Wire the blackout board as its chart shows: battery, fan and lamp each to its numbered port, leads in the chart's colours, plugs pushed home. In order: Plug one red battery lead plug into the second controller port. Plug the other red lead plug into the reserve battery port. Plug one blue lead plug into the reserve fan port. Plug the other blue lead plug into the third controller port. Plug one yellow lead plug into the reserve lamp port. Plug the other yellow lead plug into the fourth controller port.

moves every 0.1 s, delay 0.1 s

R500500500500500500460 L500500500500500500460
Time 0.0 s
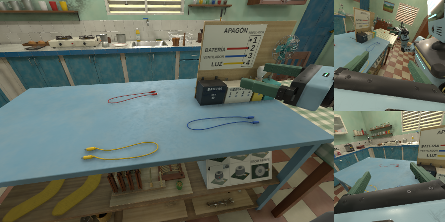C535 R554529334438506578578491562110e622592270 L427524279593517533535496406110e372580222 E481535

R497506504497500498460 L492507503499497501460
R491516511493500495460 L479517507496493504460
R486524515490499493460 L467526511494490506460
R482530514488499492460 L460532514494488506460
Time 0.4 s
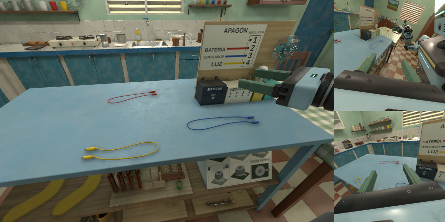C535 R551534337438515577577491563066e623589271 L421529281590522539541494409064e371581218 E481535

R481533511487500491470 L458535515493487507471
R481534508486500490500 L457534514493487508500
R481534502486499490500 L457534514493487508500
R481534497486499490500 L457535514492487507500
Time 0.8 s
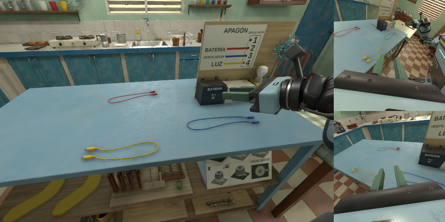C535 R542548341441538571575494565028e626580276 L402543288578535552558490419028e368580208 E481535

R480535492486499490500 L457535514492487507500
R479535487486499490500 L456534514493487507500
R478534482486499491500 L456534514493486508500e499498494
R478532479487500491500 L456534513493486508500
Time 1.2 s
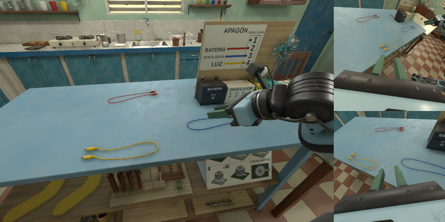C535 R533563337448560560574497567028e623576284 L383559294562549561574489433028e367579202 E481535

R482528479489500492500 L457534513493487507500
R487521483492499494500 L456535513493487507500
R492512489495499497500 L456534513493486508500
R497505495 L456533512493486508500
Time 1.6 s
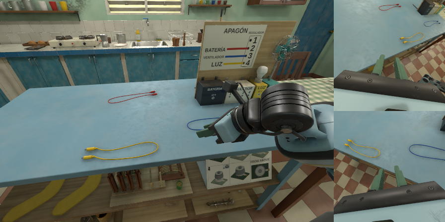C535 R526574329454573550573500568028e614579291 L364574300544561566586492450028e366578202 E481535

L457532512493487508500
L458532512493487507500
L463528510494488506500
L472521508496491505500
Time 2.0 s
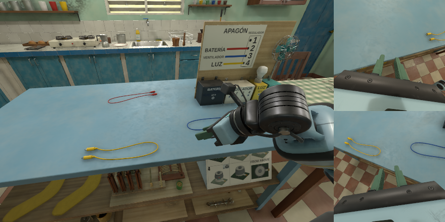C535 R526575329454574549573500568028e613579292 L346588305524572565595497469028e366576205 E481535

L484512506497495504500
L494504503
L499500500500499500500
hold
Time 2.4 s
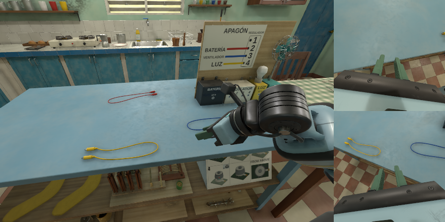C535 R526575329454574549573500568028e613579292 L340593307517575564597500475028e366576209 E481535

hold
E510502
E533505
E558509
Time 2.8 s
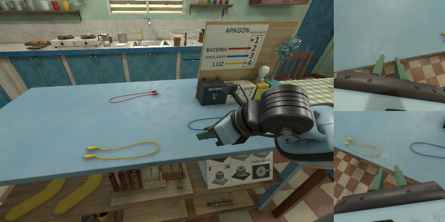C535 R528575328455574550575500567028e614579289 L341593310518575564596500473028e366576211 E483535

E571511
E562510
hold
hold
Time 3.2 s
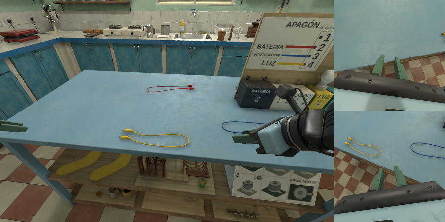C538 R553574317470574560590500544028e626578256 L369592349534575556586500448028e366575247 E498538

hold
hold
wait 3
B501501498
B503503492
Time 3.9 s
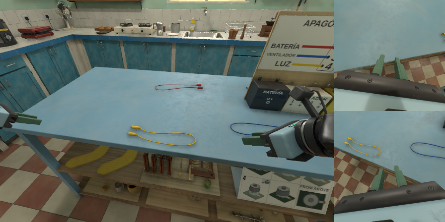C538 R557574315472574561591500541028e627578252 L373592354536575555584500445028e367575252 E500538

B506506482
B510509472
B515512462
B518514453
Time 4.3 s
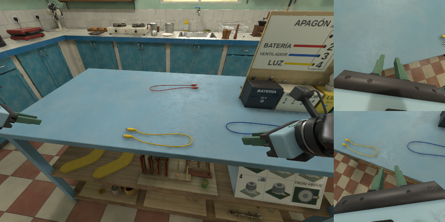C538 R557574315472574561591500541028e627578252 L373592354536575555584500445028e367575252 E500538

B521517446
L500500501 B523519439
B526521432
B528522427
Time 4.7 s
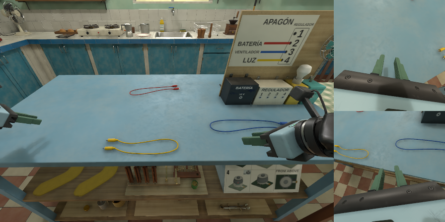C538 R557574315472574561591500541028e627578252 L373592354536575555584500445028e367575253 E500538

B530523424
B530523422
B531524420
B531524420
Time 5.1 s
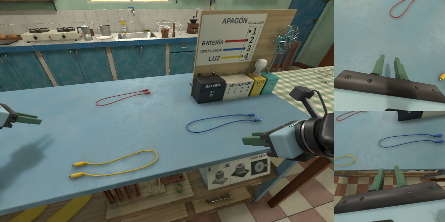C538 R557574315472574561591500541028e628578252 L373592354536575555584500445028e367575252 E500538

B530524421
B529523424
B528521429
B526520434
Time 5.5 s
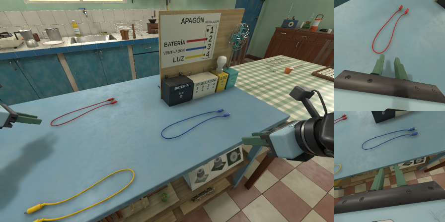C538 R557574315472574561591500541028e628578252 L373592354537575555584499445028e367575252 E500538

B523518440
R500500500 B519516447
B516514455
B513511464
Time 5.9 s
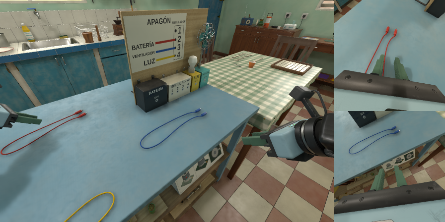C538 R557574315472574561591500541028e628578252 L373592354536575555584499445028e367575252 E500538

B510508474
B506505484
hold
hold
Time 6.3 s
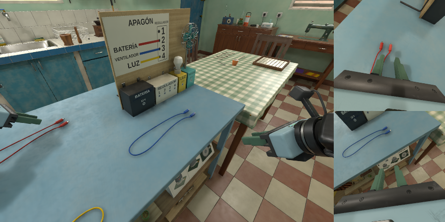C538 R557574315472574561591500541028e627578252 L373592354536575555584500445028e367575252 E500538

hold
hold
hold
hold
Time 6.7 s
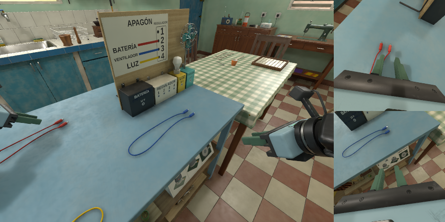C538 R557574315472574561591500541028e627578252 L373592354536575555584500445028e367575252 E500538

hold
L506507509
L512515518500499500500
L517519523
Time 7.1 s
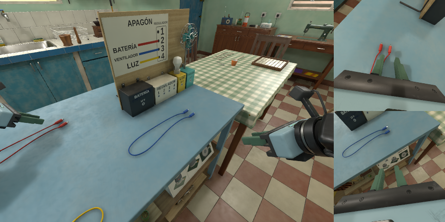C538 R557574315472574561591500541028e627578252 L375594357536575555584499445028e368575254 E500538

L517519523
L514519519501499501500
L509518514
L505518510500499500500
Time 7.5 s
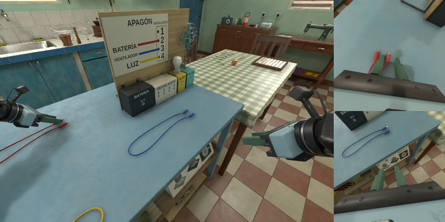C538 R557574315472574561591500541028e627578252 L382602366535575556584500446028e374578261 E500538

L504515506
L502509503
hold
hold
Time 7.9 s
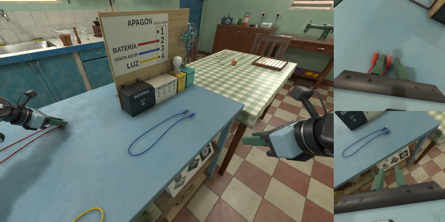C538 R557574315472574561591500541028e627578252 L383608368535575556585500447028e377580263 E500538

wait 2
L500501499
L499502499
L499502499
L500503499
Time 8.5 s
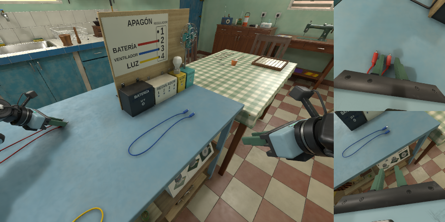C538 R557574315472574561591500541028e627578252 L383608368535575556585500447028e377580262 E500538

L500505500
L500505500
L500505500
L500504500
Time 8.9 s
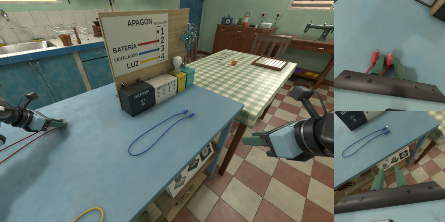C538 R557574315472574561591500541028e627578252 L383610367535575556585500447028e377581262 E500538

L500505500
L500500500
hold
hold
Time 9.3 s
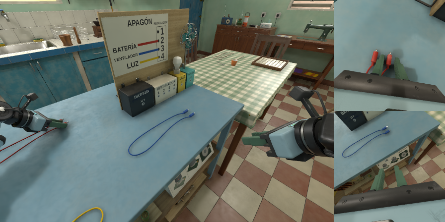C538 R557574315472574561591500541028e627578252 L383610367535575556585500447028e377581262 E500538

hold
hold
hold
L500500500500500500472
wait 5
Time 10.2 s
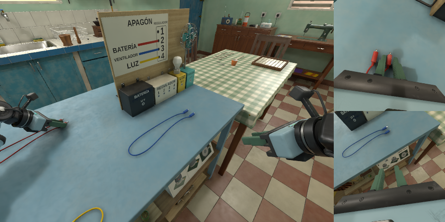C538 R557574315472574561591500541028e627578252 L383610367535575556585500447013e377581262 E500538

hold
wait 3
L501483500
L503466499500499500500
L514459497500494500500
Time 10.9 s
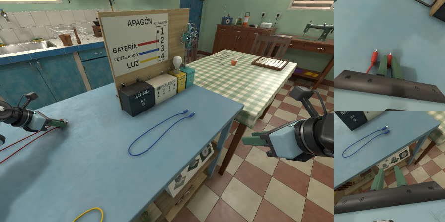C538 R557574315472574561591500541028e627578252 L383607367535575556585500447012e376580262 E500538

L526463495500489500500
L537476493500485500500
L544489491500483500500
L547496491500482499500e509514501
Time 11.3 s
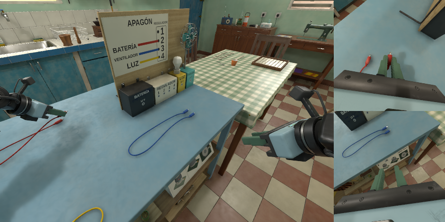C538 R557574315472574561591500541028e627578252 L393592365526575561592500460012e374578260 E500538

L547498491500481499500e515515507
L547498491500480500500e519514513
L547498490500480500500e524513518
L546497490500481499500
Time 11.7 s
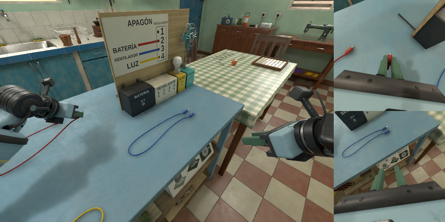C538 R557574315472574561591500541028e627578252 L413591361508575566599501488012e379584263 E500538

L546496490500481499500e529504524
L547498489500481500500e526492527
L547498489500481500500e525483530
L546498489500481500500e528479532
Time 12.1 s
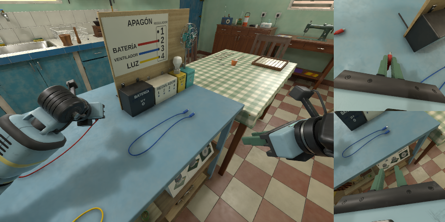C538 R557574315472574561591500541028e627578252 L434590356489575565599500517012e391586273 E500538

L545498490500481500500e534478532
L543498494500481499500e539478530
L540499498500481499500e543478527
L535500504499481499500e543475524
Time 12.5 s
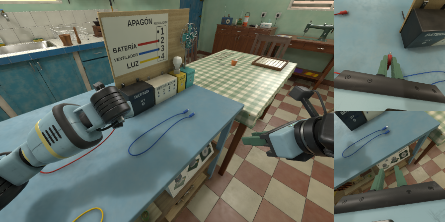C538 R557574315472574561591500541028e627578252 L453589352470575560590500544012e406576286 E500538

L530500509500482499500e539469521
L523500510500485500500e531472515
L515500509500490500500e523480509
L507500506500495499500e512490504
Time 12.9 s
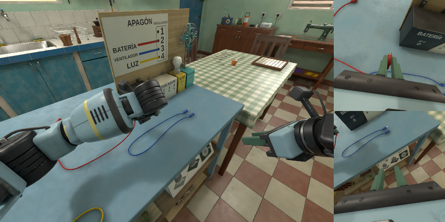C538 R556574315472574561591500541028e627578252 L466589354456575549575501566012e423564295 E500538

L502500502
hold
hold
hold
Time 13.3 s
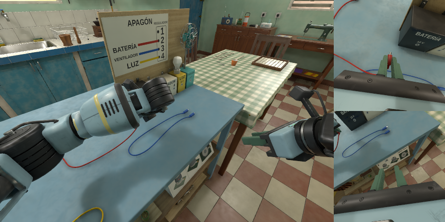C538 R557574315472574561591500541028e627578252 L468589356454575547572500570012e426562296 E500538

B502499500
B506494500
B512488500
B518482500
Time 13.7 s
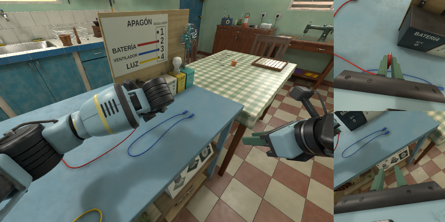C538 R557574315473574561591500541028e627578252 L469589356454575548572500570012e426562296 E500538

B524477500
B529472500
B533469500
B535467500
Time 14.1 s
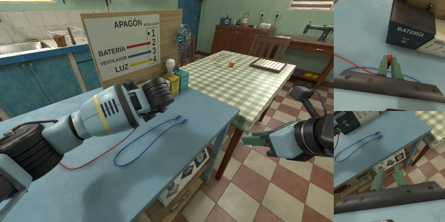C538 R557574315472574561591500541028e626578250 L468589356454575547572500570012e424562294 E500538

B536465501
B537465501
B536466500
B533469500
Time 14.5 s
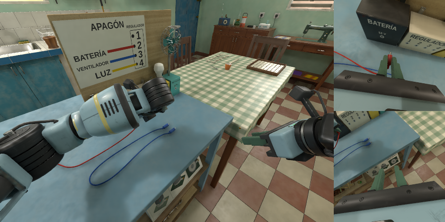C538 R556574315472574561591500541028e625578250 L468589356454575547572500570012e424562294 E500538

B529472500
B525476500
B520481500
B514487500
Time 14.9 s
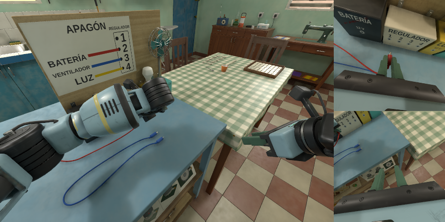C538 R556574315472574561591500541028e626578251 L468589356454575547572500570012e424562295 E500538

B508493500
hold
hold
hold
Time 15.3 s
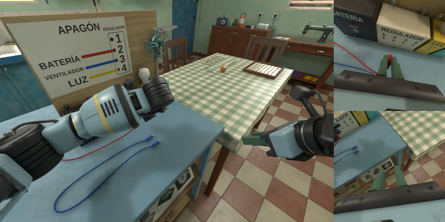C538 R556574315472574561591500541028e627578252 L468589356454575547572500570012e426562296 E500538

hold
hold
L495509508e495495500
L489517516500501500500e492490501
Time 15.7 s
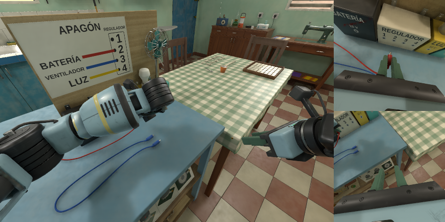C538 R557574315472574561591500541028e627578252 L468590356454575547572500569012e426562296 E500538

L485520519e491488501
L486519519e493488501
L487513517e495488501
L489508513e496489501
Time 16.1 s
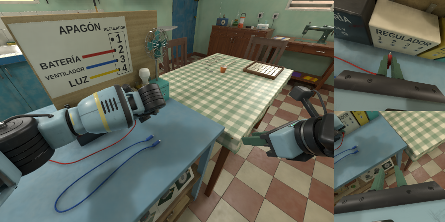C538 R557574315472574561591500541028e627578252 L462598364454575548572500569012e423557296 E500538

L493503508
L496501503
hold
hold
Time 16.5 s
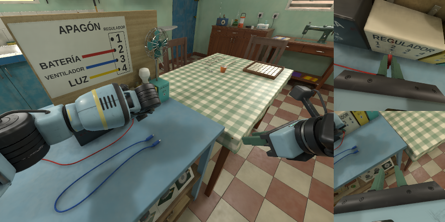C538 R557574315472574561591500541028e627578252 L460599367454575548572500569012e422554297 E500538

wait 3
L500500501
L500500502
L500500503
L498500504
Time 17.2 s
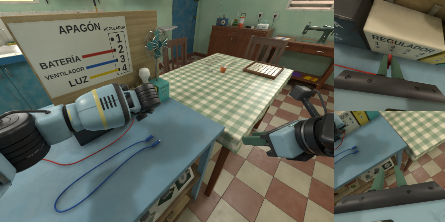C538 R557574315472574561591500541028e627578252 L460600368454575548572500569012e422554297 E500538

L497500504
L496500503
L496500503
L496500505
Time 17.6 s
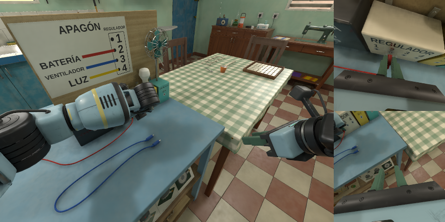C538 R557574315472574561591500541028e627578252 L459600369455575548572500569012e422554297 E500538

L495500505
L494500506
L493500507
L493500508
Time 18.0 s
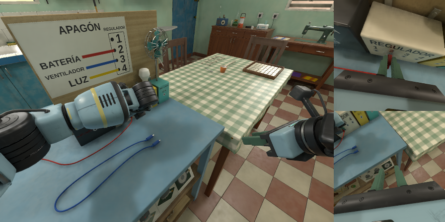C538 R556574315472574561591500541028e627578252 L458600370455576547572500569012e422554297 E500538

L492500508
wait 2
L496500504
L498500502
L500501500
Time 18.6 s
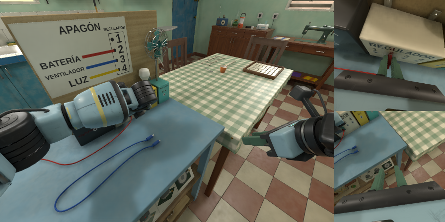C538 R556574315472574561591500541028e627578252 L457600371455576547572500569012e422554297 E500538

L501501499
hold
hold
L501500499500500500517
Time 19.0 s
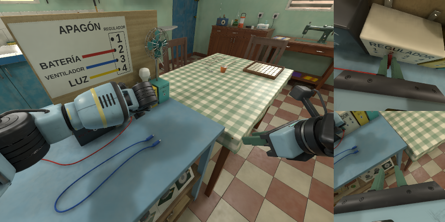C538 R557574315472574561591500541028e627578252 L457600371454575548572500569012e422554297 E500538

hold
hold
hold
L502492497
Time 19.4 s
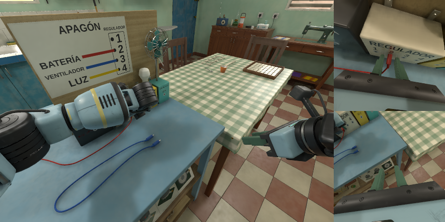C538 R557574315472574561591500541028e627578252 L457600371454575548572500569029e422554297 E500538

L507477491
L506466483500503500500
L497462475500506500500e475475496
L483469470500509500500e459473490
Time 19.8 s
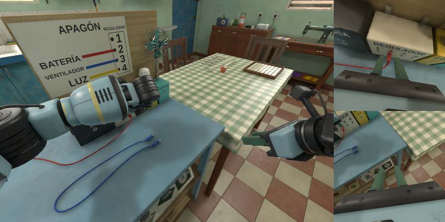C538 R556574315472574561591500541028e627578252 L459591366455575549574500568029e420550297 E500538

L471479467500511500500e446482482
L464487466500513501500e443492476
L462489466500514501500e443495470
L462490467499514500500e445496465
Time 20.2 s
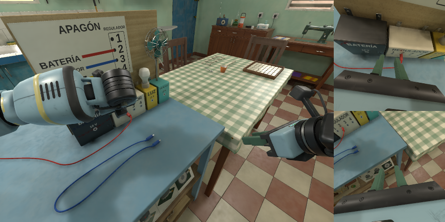C538 R557574315472574561591500541028e627578252 L449580353464574556584500555029e398542290 E500538

L463490467499513500500e449496461
L467491471500512501500
L475492477500509501500
L484497485499506500500
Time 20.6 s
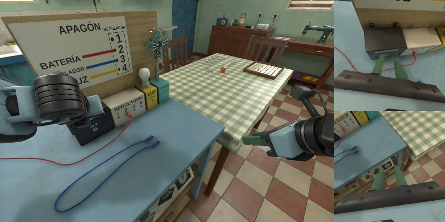C538 R557574315472574561591500541028e627578252 L433576339475574563593500537029e376541274 E500538

hold
L498500499
hold
hold
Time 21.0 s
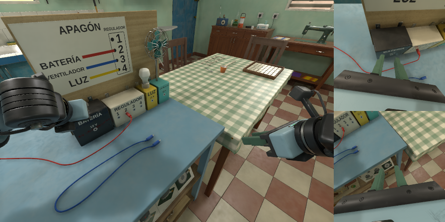C538 R557574315472574561591500541028e627578252 L429575335479574564595500532029e371541268 E500538

hold
B500500501
B501498508
B504493520
B508487534
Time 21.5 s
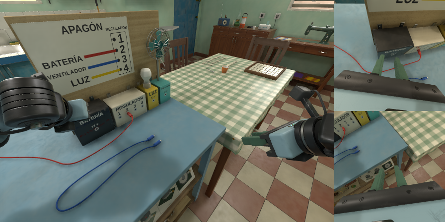C538 R557574315472574561591500541028e628578251 L429575335478574564595500532029e371541269 E500538

B511482547
B513479558
B515477566
B516475571
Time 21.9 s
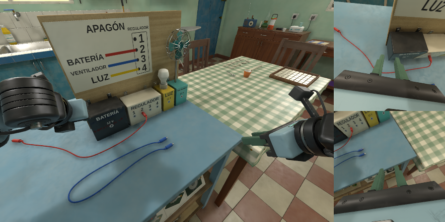C538 R556574315472574561591500541028e627578248 L429575335478574564595500532029e371541271 E500538

B516474573
B516475572
B515476567
B514479559
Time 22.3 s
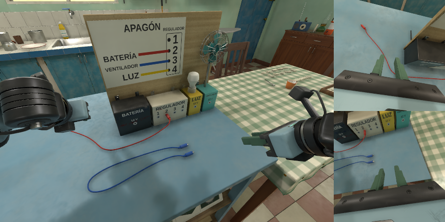C538 R556574315472574561591500541028e627578248 L429575335478574564595500532029e371541271 E500538

B511483549
B508487538
B505492524
B502496510
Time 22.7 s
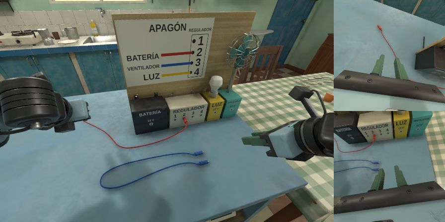C538 R556574315472574561591500541028e627578250 L429575335478574563595500532029e371541269 E500538

hold
hold
hold
hold
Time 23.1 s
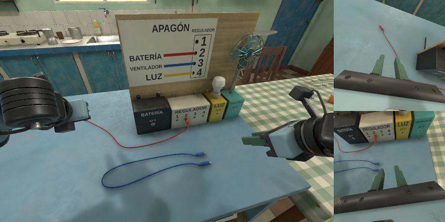C538 R557574315472574561591500541028e627578252 L429575335478574563595500532029e371541268 E500538

L493505512500494500500
L485510523500488500500
L481513531500484500500
L479514535500482500500
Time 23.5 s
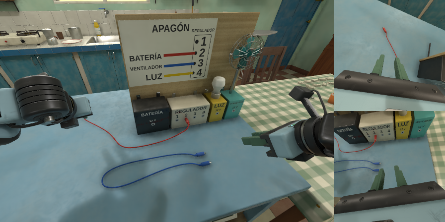C538 R557574315472574561591500541028e627578252 L424578342471574560590500543029e373542270 E500538

L478515536500481500500
L478516535501481500500
L478516535501482500500e522504519
L478515535501482500500e525503520
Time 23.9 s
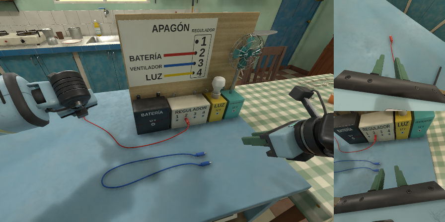C538 R557574315472574561591500541028e627578252 L415585358455574550575500567029e381545278 E500538

L479514534501482500500
L480514532500482500500
L484511527500486500500
L489507520501490500500
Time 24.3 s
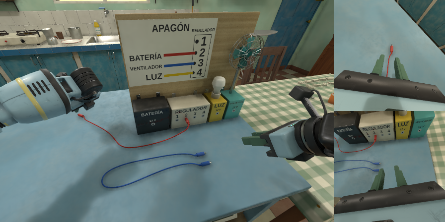C538 R557574315472574561591500541028e627578252 L406591372444575536554500584029e393547287 E500538

L494503510501495500500
L498501503
hold
hold
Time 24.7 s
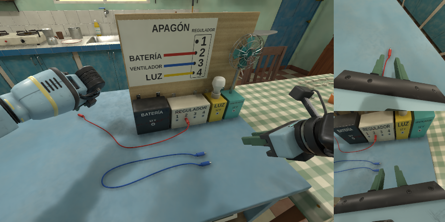C538 R557574315472574561591500541028e627578252 L404592376442574532548500588029e400548290 E500538

hold
L491511507500499501500
L482522513
L480528514
L482526513
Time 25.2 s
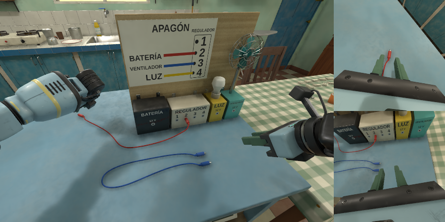C538 R557574315472574561591500541028e627578252 L401597379441574532548500588029e402551291 E500538

L488524509
L492520505
L497512502
hold
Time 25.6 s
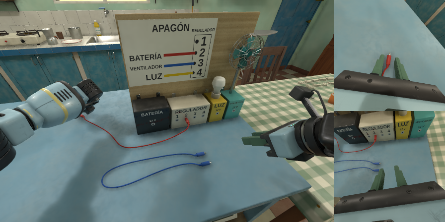C538 R557574315472574561591500541028e627578252 L395608383441574532548500588029e406556292 E500538

L500500500
L499500500500499500500
hold
hold
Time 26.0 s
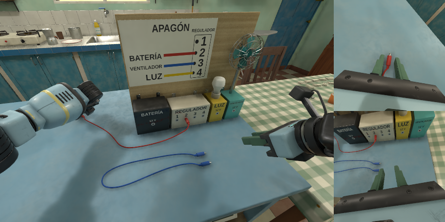C538 R557574315472574561591500541028e627578252 L394609383440574532547500588029e406556292 E500538

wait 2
L500501500
L500503500
L500505500
L500505500
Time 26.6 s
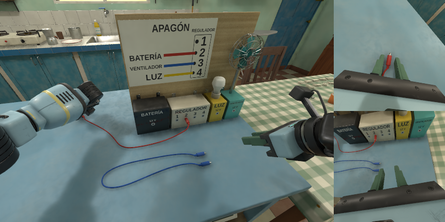C538 R557574315472574561591500541028e627578252 L394609383440574532547500588029e406556292 E500538

L500504500
L500504500
L501505500
L500500500
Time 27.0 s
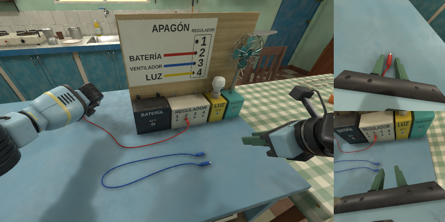C538 R557574315472574561591500541028e627578252 L394611383440574532547500588029e407557293 E500538

hold
hold
hold
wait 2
L501500500500500500471
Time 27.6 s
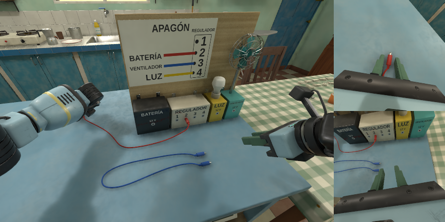C538 R557574315472574561591500541028e627578252 L394611383440574531547500588029e407557292 E500538

hold
hold
hold
hold
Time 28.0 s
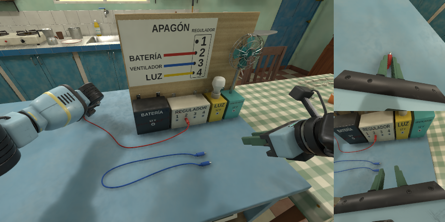C538 R557574315472574561591500541028e627578252 L395611383440574531547500588012e407557292 E500538

hold
L500484499
L502468498500501500500
L509460491500503500500
L519464482500505500500
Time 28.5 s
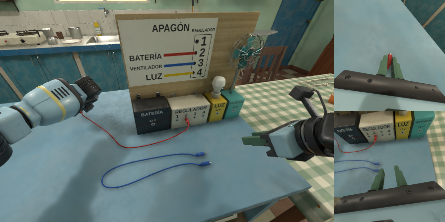C538 R557574315472574561591500541028e627578252 L395602382441574532548500588012e404554292 E500538

L528475474500507500500
L534488468500509500500
L537496466499509500500
L538498465499509500500
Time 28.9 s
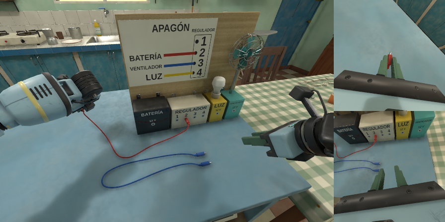C538 R557574315472574561591500541028e627578252 L408592370445573540558500581012e393549287 E500538

L539499465499510500500
L539499465500510500500
L538499465500510500500e497498498
L539499465499510500500
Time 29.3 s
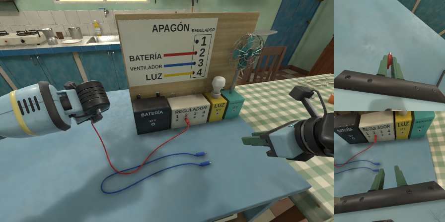C538 R557574315472574561591500541028e627578252 L425591355451573548570500572012e388549284 E500538

L539499465499510500500e504494503
L540500466499510499500e509487506
L543499469499510499500e513481509
L546499472499511500500e519479512
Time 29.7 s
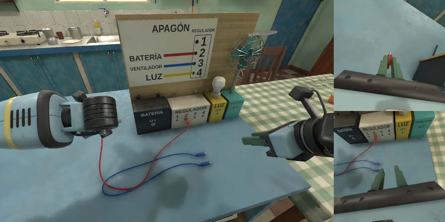C538 R557574315472574561591500541028e627578252 L441590340459574554580500560012e390546285 E500538

L549499477500512500500e525480514
L550500482500513500500e531488515
L552500488499513500500
L553500494499513500500
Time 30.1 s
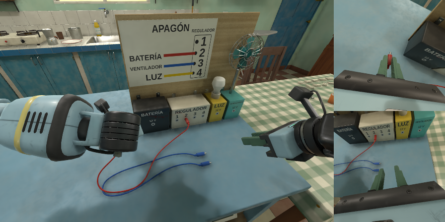C538 R557574315472574561591500541028e627578252 L462590330470573561590500544012e401539291 E500538

L553500501500513500500
L550500505500513500500
L540500507500510499500e525497506
L528500506500507499500
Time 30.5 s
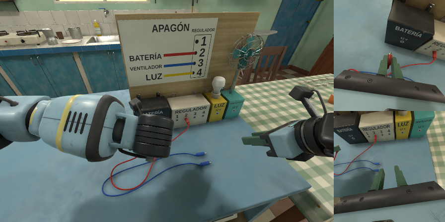C538 R556574315472574561591500541028e627578252 L484590330481574565596501527012e416539296 E500538

L515500504500504500500
L505501501500502500500
hold
hold
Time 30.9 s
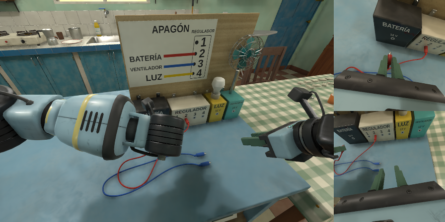C538 R557575315472574561591500541028e627579252 L490590332485574566598500522012e422539297 E500538

hold
L498508511
L496517522
L495521527
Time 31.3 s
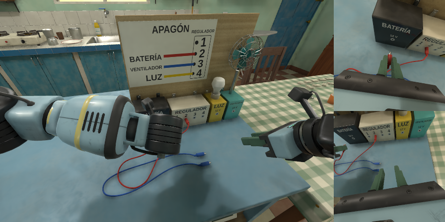C538 R557575315472574561591500541028e627579252 L489593335485574565598500522012e421540297 E500538

L495519527
L495514523
L496508519
L497503511
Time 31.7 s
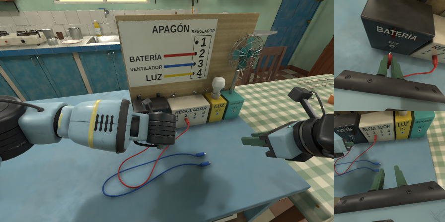C538 R557575315472574561591500541028e627579252 L488600346485574565598500522012e421545297 E500538

L499501505
hold
hold
hold
hold
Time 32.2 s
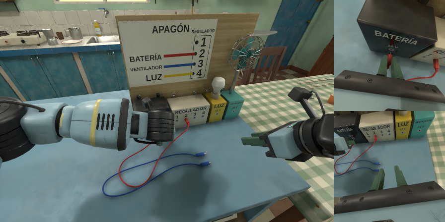C538 R557575315472574561591500541028e627579252 L487601348485574566598500522012e421546297 E500538

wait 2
L500499501
L500499503
L499499504
L499500505
L499500505
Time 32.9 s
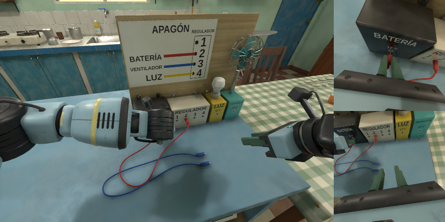C538 R557575315472574561591500541028e627579252 L487600349485574566598500522012e421546297 E500538

L499500505
L498501506
L498501507
L498501508
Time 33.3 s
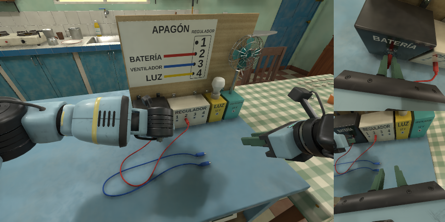C538 R557575315472574561591500541028e627579252 L487600351485574565598500522012e421546298 E500538

L497501509
L497501511
L497501511
hold
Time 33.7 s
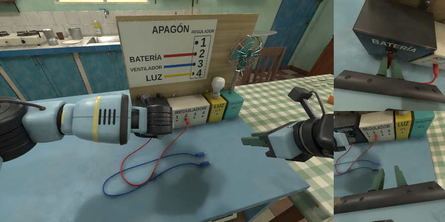C538 R557575315472574561591500541028e627579252 L487600352485575565598500522012e421546298 E500538

hold
L498501505
L499501503
L500501501
L500501499
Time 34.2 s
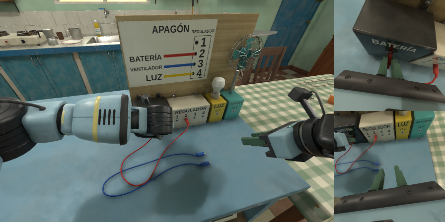C538 R557575315472574561591500541028e627579252 L487600352485575565598500522012e421546297 E500538

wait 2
L500501499
hold
L500501499500500500517
hold
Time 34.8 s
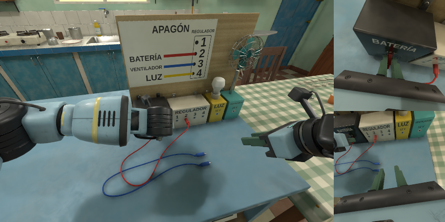C538 R557575315472574561591500541028e627579252 L487600352485574566598500522012e421546297 E500538

hold
L500499500
L500497499
L502485492e498488500
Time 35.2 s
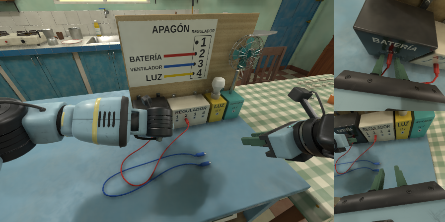C538 R557575315472574561591500541028e627579252 L487601352485574566598500522029e421546297 E500538

L502472485500501500500e495481499
L495468479499506500500e481479495
L486472478499512500500
L478486482499516501500
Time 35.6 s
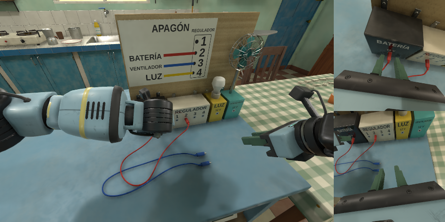C538 R556574315472574561591500541028e627578252 L486590346488574566598500518029e417539296 E500538

L474498487499518501500
L472504489499518501500
L472505488498518501500
L473505488498519501500
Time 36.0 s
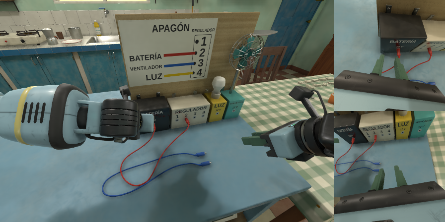C538 R557574315472574561591500541028e627578252 L475587339504575567600501492029e397537289 E500538

L473504488499519500500
L472504488499519500500e460502466
L472505488499519501500e464501465
L473504488499518501500e468501465
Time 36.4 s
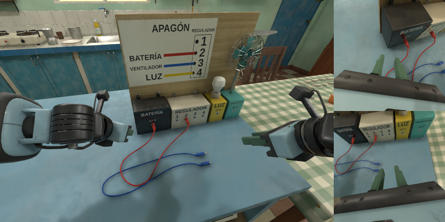C538 R557574315472574561591500541028e627578252 L463589334522576561593501464029e378538276 E500538

L472504488498518501500e471501464
L472505487498519501500
L471505487499519501500
L471505487499519501500
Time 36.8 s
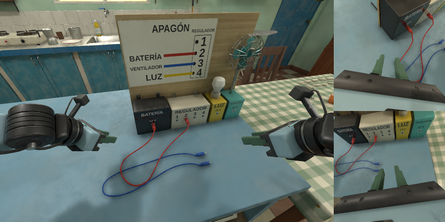C538 R557574315472574561591500541028e627578252 L451591329537577551580501440029e365539260 E500538

L472504487499519501500
L473504487499519500500
L474504487499518500500
L478503489499514501500
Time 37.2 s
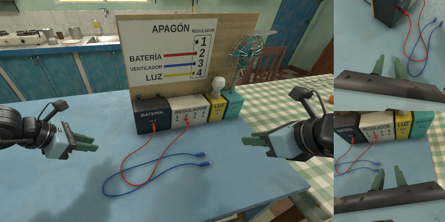C538 R557574315472574561591500541028e627578252 L439592323550578538560500420029e358542247 E500538

L484503492499511501500
L492501496
hold
L500500500
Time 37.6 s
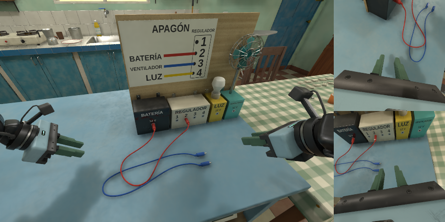C538 R557574315472574561591500541028e627578252 L432593319555578529547500411029e356543242 E500538

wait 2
B500497498
B500492493
B499486488
B499481484
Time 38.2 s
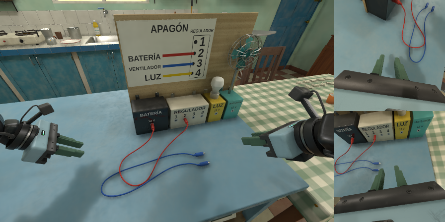C538 R557574315473574561591500541028e628578252 L432594319555578529546500411029e357543242 E500538

B499476480
B499472477
B498469474
B498466472
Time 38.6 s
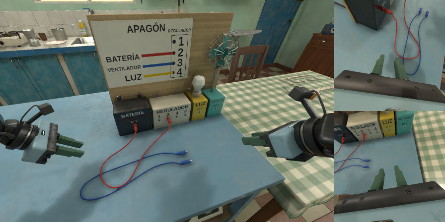C538 R557574315472574561591500541028e628578252 L432593319555578529547500411029e356543242 E500538

B498465471
B498464470
B498465470
B498466471
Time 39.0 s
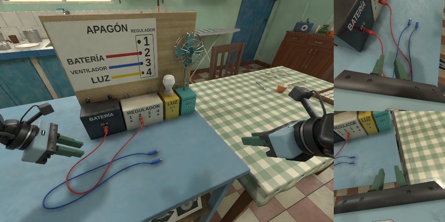C538 R557574315472574561591500541028e627578252 L432593319555579529547500411029e356543242 E500538

B498468474
B499471476
B499475479
B499480483
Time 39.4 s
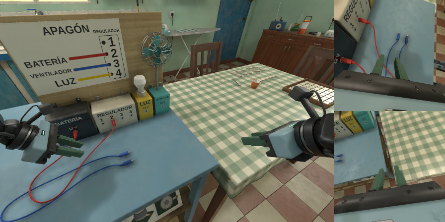C538 R556574315472574561591500541028e627578252 L432593319555579529547500412029e356543242 E500538

B499485488
B500491492
hold
hold
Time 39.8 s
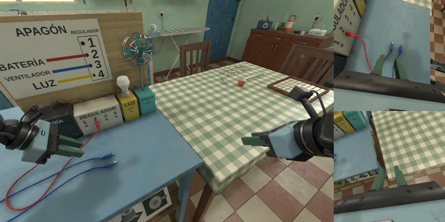C538 R556574315472574561591500541028e627578252 L432593319555579529547500412029e356543242 E500538

hold
hold
hold
hold
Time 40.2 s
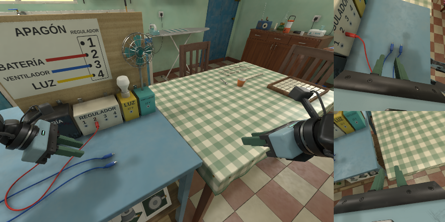C538 R557574315472574561591500541028e627578252 L432593319555578529547500411029e356543242 E500538

hold
L510507503
L520515507
L526520509500501500500
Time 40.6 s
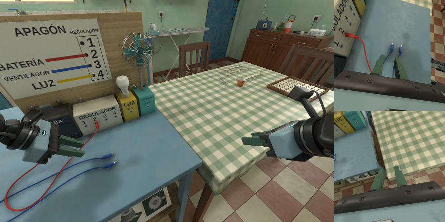C538 R557574315472574561591500541028e627578252 L433594320555578529547500412029e357543243 E500538

L527520510
L522520508
L516519506
L510518504
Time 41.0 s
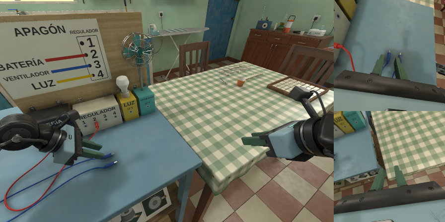C538 R557574315472574561591500541028e627578252 L444603324555578528546500411029e361545253 E500538

L506515503
L503509501
hold
hold
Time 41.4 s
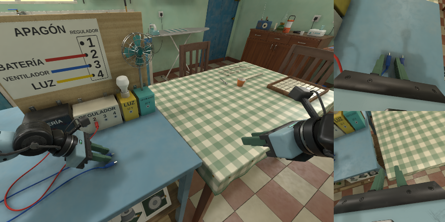C538 R557574315472574561591500541028e627578252 L447609325555578528546500411029e363547257 E500538

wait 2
L499501500
L498502500
L498503500
L499503500
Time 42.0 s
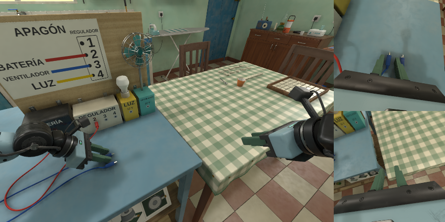C538 R557574315472574561591500541028e627578252 L447610325555578528546500411029e363547257 E500538

L499504500
L500500500
hold
hold
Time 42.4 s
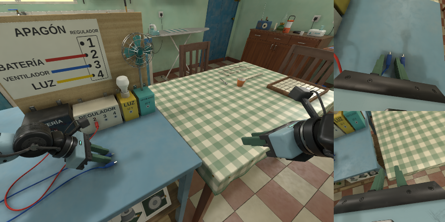C538 R557574315472574561591500541028e627578252 L447610325555578528546500411029e363548257 E500538

hold
hold
hold
L499500500500500500471
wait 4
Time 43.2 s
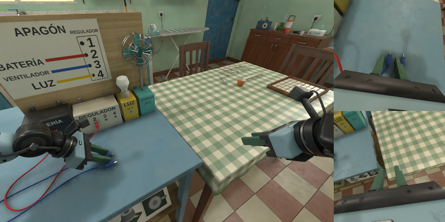C538 R557574315472574561591500541028e627578252 L447610325555578528546500411029e363548257 E500538

hold
hold
hold
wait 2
L500484500
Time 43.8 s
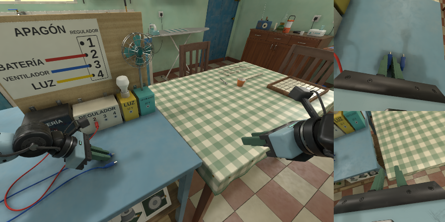C538 R557574315472574561591500541028e627578252 L446610325555578528546500411012e363548257 E500538

L501467501500499500500
L506459506500494500500
L512462511500489500500
L516476515500485500500
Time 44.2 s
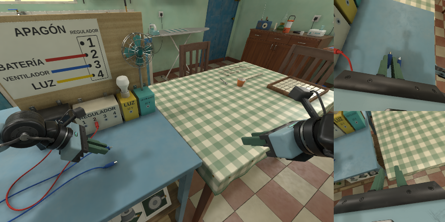C538 R557574315472574561591500541028e627578252 L447599326554578531549500413012e363544256 E500538

L518490517500482500500e514490521
L518497518501481500500e516492523
L518498519501481499500e518496524
L517499518500481499500e519498524
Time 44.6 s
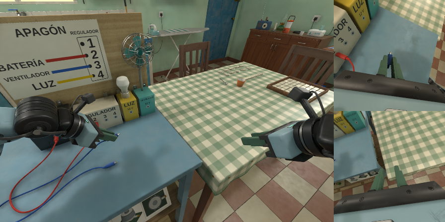C538 R557575315472574561591500541028e627578252 L455592333544579543570500428012e368540264 E500538

L517497518500481500500
L517498518500481500500
L518499517500481500500
L517499517500481500500
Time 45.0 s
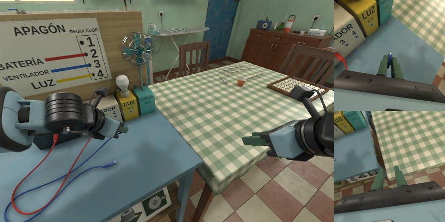C538 R557574315472574561591500541028e627578252 L462591341531579554587500450012e378539275 E500538

L517498517501481500500
L517498517501481499500e532497522
L517499516500481499500e534497521
L517499516500481500500e537498520
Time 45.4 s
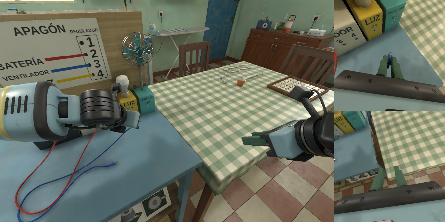C538 R557574315472574561591500541028e627578252 L470591348514578561597500477012e391539286 E500538

L516499515500482500500e537500518
L517498516500482500500e539498516
L517499515500481500500
L517497515501481500500
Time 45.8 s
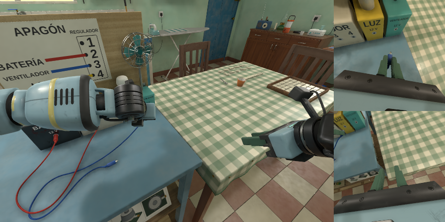C538 R557574315472574561591500541028e627578252 L477591355497579562600500505012e408538293 E500538

L516499515501482500500
L516498515500482500500
L516499514500483500500
L513499510500486500500
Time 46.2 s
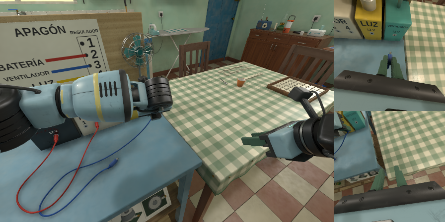C538 R557574315472574561591500541028e627578252 L485590362479579558594500533012e426539298 E500538

L509499507501490500500
L505499504501495500500
hold
L500500500500500500500
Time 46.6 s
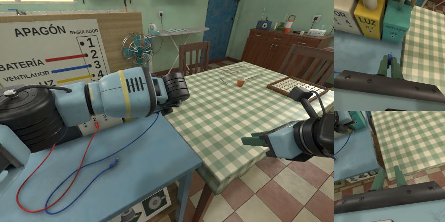C538 R557574315472574561591500541028e627578252 L489590365470578555588500548012e438540298 E500538

hold
hold
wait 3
L494509511
L489518521500499500500
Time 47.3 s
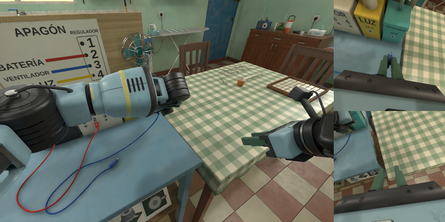C538 R557574315472574561591500541028e627578252 L489590366470578555588500548012e438540298 E500538

L486522525
L487520525
L488515523
L490509518
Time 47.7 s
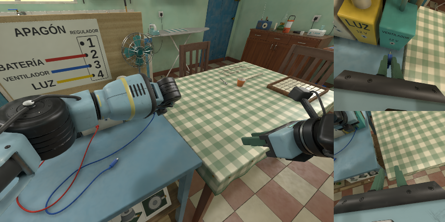C538 R557574315472574561591500541028e627578252 L483599377470579554587500549012e440546298 E500538

L494503510
L498501504
hold
L500500500
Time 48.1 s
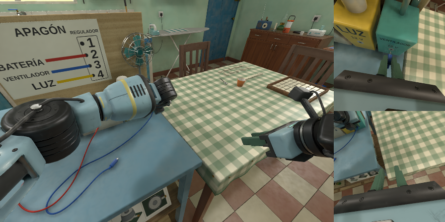C538 R557574315472574561591500541028e627578252 L481601381470578554587500549012e442548298 E500538

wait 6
L499499501
L499499503
L498500504
L498500504
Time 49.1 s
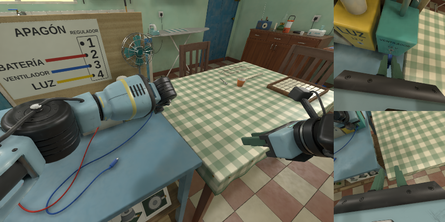C538 R557574315472574561591500541028e627578252 L481601381470578554587500549012e442547298 E500538

L497500504
L498500504
L497500506
L496500507
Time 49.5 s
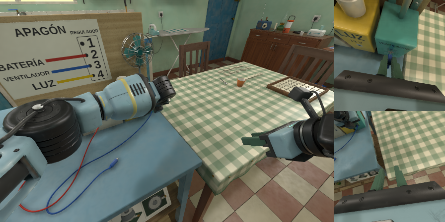C538 R557574315472574561591500541028e627578252 L480601383470579554587500549012e443548298 E500538

L495501508
L495501509
L494501510
L494501509
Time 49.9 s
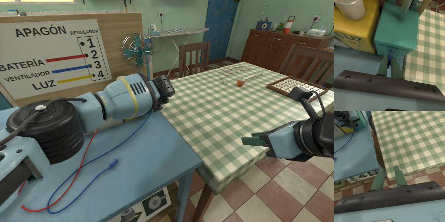C538 R557574315472574561591500541028e627579252 L479601384470579553587500549012e444548298 E500538

hold
hold
L497501505
L498501503
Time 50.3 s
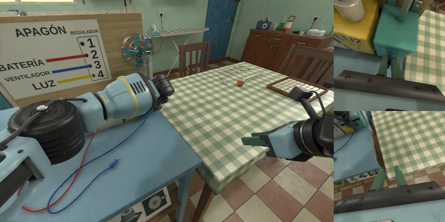C538 R557574315472574561591500541028e627579252 L479601384470579553587500549012e444548298 E500538

L499501501
L500501499
hold
hold
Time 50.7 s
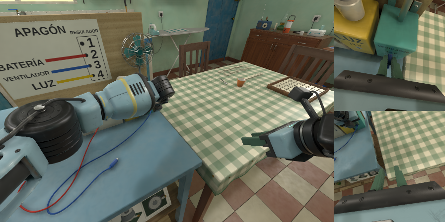C538 R557574315472574561591500541028e627578252 L479601384470578555587500548012e443548298 E500538

hold
L500501499499499500517
hold
L501500499500500500500
hold
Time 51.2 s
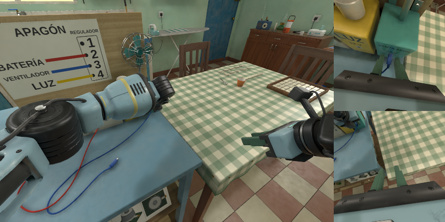C538 R557574315472574561591500541028e627578252 L479601384470579554587500549029e444548298 E500538

L501492497
L504479492
L506469483500503500500
L503468475500508500500
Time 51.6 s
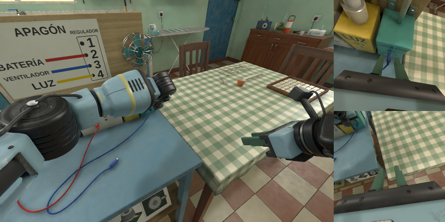C538 R557574315472574561591500541028e627578252 L481595381470578555588500548029e442546298 E500538

L496477472500512500500
L490492473500516500500
L487502474500518500500e452494493
L486505474499518500500
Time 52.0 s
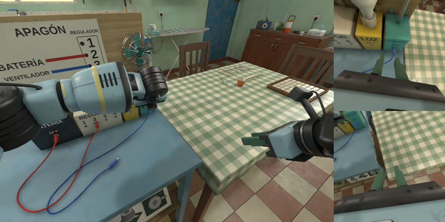C538 R557574315472574561591500541028e627578252 L478587369482578560596500530029e425539298 E500538

L486505474499518500500
L487507474500518500500
L487507473500518501500
L486506473500518501500
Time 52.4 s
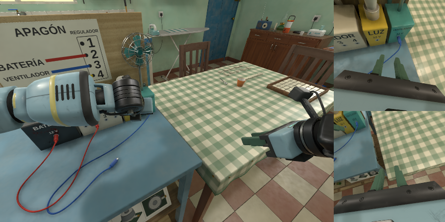C538 R557574315472574561591500541028e627578252 L472589358498577563600500503029e405538293 E500538

L486505474500518500500
L487505474500518500500e466501479
L487505474500517500500e466501477
L487504474500517500500e469500476
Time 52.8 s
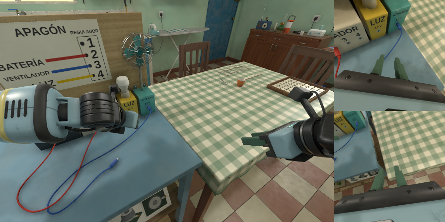C538 R557574315472574561591500541028e627578252 L467591346515577562597500476029e389540284 E500538

L489505477499515500500
L492502483500512500500
L495504489500507500500
L498501495
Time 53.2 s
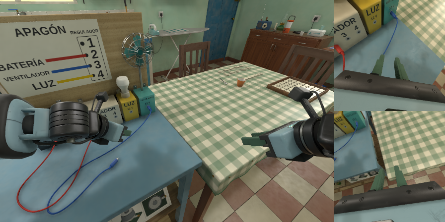C538 R557574315472574561591500541028e627578252 L462593337528577558590500457029e378540275 E500538

L499501499499501500500
hold
hold
hold
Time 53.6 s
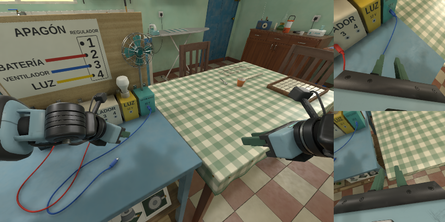C538 R557574315472574561591500541028e627578252 L461593337528577557589500455029e376540274 E500538

B496502500
B486507501
B473513501
B460519502
B453523502
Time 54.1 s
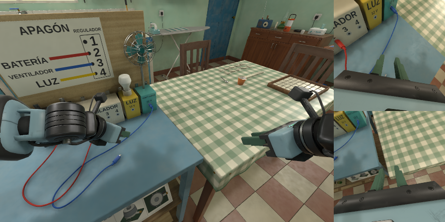C538 R556575315472574561591501541028e627578251 L461593336528577557590500455029e376540273 E500538

B452524502
L500500500 B457521502
B467516502
B481510501
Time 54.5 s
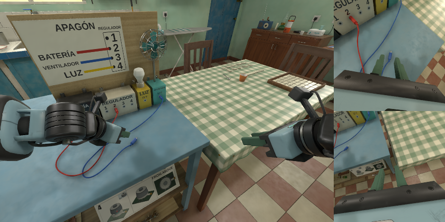C538 R557574315472574562591500541028e628579252 L462593337529577557590500455029e377540274 E500538

hold
hold
hold
hold
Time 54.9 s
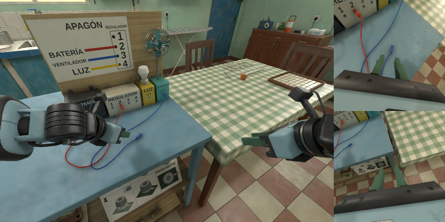C538 R557574315472574561591500541028e627578252 L462593337528577557590500455029e376540274 E500538

hold
hold
hold
L506508508
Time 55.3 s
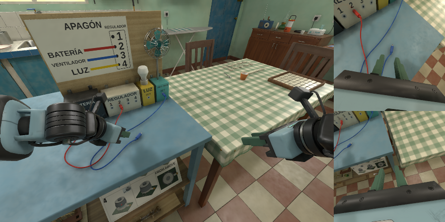C538 R557574315472574561591500541028e627578252 L462593337528577557590500455029e376540274 E500538

L512516515500501500500
L515521520500502500500
L515521521501502500500
L512520516
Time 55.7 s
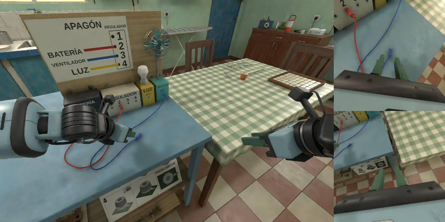C538 R557574315472574561591500541028e627578252 L466599342529577556589500454029e381543278 E500538

L508519511
L505517508e508507506
L503515505e506505504
L502509503
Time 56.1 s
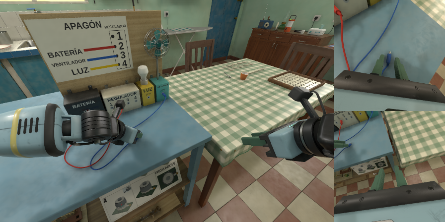C538 R557574315472574561591500541028e627578252 L470607348530577557588500453029e386548283 E500538

hold
hold
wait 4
L500501501
L501502501
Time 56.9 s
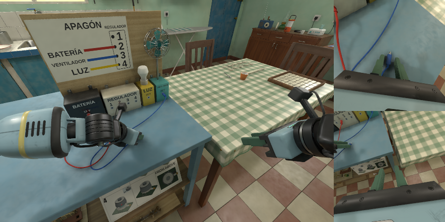C538 R557575315472574561591500541028e627579252 L470610349530577557588500453029e387549283 E500538

L501503501
L500504500
L500505500
L500505500
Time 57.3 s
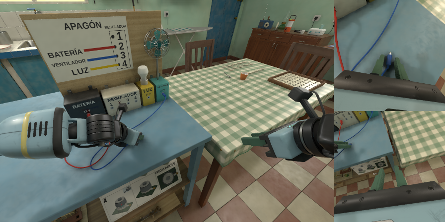C538 R557575315472574561591500541028e627579252 L471611349530577557588500453029e388550283 E500538

L500500500
hold
hold
hold
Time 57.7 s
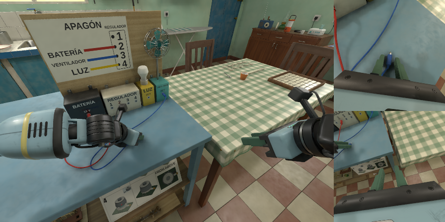C538 R557575315472574561591500541028e627578252 L471611349530577557588500453029e387550283 E500538

hold
hold
L500500500500500500472
hold
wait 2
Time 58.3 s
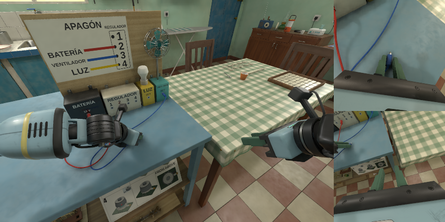C538 R557575315472574561591500541028e627579252 L471611349530577557588500453013e388550283 E500538

hold
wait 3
L500484500
L500468501500499500500
L499459505500495500500e501478501
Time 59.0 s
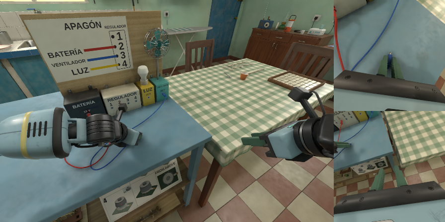C538 R557575315472574561591500541028e627578252 L471609349530577557588500453012e387549283 E500538

L497462510500490500500e506479504
L497474514500485500500e512486508
L496489515500483500500
L496495516500482500500
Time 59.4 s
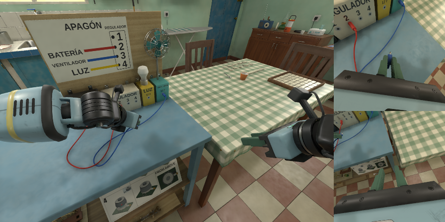C538 R557575315472574561591500541028e627579252 L470594353522577560594500466012e389541285 E500538

L495497517500482500500
L495498516500482500500
L495498516501482500500
L495498515501482500500
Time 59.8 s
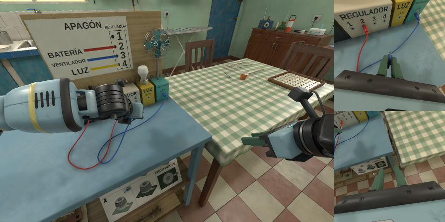C538 R557575315472574561591500541028e627578252 L468592360505577564600500493012e397541289 E500538

L495498515500482500500e521497509
L495498515500482500500e524497510
L496497515500482500500e526498510
L496498514500482500500
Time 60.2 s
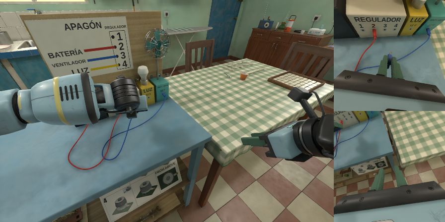C538 R557575315472574561591500541028e627579252 L466591367487577563598500520012e406540293 E500538

L496497514501483500500
L496499510500486500500
L497499507500490500500
L499499504
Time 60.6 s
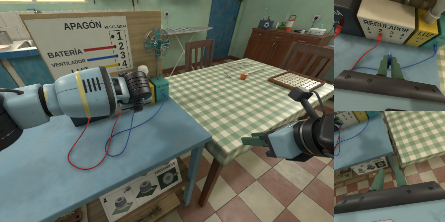C538 R557574315472574561591500541028e627578252 L464590372472577558590500543012e416540296 E500538

hold
hold
hold
hold
L494508509
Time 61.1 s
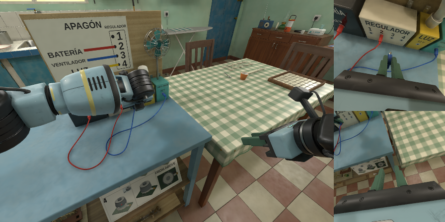C538 R557574315472574561591500541028e627578252 L464590374470577557588500547012e419541297 E500538

L489517519
L486522523
L487520523501500500500
L489514521
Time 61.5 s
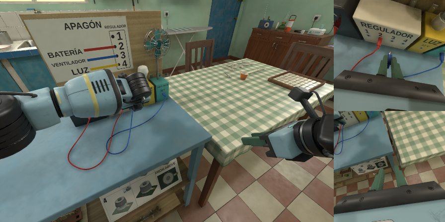C538 R557575315472574561591500541028e627578252 L460596380470577556588500547012e420544297 E500538

L491508516
L495503510
L498501504
hold
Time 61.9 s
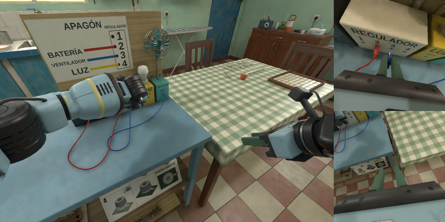C538 R557574315472574561591500541028e627578252 L456601387470577557588500547012e423547298 E500538

hold
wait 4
L499499501
L499499503
L498500504
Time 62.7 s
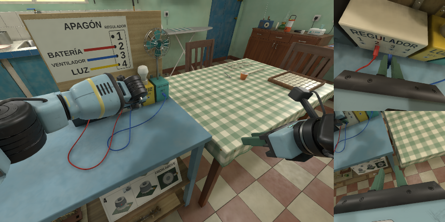C538 R557575315472574561591500541028e627578252 L456601388470576557588500547012e423548298 E500538

L498501504
L497500505
L498500505
L497500505
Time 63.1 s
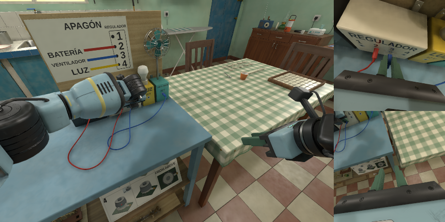C538 R557575315472574561591500541028e627578252 L455601389470577557588500547012e425548298 E500538

L496500506
L495500507
L495500508
L494500510
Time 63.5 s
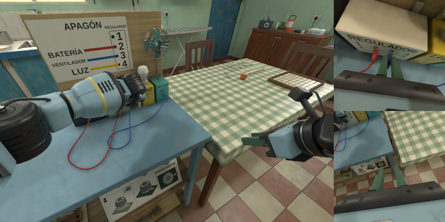C538 R557574315472574561591500541028e627579252 L455601391470577556588500547012e426548298 E500538

L494500510
hold
hold
L497500505
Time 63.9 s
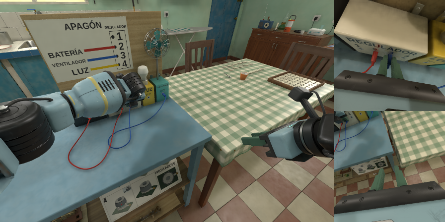C538 R556574315472574561591500541028e627579252 L454601392470578556588500547012e427548299 E500538

L498500503
L499500501
L500500499
hold
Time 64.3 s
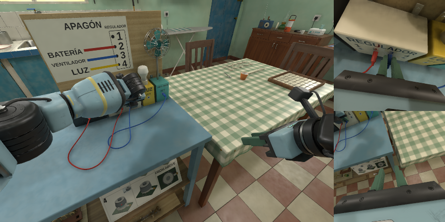C538 R557574315472574561591500541028e627578252 L454601391470577557588500547012e426548298 E500538

hold
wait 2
L500500499500499500517
hold
hold
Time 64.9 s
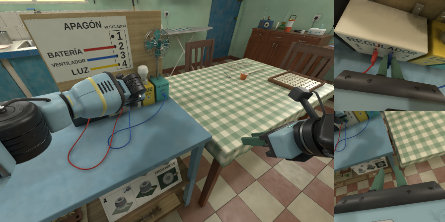C538 R557575315472574561591500541028e627578252 L454601391470576557588499547013e426548298 E500538

hold
L502493497
L505480491
L502471483500498500500
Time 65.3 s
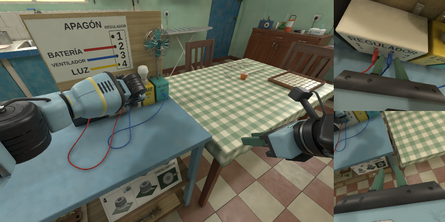C538 R557575315472574561591500541028e627578252 L454600390470576557588500548029e425548298 E500538

L494470475500493500500
L482479471500488500500e479483496
L472494471500485500500
L466505471500483500500
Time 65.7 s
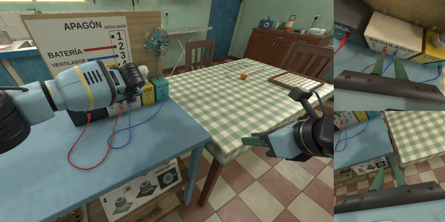C538 R557575315472574561591500541028e627579252 L452588381464576554583499556029e417540297 E500538

L464510471499482501500
L465509473499482501500
L467509473500483500500
L471508476500485500500
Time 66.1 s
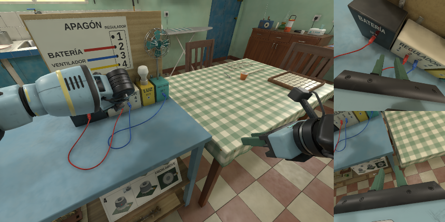C538 R557575315472574561591500541028e627579252 L437591369451576543566500575029e407541293 E500538

L477506482500489500500
L486504489499493501500
hold
L500501499500499500500
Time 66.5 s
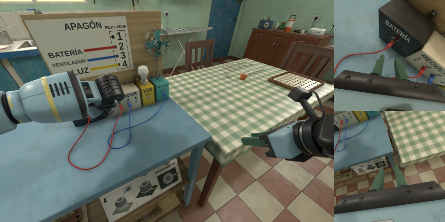C538 R557575315472574561591500541028e627579252 L427593361444575535553500585029e400542291 E500538

hold
hold
B500500502
B501499508
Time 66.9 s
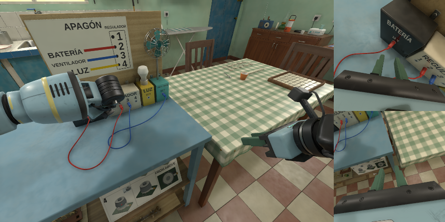C538 R557575315472574561591500541028e627579252 L427593361444575534552500585029e400542291 E500538

B503498518
B504497528
B505497537
B506496545
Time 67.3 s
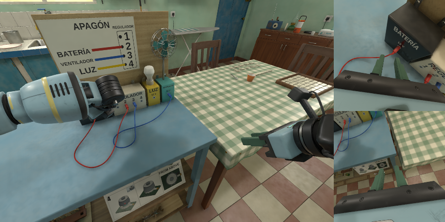C538 R556575315472574561591500541028e627579252 L427593361444575534552500585029e400542291 E500538

L499500500 B508495552
B509494559
B509494565
B510493570
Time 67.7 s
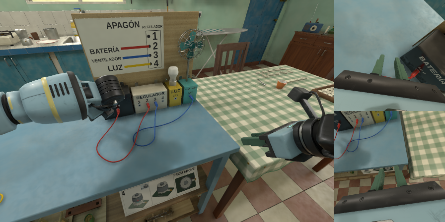C538 R557575315472574561591500541028e627579252 L426593361444575534552500585029e400542291 E500538

B511493574
B511493578
B511493580
B512493581
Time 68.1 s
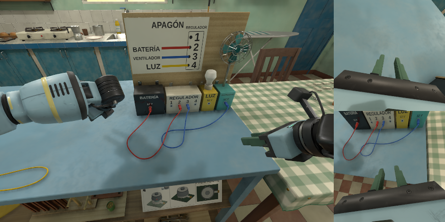C538 R556575315472574561591500541028e627579252 L426593361444575534552500585029e400542291 E500538

B512493580
B511493579
B511493576
B511493572
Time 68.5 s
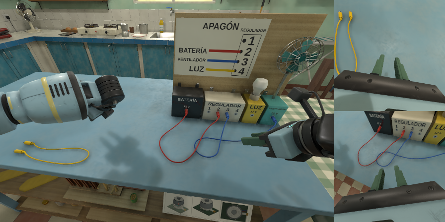C538 R556575315472574561591500541028e627579252 L426593361444575534552500585029e400542291 E500538

B510493568
B509494562
B508495556
B507496548
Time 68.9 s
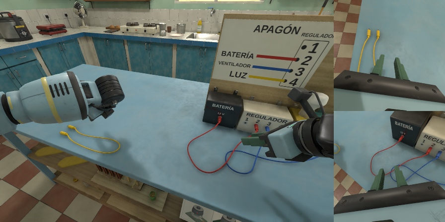C538 R556575315472574561591500541028e627579252 L426593361444575534552500585029e400542291 E500538

B505496540
B504497532
B503498523
B502499513
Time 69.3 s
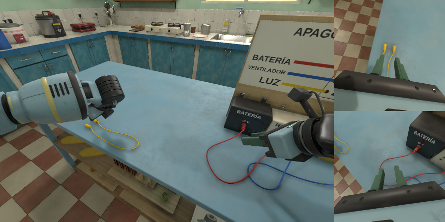C538 R557575315472574561591500541028e627579252 L427593361444575534552500585029e400542291 E500538

hold
hold
L492507503
L483516507
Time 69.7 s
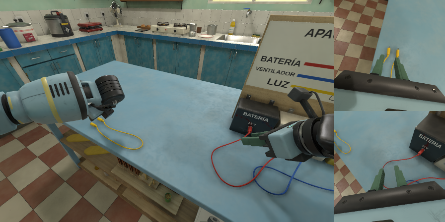C538 R557575315472574561591500541028e627579252 L427593361444575534552500585029e400542291 E500538

L478521510500499500500
L477521510
L482521507
L487519506
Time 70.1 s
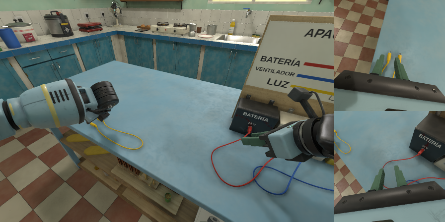C538 R557575315472574561591500541028e627579252 L418601364444575534551500586029e398546290 E500538

L492516504
L495514503
L498508501
L500503500
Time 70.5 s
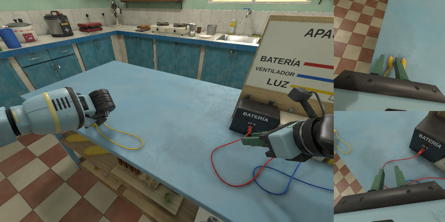C538 R557575315472574561591500541028e627579252 L414609366444575534551500586029e397550289 E500538

hold
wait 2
L501500501
L504501502
L506502502
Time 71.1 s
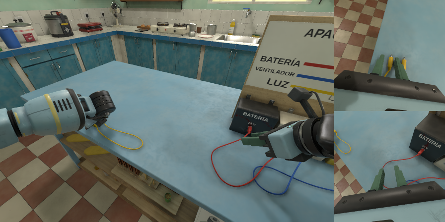C538 R557575315472574561591500541028e627579252 L414610367444575534551500586029e398551289 E500538

L504502502
L502502501
L501504500
L500505500
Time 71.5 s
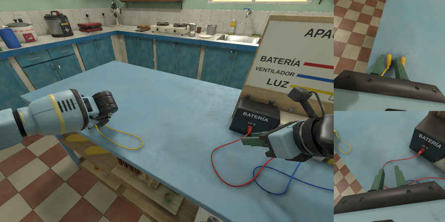C538 R557575315472574561591500541028e627579252 L416611367444575534551500586029e399551290 E500538

L500505500
L500500500
hold
hold
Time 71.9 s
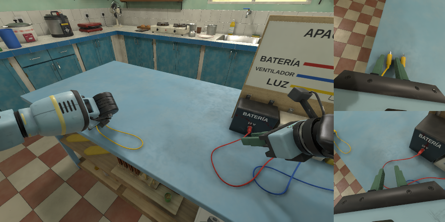C538 R557575315472574561591500541028e627579252 L416611367443575534551500586029e400552290 E500538

hold
hold
hold
L499500500500500500472
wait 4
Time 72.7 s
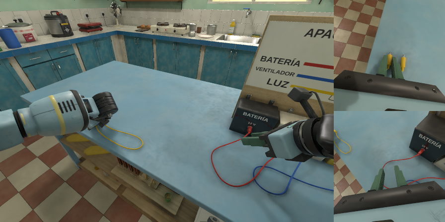C538 R557575315472574561591500541028e627579252 L416611367444575534551500586012e399552290 E500538

hold
L501484500
L503468499
L513460497500504500500
L525464493500509500500
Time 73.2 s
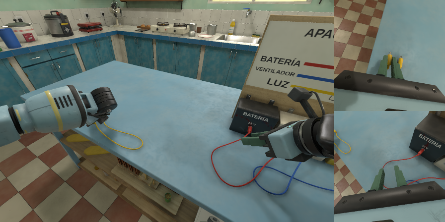C538 R557575315472574561591500541028e627579252 L416604367444575534552500586012e399549290 E500538

L538474491500513500500
L547487490499515500500
L551495489499516500500e511494505
L552497488500517500500e513495506
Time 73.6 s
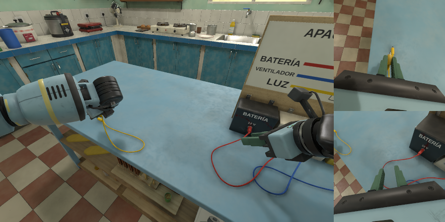C538 R557575315472574561591500541028e627579252 L431593363451575543566500575012e399543291 E500538

L552498488500518500500e514496506
L552499488500517500500
L552498488500517500500
L553498487500517500500
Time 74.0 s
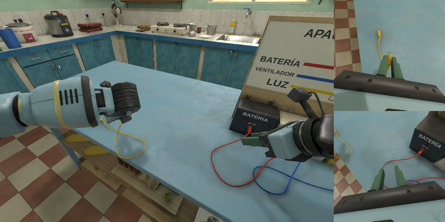C538 R557575316472574561591500541028e627579252 L454592358463575555583500556012e406542293 E500538

L552498487500517500500
L549498488500516500500
L539498490500513500500e516495504
L528499493500509500500
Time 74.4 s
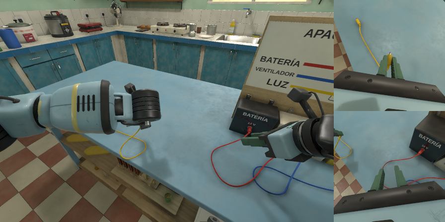C538 R557575315472574561591500541028e627579252 L476591352478575562594500533012e415542296 E500538

L514499497500505500500
L504500499
hold
hold
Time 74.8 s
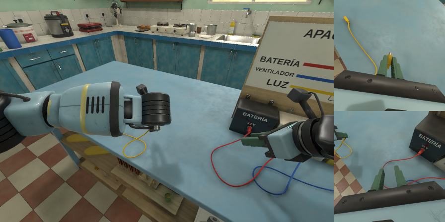C538 R557575316472574561591500541028e627579252 L484591350484575564597500524012e418541297 E500538

L500500500
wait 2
B500499497
B499496490
B498491479
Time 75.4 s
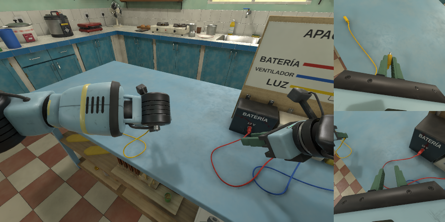C538 R557575315472574561591500541028e628579251 L484591350484575564597500524012e418541297 E500538

B498487467
B497482456
B496479447
B495476439
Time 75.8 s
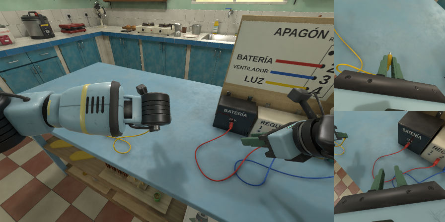C538 R557575315472574561591500541028e628579251 L484591350484575564597500524012e418541297 E500538

B494473432
B494471427
B494470424
B493470423
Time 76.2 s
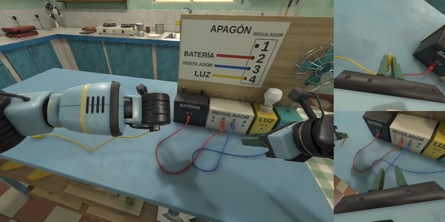C538 R557575315472574561591500541028e627579251 L484591350484575564597500525012e418541297 E500538

B493470423
B493470425
B494471429
B495474434
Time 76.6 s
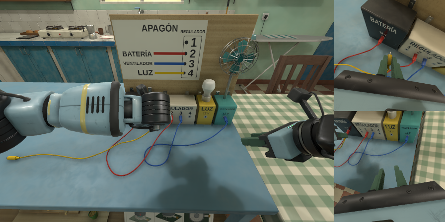C538 R557575316472574561591500541028e627579251 L484591350484575564597500525012e418541297 E500538

B495477441
L499500500500501499500 B496480449
B497484458
L499500500 B498488469
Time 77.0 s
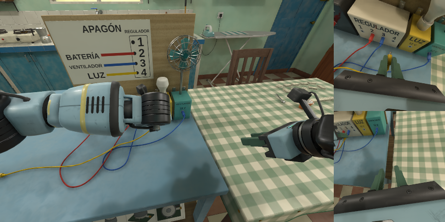C538 R556575316472574561591500541028e627579252 L484591350484575564597500524012e418541297 E500538

B499492480
hold
hold
hold
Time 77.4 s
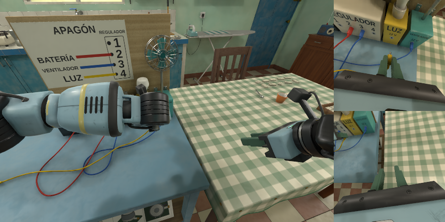C538 R556575316472574561591500541028e627579252 L483591350484575564597500524012e417541297 E500538

hold
hold
hold
hold
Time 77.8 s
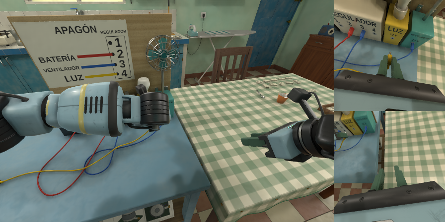C538 R557575316472574561591500541028e627579252 L484591350485575564597500524012e417541297 E500538

L497508511
L496517522
L495521527
L494519526
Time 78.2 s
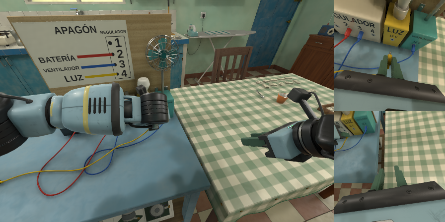C538 R557575316472574561591500541028e627579252 L483595355485576564597500524012e418543297 E500538

L494514523
L496508518
L498503511
L499501505
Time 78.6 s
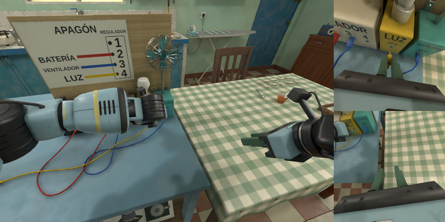C538 R557575316472574561591500541028e627579252 L481601365485575564597500524012e420547297 E500538

hold
hold
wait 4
L499499501
L498499502
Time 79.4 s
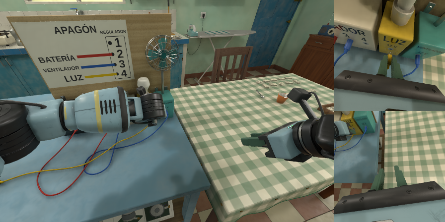C538 R557575316472574561591500541028e627579252 L481601366485575564597500524012e420547297 E500538

L498499504
L499500505
L499500505
L499500505
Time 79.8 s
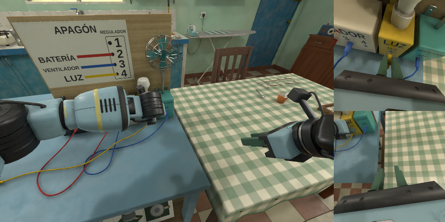C538 R557575316472574561591500541028e627579252 L480601368485575564597500524012e421547297 E500538

L498500506
L498500507
L498500508
L498501509
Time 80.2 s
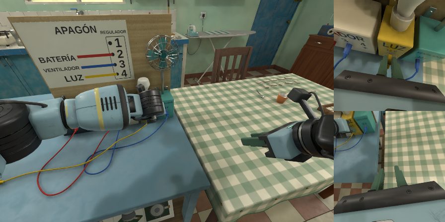C538 R557575316472574561591500541028e627579252 L480601369485576563597500524012e421548298 E500538

L497501510
L497501510
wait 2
L499500505
L499500503
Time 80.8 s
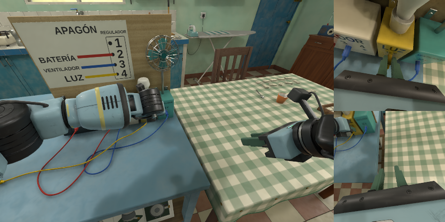C538 R557575316472574561591500541028e627579252 L479601371485576563597500524012e422548298 E500538

L500501500
L500501499
L501500498
hold
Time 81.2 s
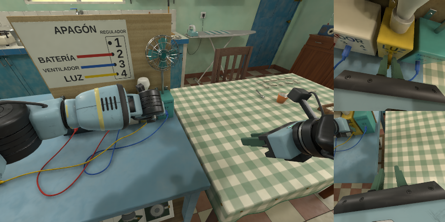C538 R557575316472574561591500541028e627579251 L479601370485575564597499524012e421548297 E500538

hold
L500500500500500500500
hold
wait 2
L500500499500500500517
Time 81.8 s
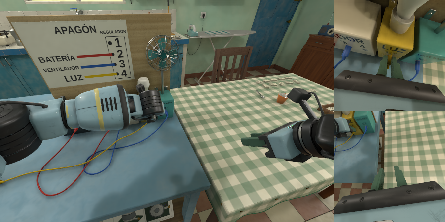C538 R557575316472574561591500541028e627579252 L479601370485575564597499524012e421548297 E500538

hold
hold
hold
R495502503500498500500 L500495498
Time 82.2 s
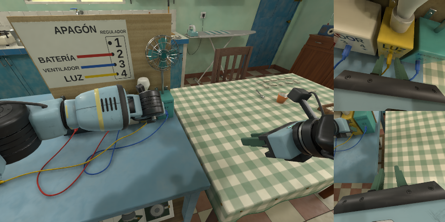C538 R557575316472574561591500541028e627579252 L479601370485575564597499524029e421548297 E500538

R483505510500494500500 L502483491
R472508518500491500500 L501472483499501500500
R465510523500488500500 L496467475499504500500
R461512526500486500500 L489469470500507500500
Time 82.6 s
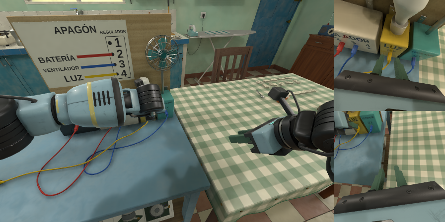C538 R548578321466574558587500550028e622581257 L479592365486575564597499522029e419544297 E500538

R459512526500486500500 L481478467500511501500
R459512526500486500500 L474486465500514501500
R460512526500486500500 L471490464500515500500e448493475
R460512526501486500500 L470492464500515500500e448492470
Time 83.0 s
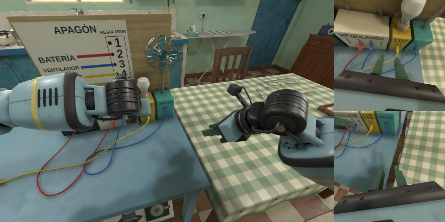C538 R530583333455574549574501567028e610585268 L470583350497575566600500505029e402539291 E500538

R461512526501486500500 L470493464499516500500
R461512526500485500500 L470494464499516500500
R460512526500485500500 L470493464500516500500
R461512526500486500500 L470493464500516500500
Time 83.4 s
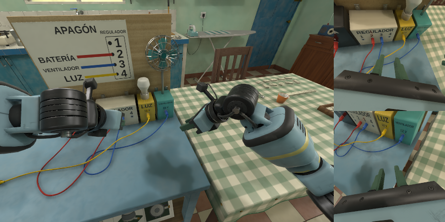C538 R513588345445575538557500582028e596585278 L457580335512575565598500482029e379537277 E500538

R463512524501487500500 L471493465500515500500
R467510522501488500500 L474494468500513500500
R474508518500491500500 L480495475499511500500
R483505512500494500500 L486496484499507500500
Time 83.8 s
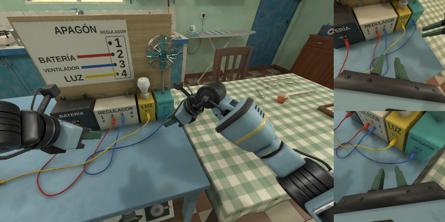C538 R498593355439575527540500592028e581582286 L445577320526574562592500461029e363539256 E500538

R493503505 L494498493500503500500
R499500502 L499500498
hold
hold
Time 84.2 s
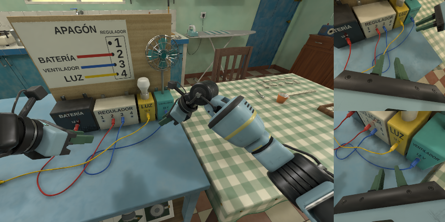C538 R495594357438575525537500593028e575580288 L443576317529574560590500457029e359540248 E500538

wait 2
B499502504
B497507512
B494513522
B491519532
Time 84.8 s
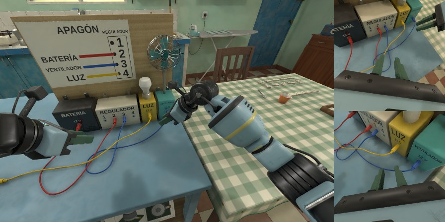C538 R494594357438574525537500593028e575580288 L442576317528575560590500457029e358540248 E500538

B489524540
B487528547
B485530553
B483532557
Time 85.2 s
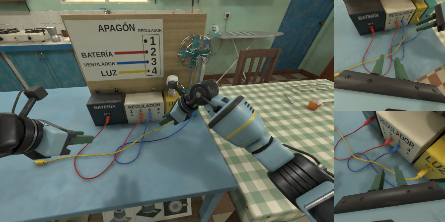C538 R494594357438575525537500593028e575580288 L442576317528575560590500457029e358540248 E500538

B483534559
B483535559
B483534558
B484532555
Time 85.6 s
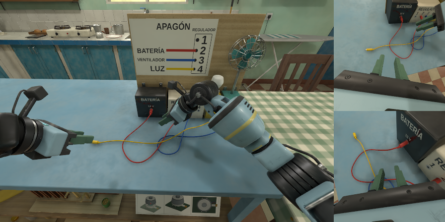C538 R495594357438575525537500593028e575580288 L443576317529574560590500457029e359540248 E500538

B485529551
B487525544
B490521537
B493516528
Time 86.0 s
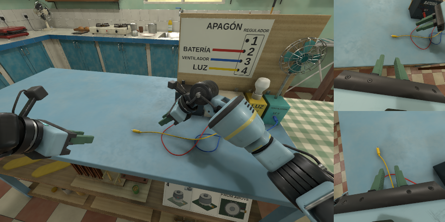C538 R495594357438575525537500593028e576580288 L443576317529574560590500457029e359540248 E500538

B495510518
B498505508
hold
hold
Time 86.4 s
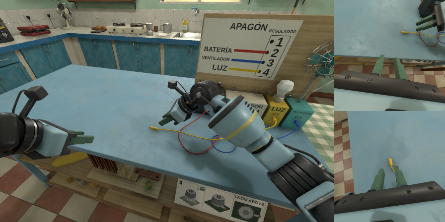C538 R495594357438575525537500593028e576580288 L443576317529574560590500457029e359540249 E500538

hold
hold
R489510505
R479521510
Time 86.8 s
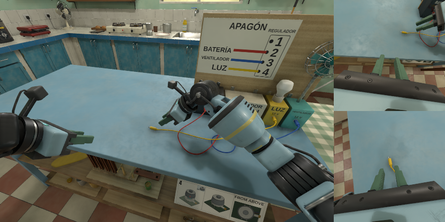C538 R495594357438575525537500593028e575580288 L443576317529575560590500457029e359540248 E500538

R475526511500499500500
R479525509
R486523506
R492520504
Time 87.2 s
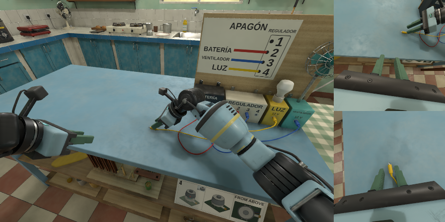C538 R485604361438575524536500593028e566581289 L443576317528575560590500457029e359540248 E500538

R496512502
hold
hold
hold
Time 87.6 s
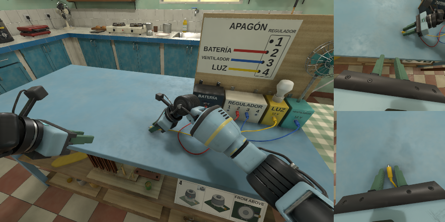C538 R483610362438575524536500593028e563582288 L443576317528575560590500457029e359540248 E500538

hold
hold
hold
R501500500
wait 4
R501501499
R501503499
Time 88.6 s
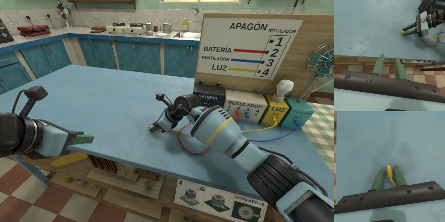C538 R483610362438575524537500593028e563582288 L443576317529575560590500457029e359540248 E500538

R500500500
R501500500
hold
hold
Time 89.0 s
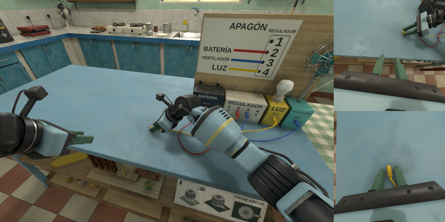C538 R484610362438575524537500593028e564582288 L443576317529575560590500457029e359540248 E500538

hold
hold
R500500500500500500472
hold
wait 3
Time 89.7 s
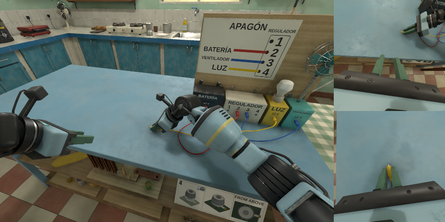C538 R484610362438575524537500593012e564582288 L443576317529575560590500457029e359540248 E500538

hold
hold
hold
R500500499
R499500499
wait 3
R501483500
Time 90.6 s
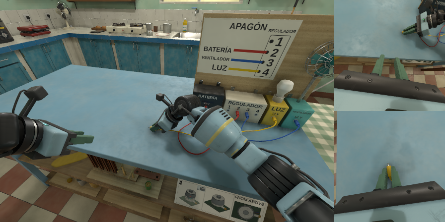C538 R483610362438575524537500593012e564582288 L443576317529575560590500457029e359540248 E500538

R504466500500501500500
R515459500500506500500
R528464498500511500500
R540476497500515501500
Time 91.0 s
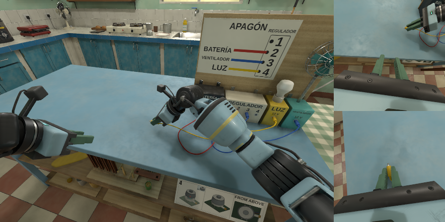C538 R486598362439575527540500592012e567578290 L443576317529574560590500457029e359540248 E500538

R546490496500518501500
R549498496500519500500
R549499495500519500500
R549499495500519500500e531510483
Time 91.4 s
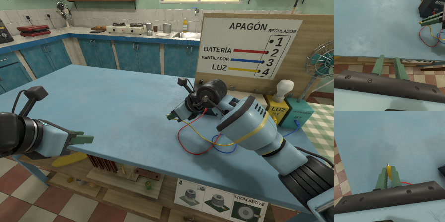C538 R505591360447574542562500578012e584581286 L443576317529574560590500457029e359540248 E500538

R550499496500519500500
R550499496499519500500
R549499495499519500500
R549499495500519500500
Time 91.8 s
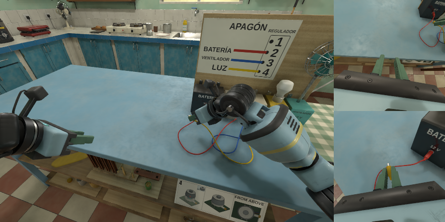C538 R527591358461574555582500557012e597584278 L443576317529574560590500457029e359540248 E500538

R550499494500519499500
R550498494500519499500
R551498494500519500500
R551499494500519500500
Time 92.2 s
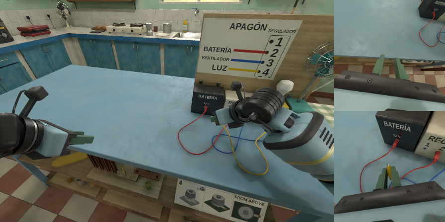C538 R549590355479574564595500531012e608584270 L443576317529574560590500457029e359540248 E500538

R551499494500519500500
R550499494500519500500
R550499494500519499500
R549498493500519499500
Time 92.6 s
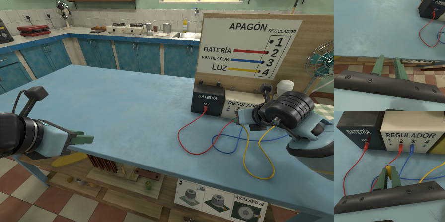C538 R572590352497574567600501503012e617583262 L443576317529574560590500457029e359540248 E500538

R547499493499518500500
R539499494500515500500
R528499496500511500500
R514500498
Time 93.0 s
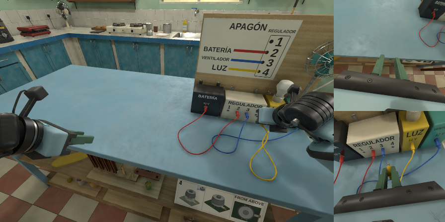C538 R591589349515574565597501477012e623581256 L443576317529574560590500457029e359540248 E500538

R505500499
hold
R500499500500501500500
R499500500
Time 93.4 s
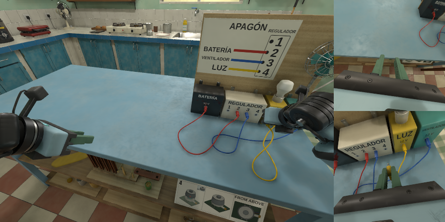C538 R595589348518574564596501473012e625581255 L443576317529575560590500457029e359540248 E500538

hold
hold
hold
R502508511500499499500e496507506 Le500504501
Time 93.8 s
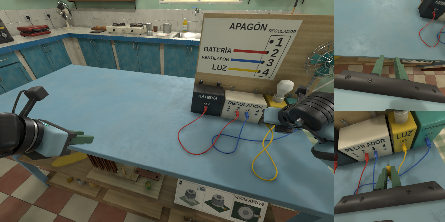C538 R595589348518574564596501472012e624581255 L443576317529575560590500457029e359540248 E500538

R504516523
R505520528
R506518528
R505515524
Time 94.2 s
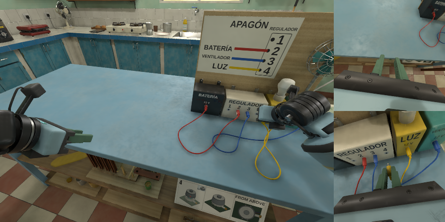C538 R597594357518575564596500473012e621582258 L443574317528575560590500457029e359539248 E500538

R504508519
R503503511
R502501505
hold
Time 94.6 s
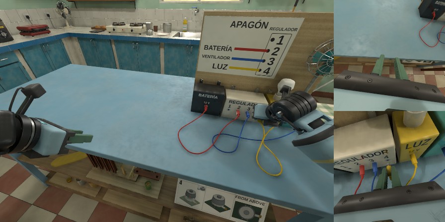C538 R599598364519574564596500472012e617583262 L443575317528575560590500457029e359539248 E500538

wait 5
R501500501
R502499503
R501499504
R501500504
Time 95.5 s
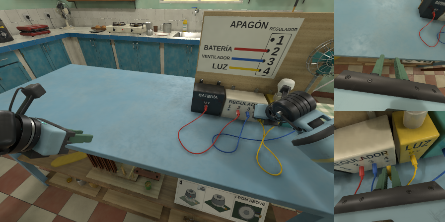C538 R599597365519574564596500472012e617583263 L443575317529575560590500457029e359539248 E500538

R501500505
R502500505
R502499505
R502499506
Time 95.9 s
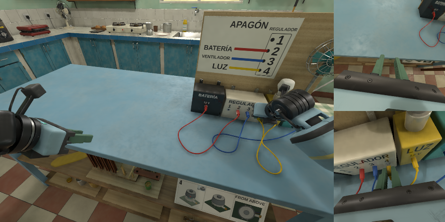C538 R599598367518575564596500473012e616582264 L443575317528575560590500457029e359539248 E500538

R503500507
R503500508
R503500509
R503500509502500499500
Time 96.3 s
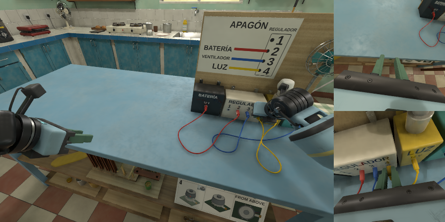C538 R600598368518575563596500473012e616582265 L443574317529574560590500457029e359539248 E500538

hold
hold
R502500504
R501500502
R501500501
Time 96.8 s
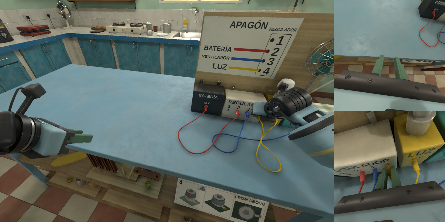C538 R600598369518575563596499473012e615582266 L443575317529574560590500457029e359539248 E500538

R500500499
hold
hold
hold
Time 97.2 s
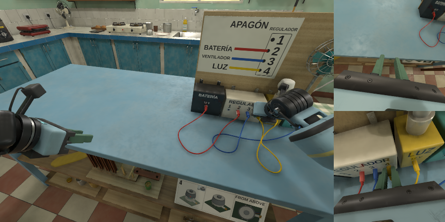C538 R600598368519574565596500473012e616582265 L443575317529575560590500457029e359539248 E500538

R500500499500500500517
hold
hold
hold
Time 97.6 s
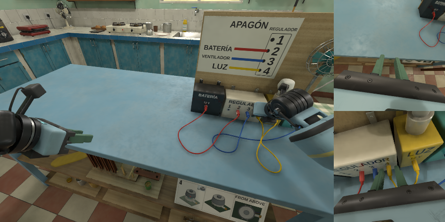C538 R600598368519574565596500473029e616582265 L443575317529575560590500457029e359539248 E500538

R499493496
R497481487
R494471478
R492468471
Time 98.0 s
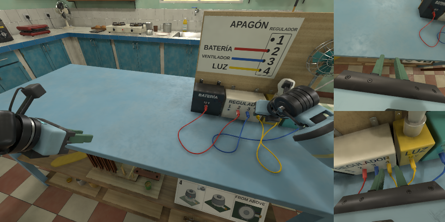C538 R599592364519574565596499473029e617581264 L443575317529575560590500457029e359539248 E500538

R491469466
R490473463
R491478467
R493484474
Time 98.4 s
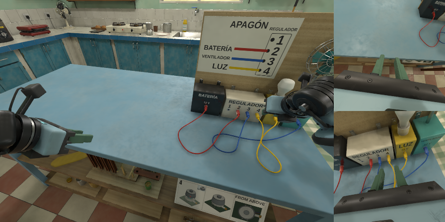C538 R595580350519574565596499473029e622578260 L443575317529574560590500457029e359539248 E500538

R496490484
R498496493
hold
hold
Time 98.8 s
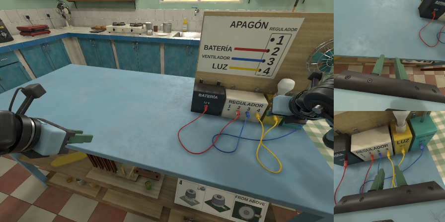C538 R593576344519574565596499473029e625576258 L443575317529575560590500457029e359539248 E500538

hold
hold
hold
hold
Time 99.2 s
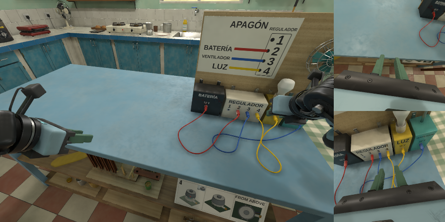C538 R593576344519574565596499473029e624576258 L443575317528575560590500457029e359539248 E500538

hold
hold
hold
hold
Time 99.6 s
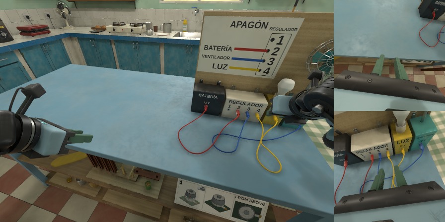C538 R593576344519574565596499473029e624576258 L443575317528575560590500457029e359539248 E500538

done
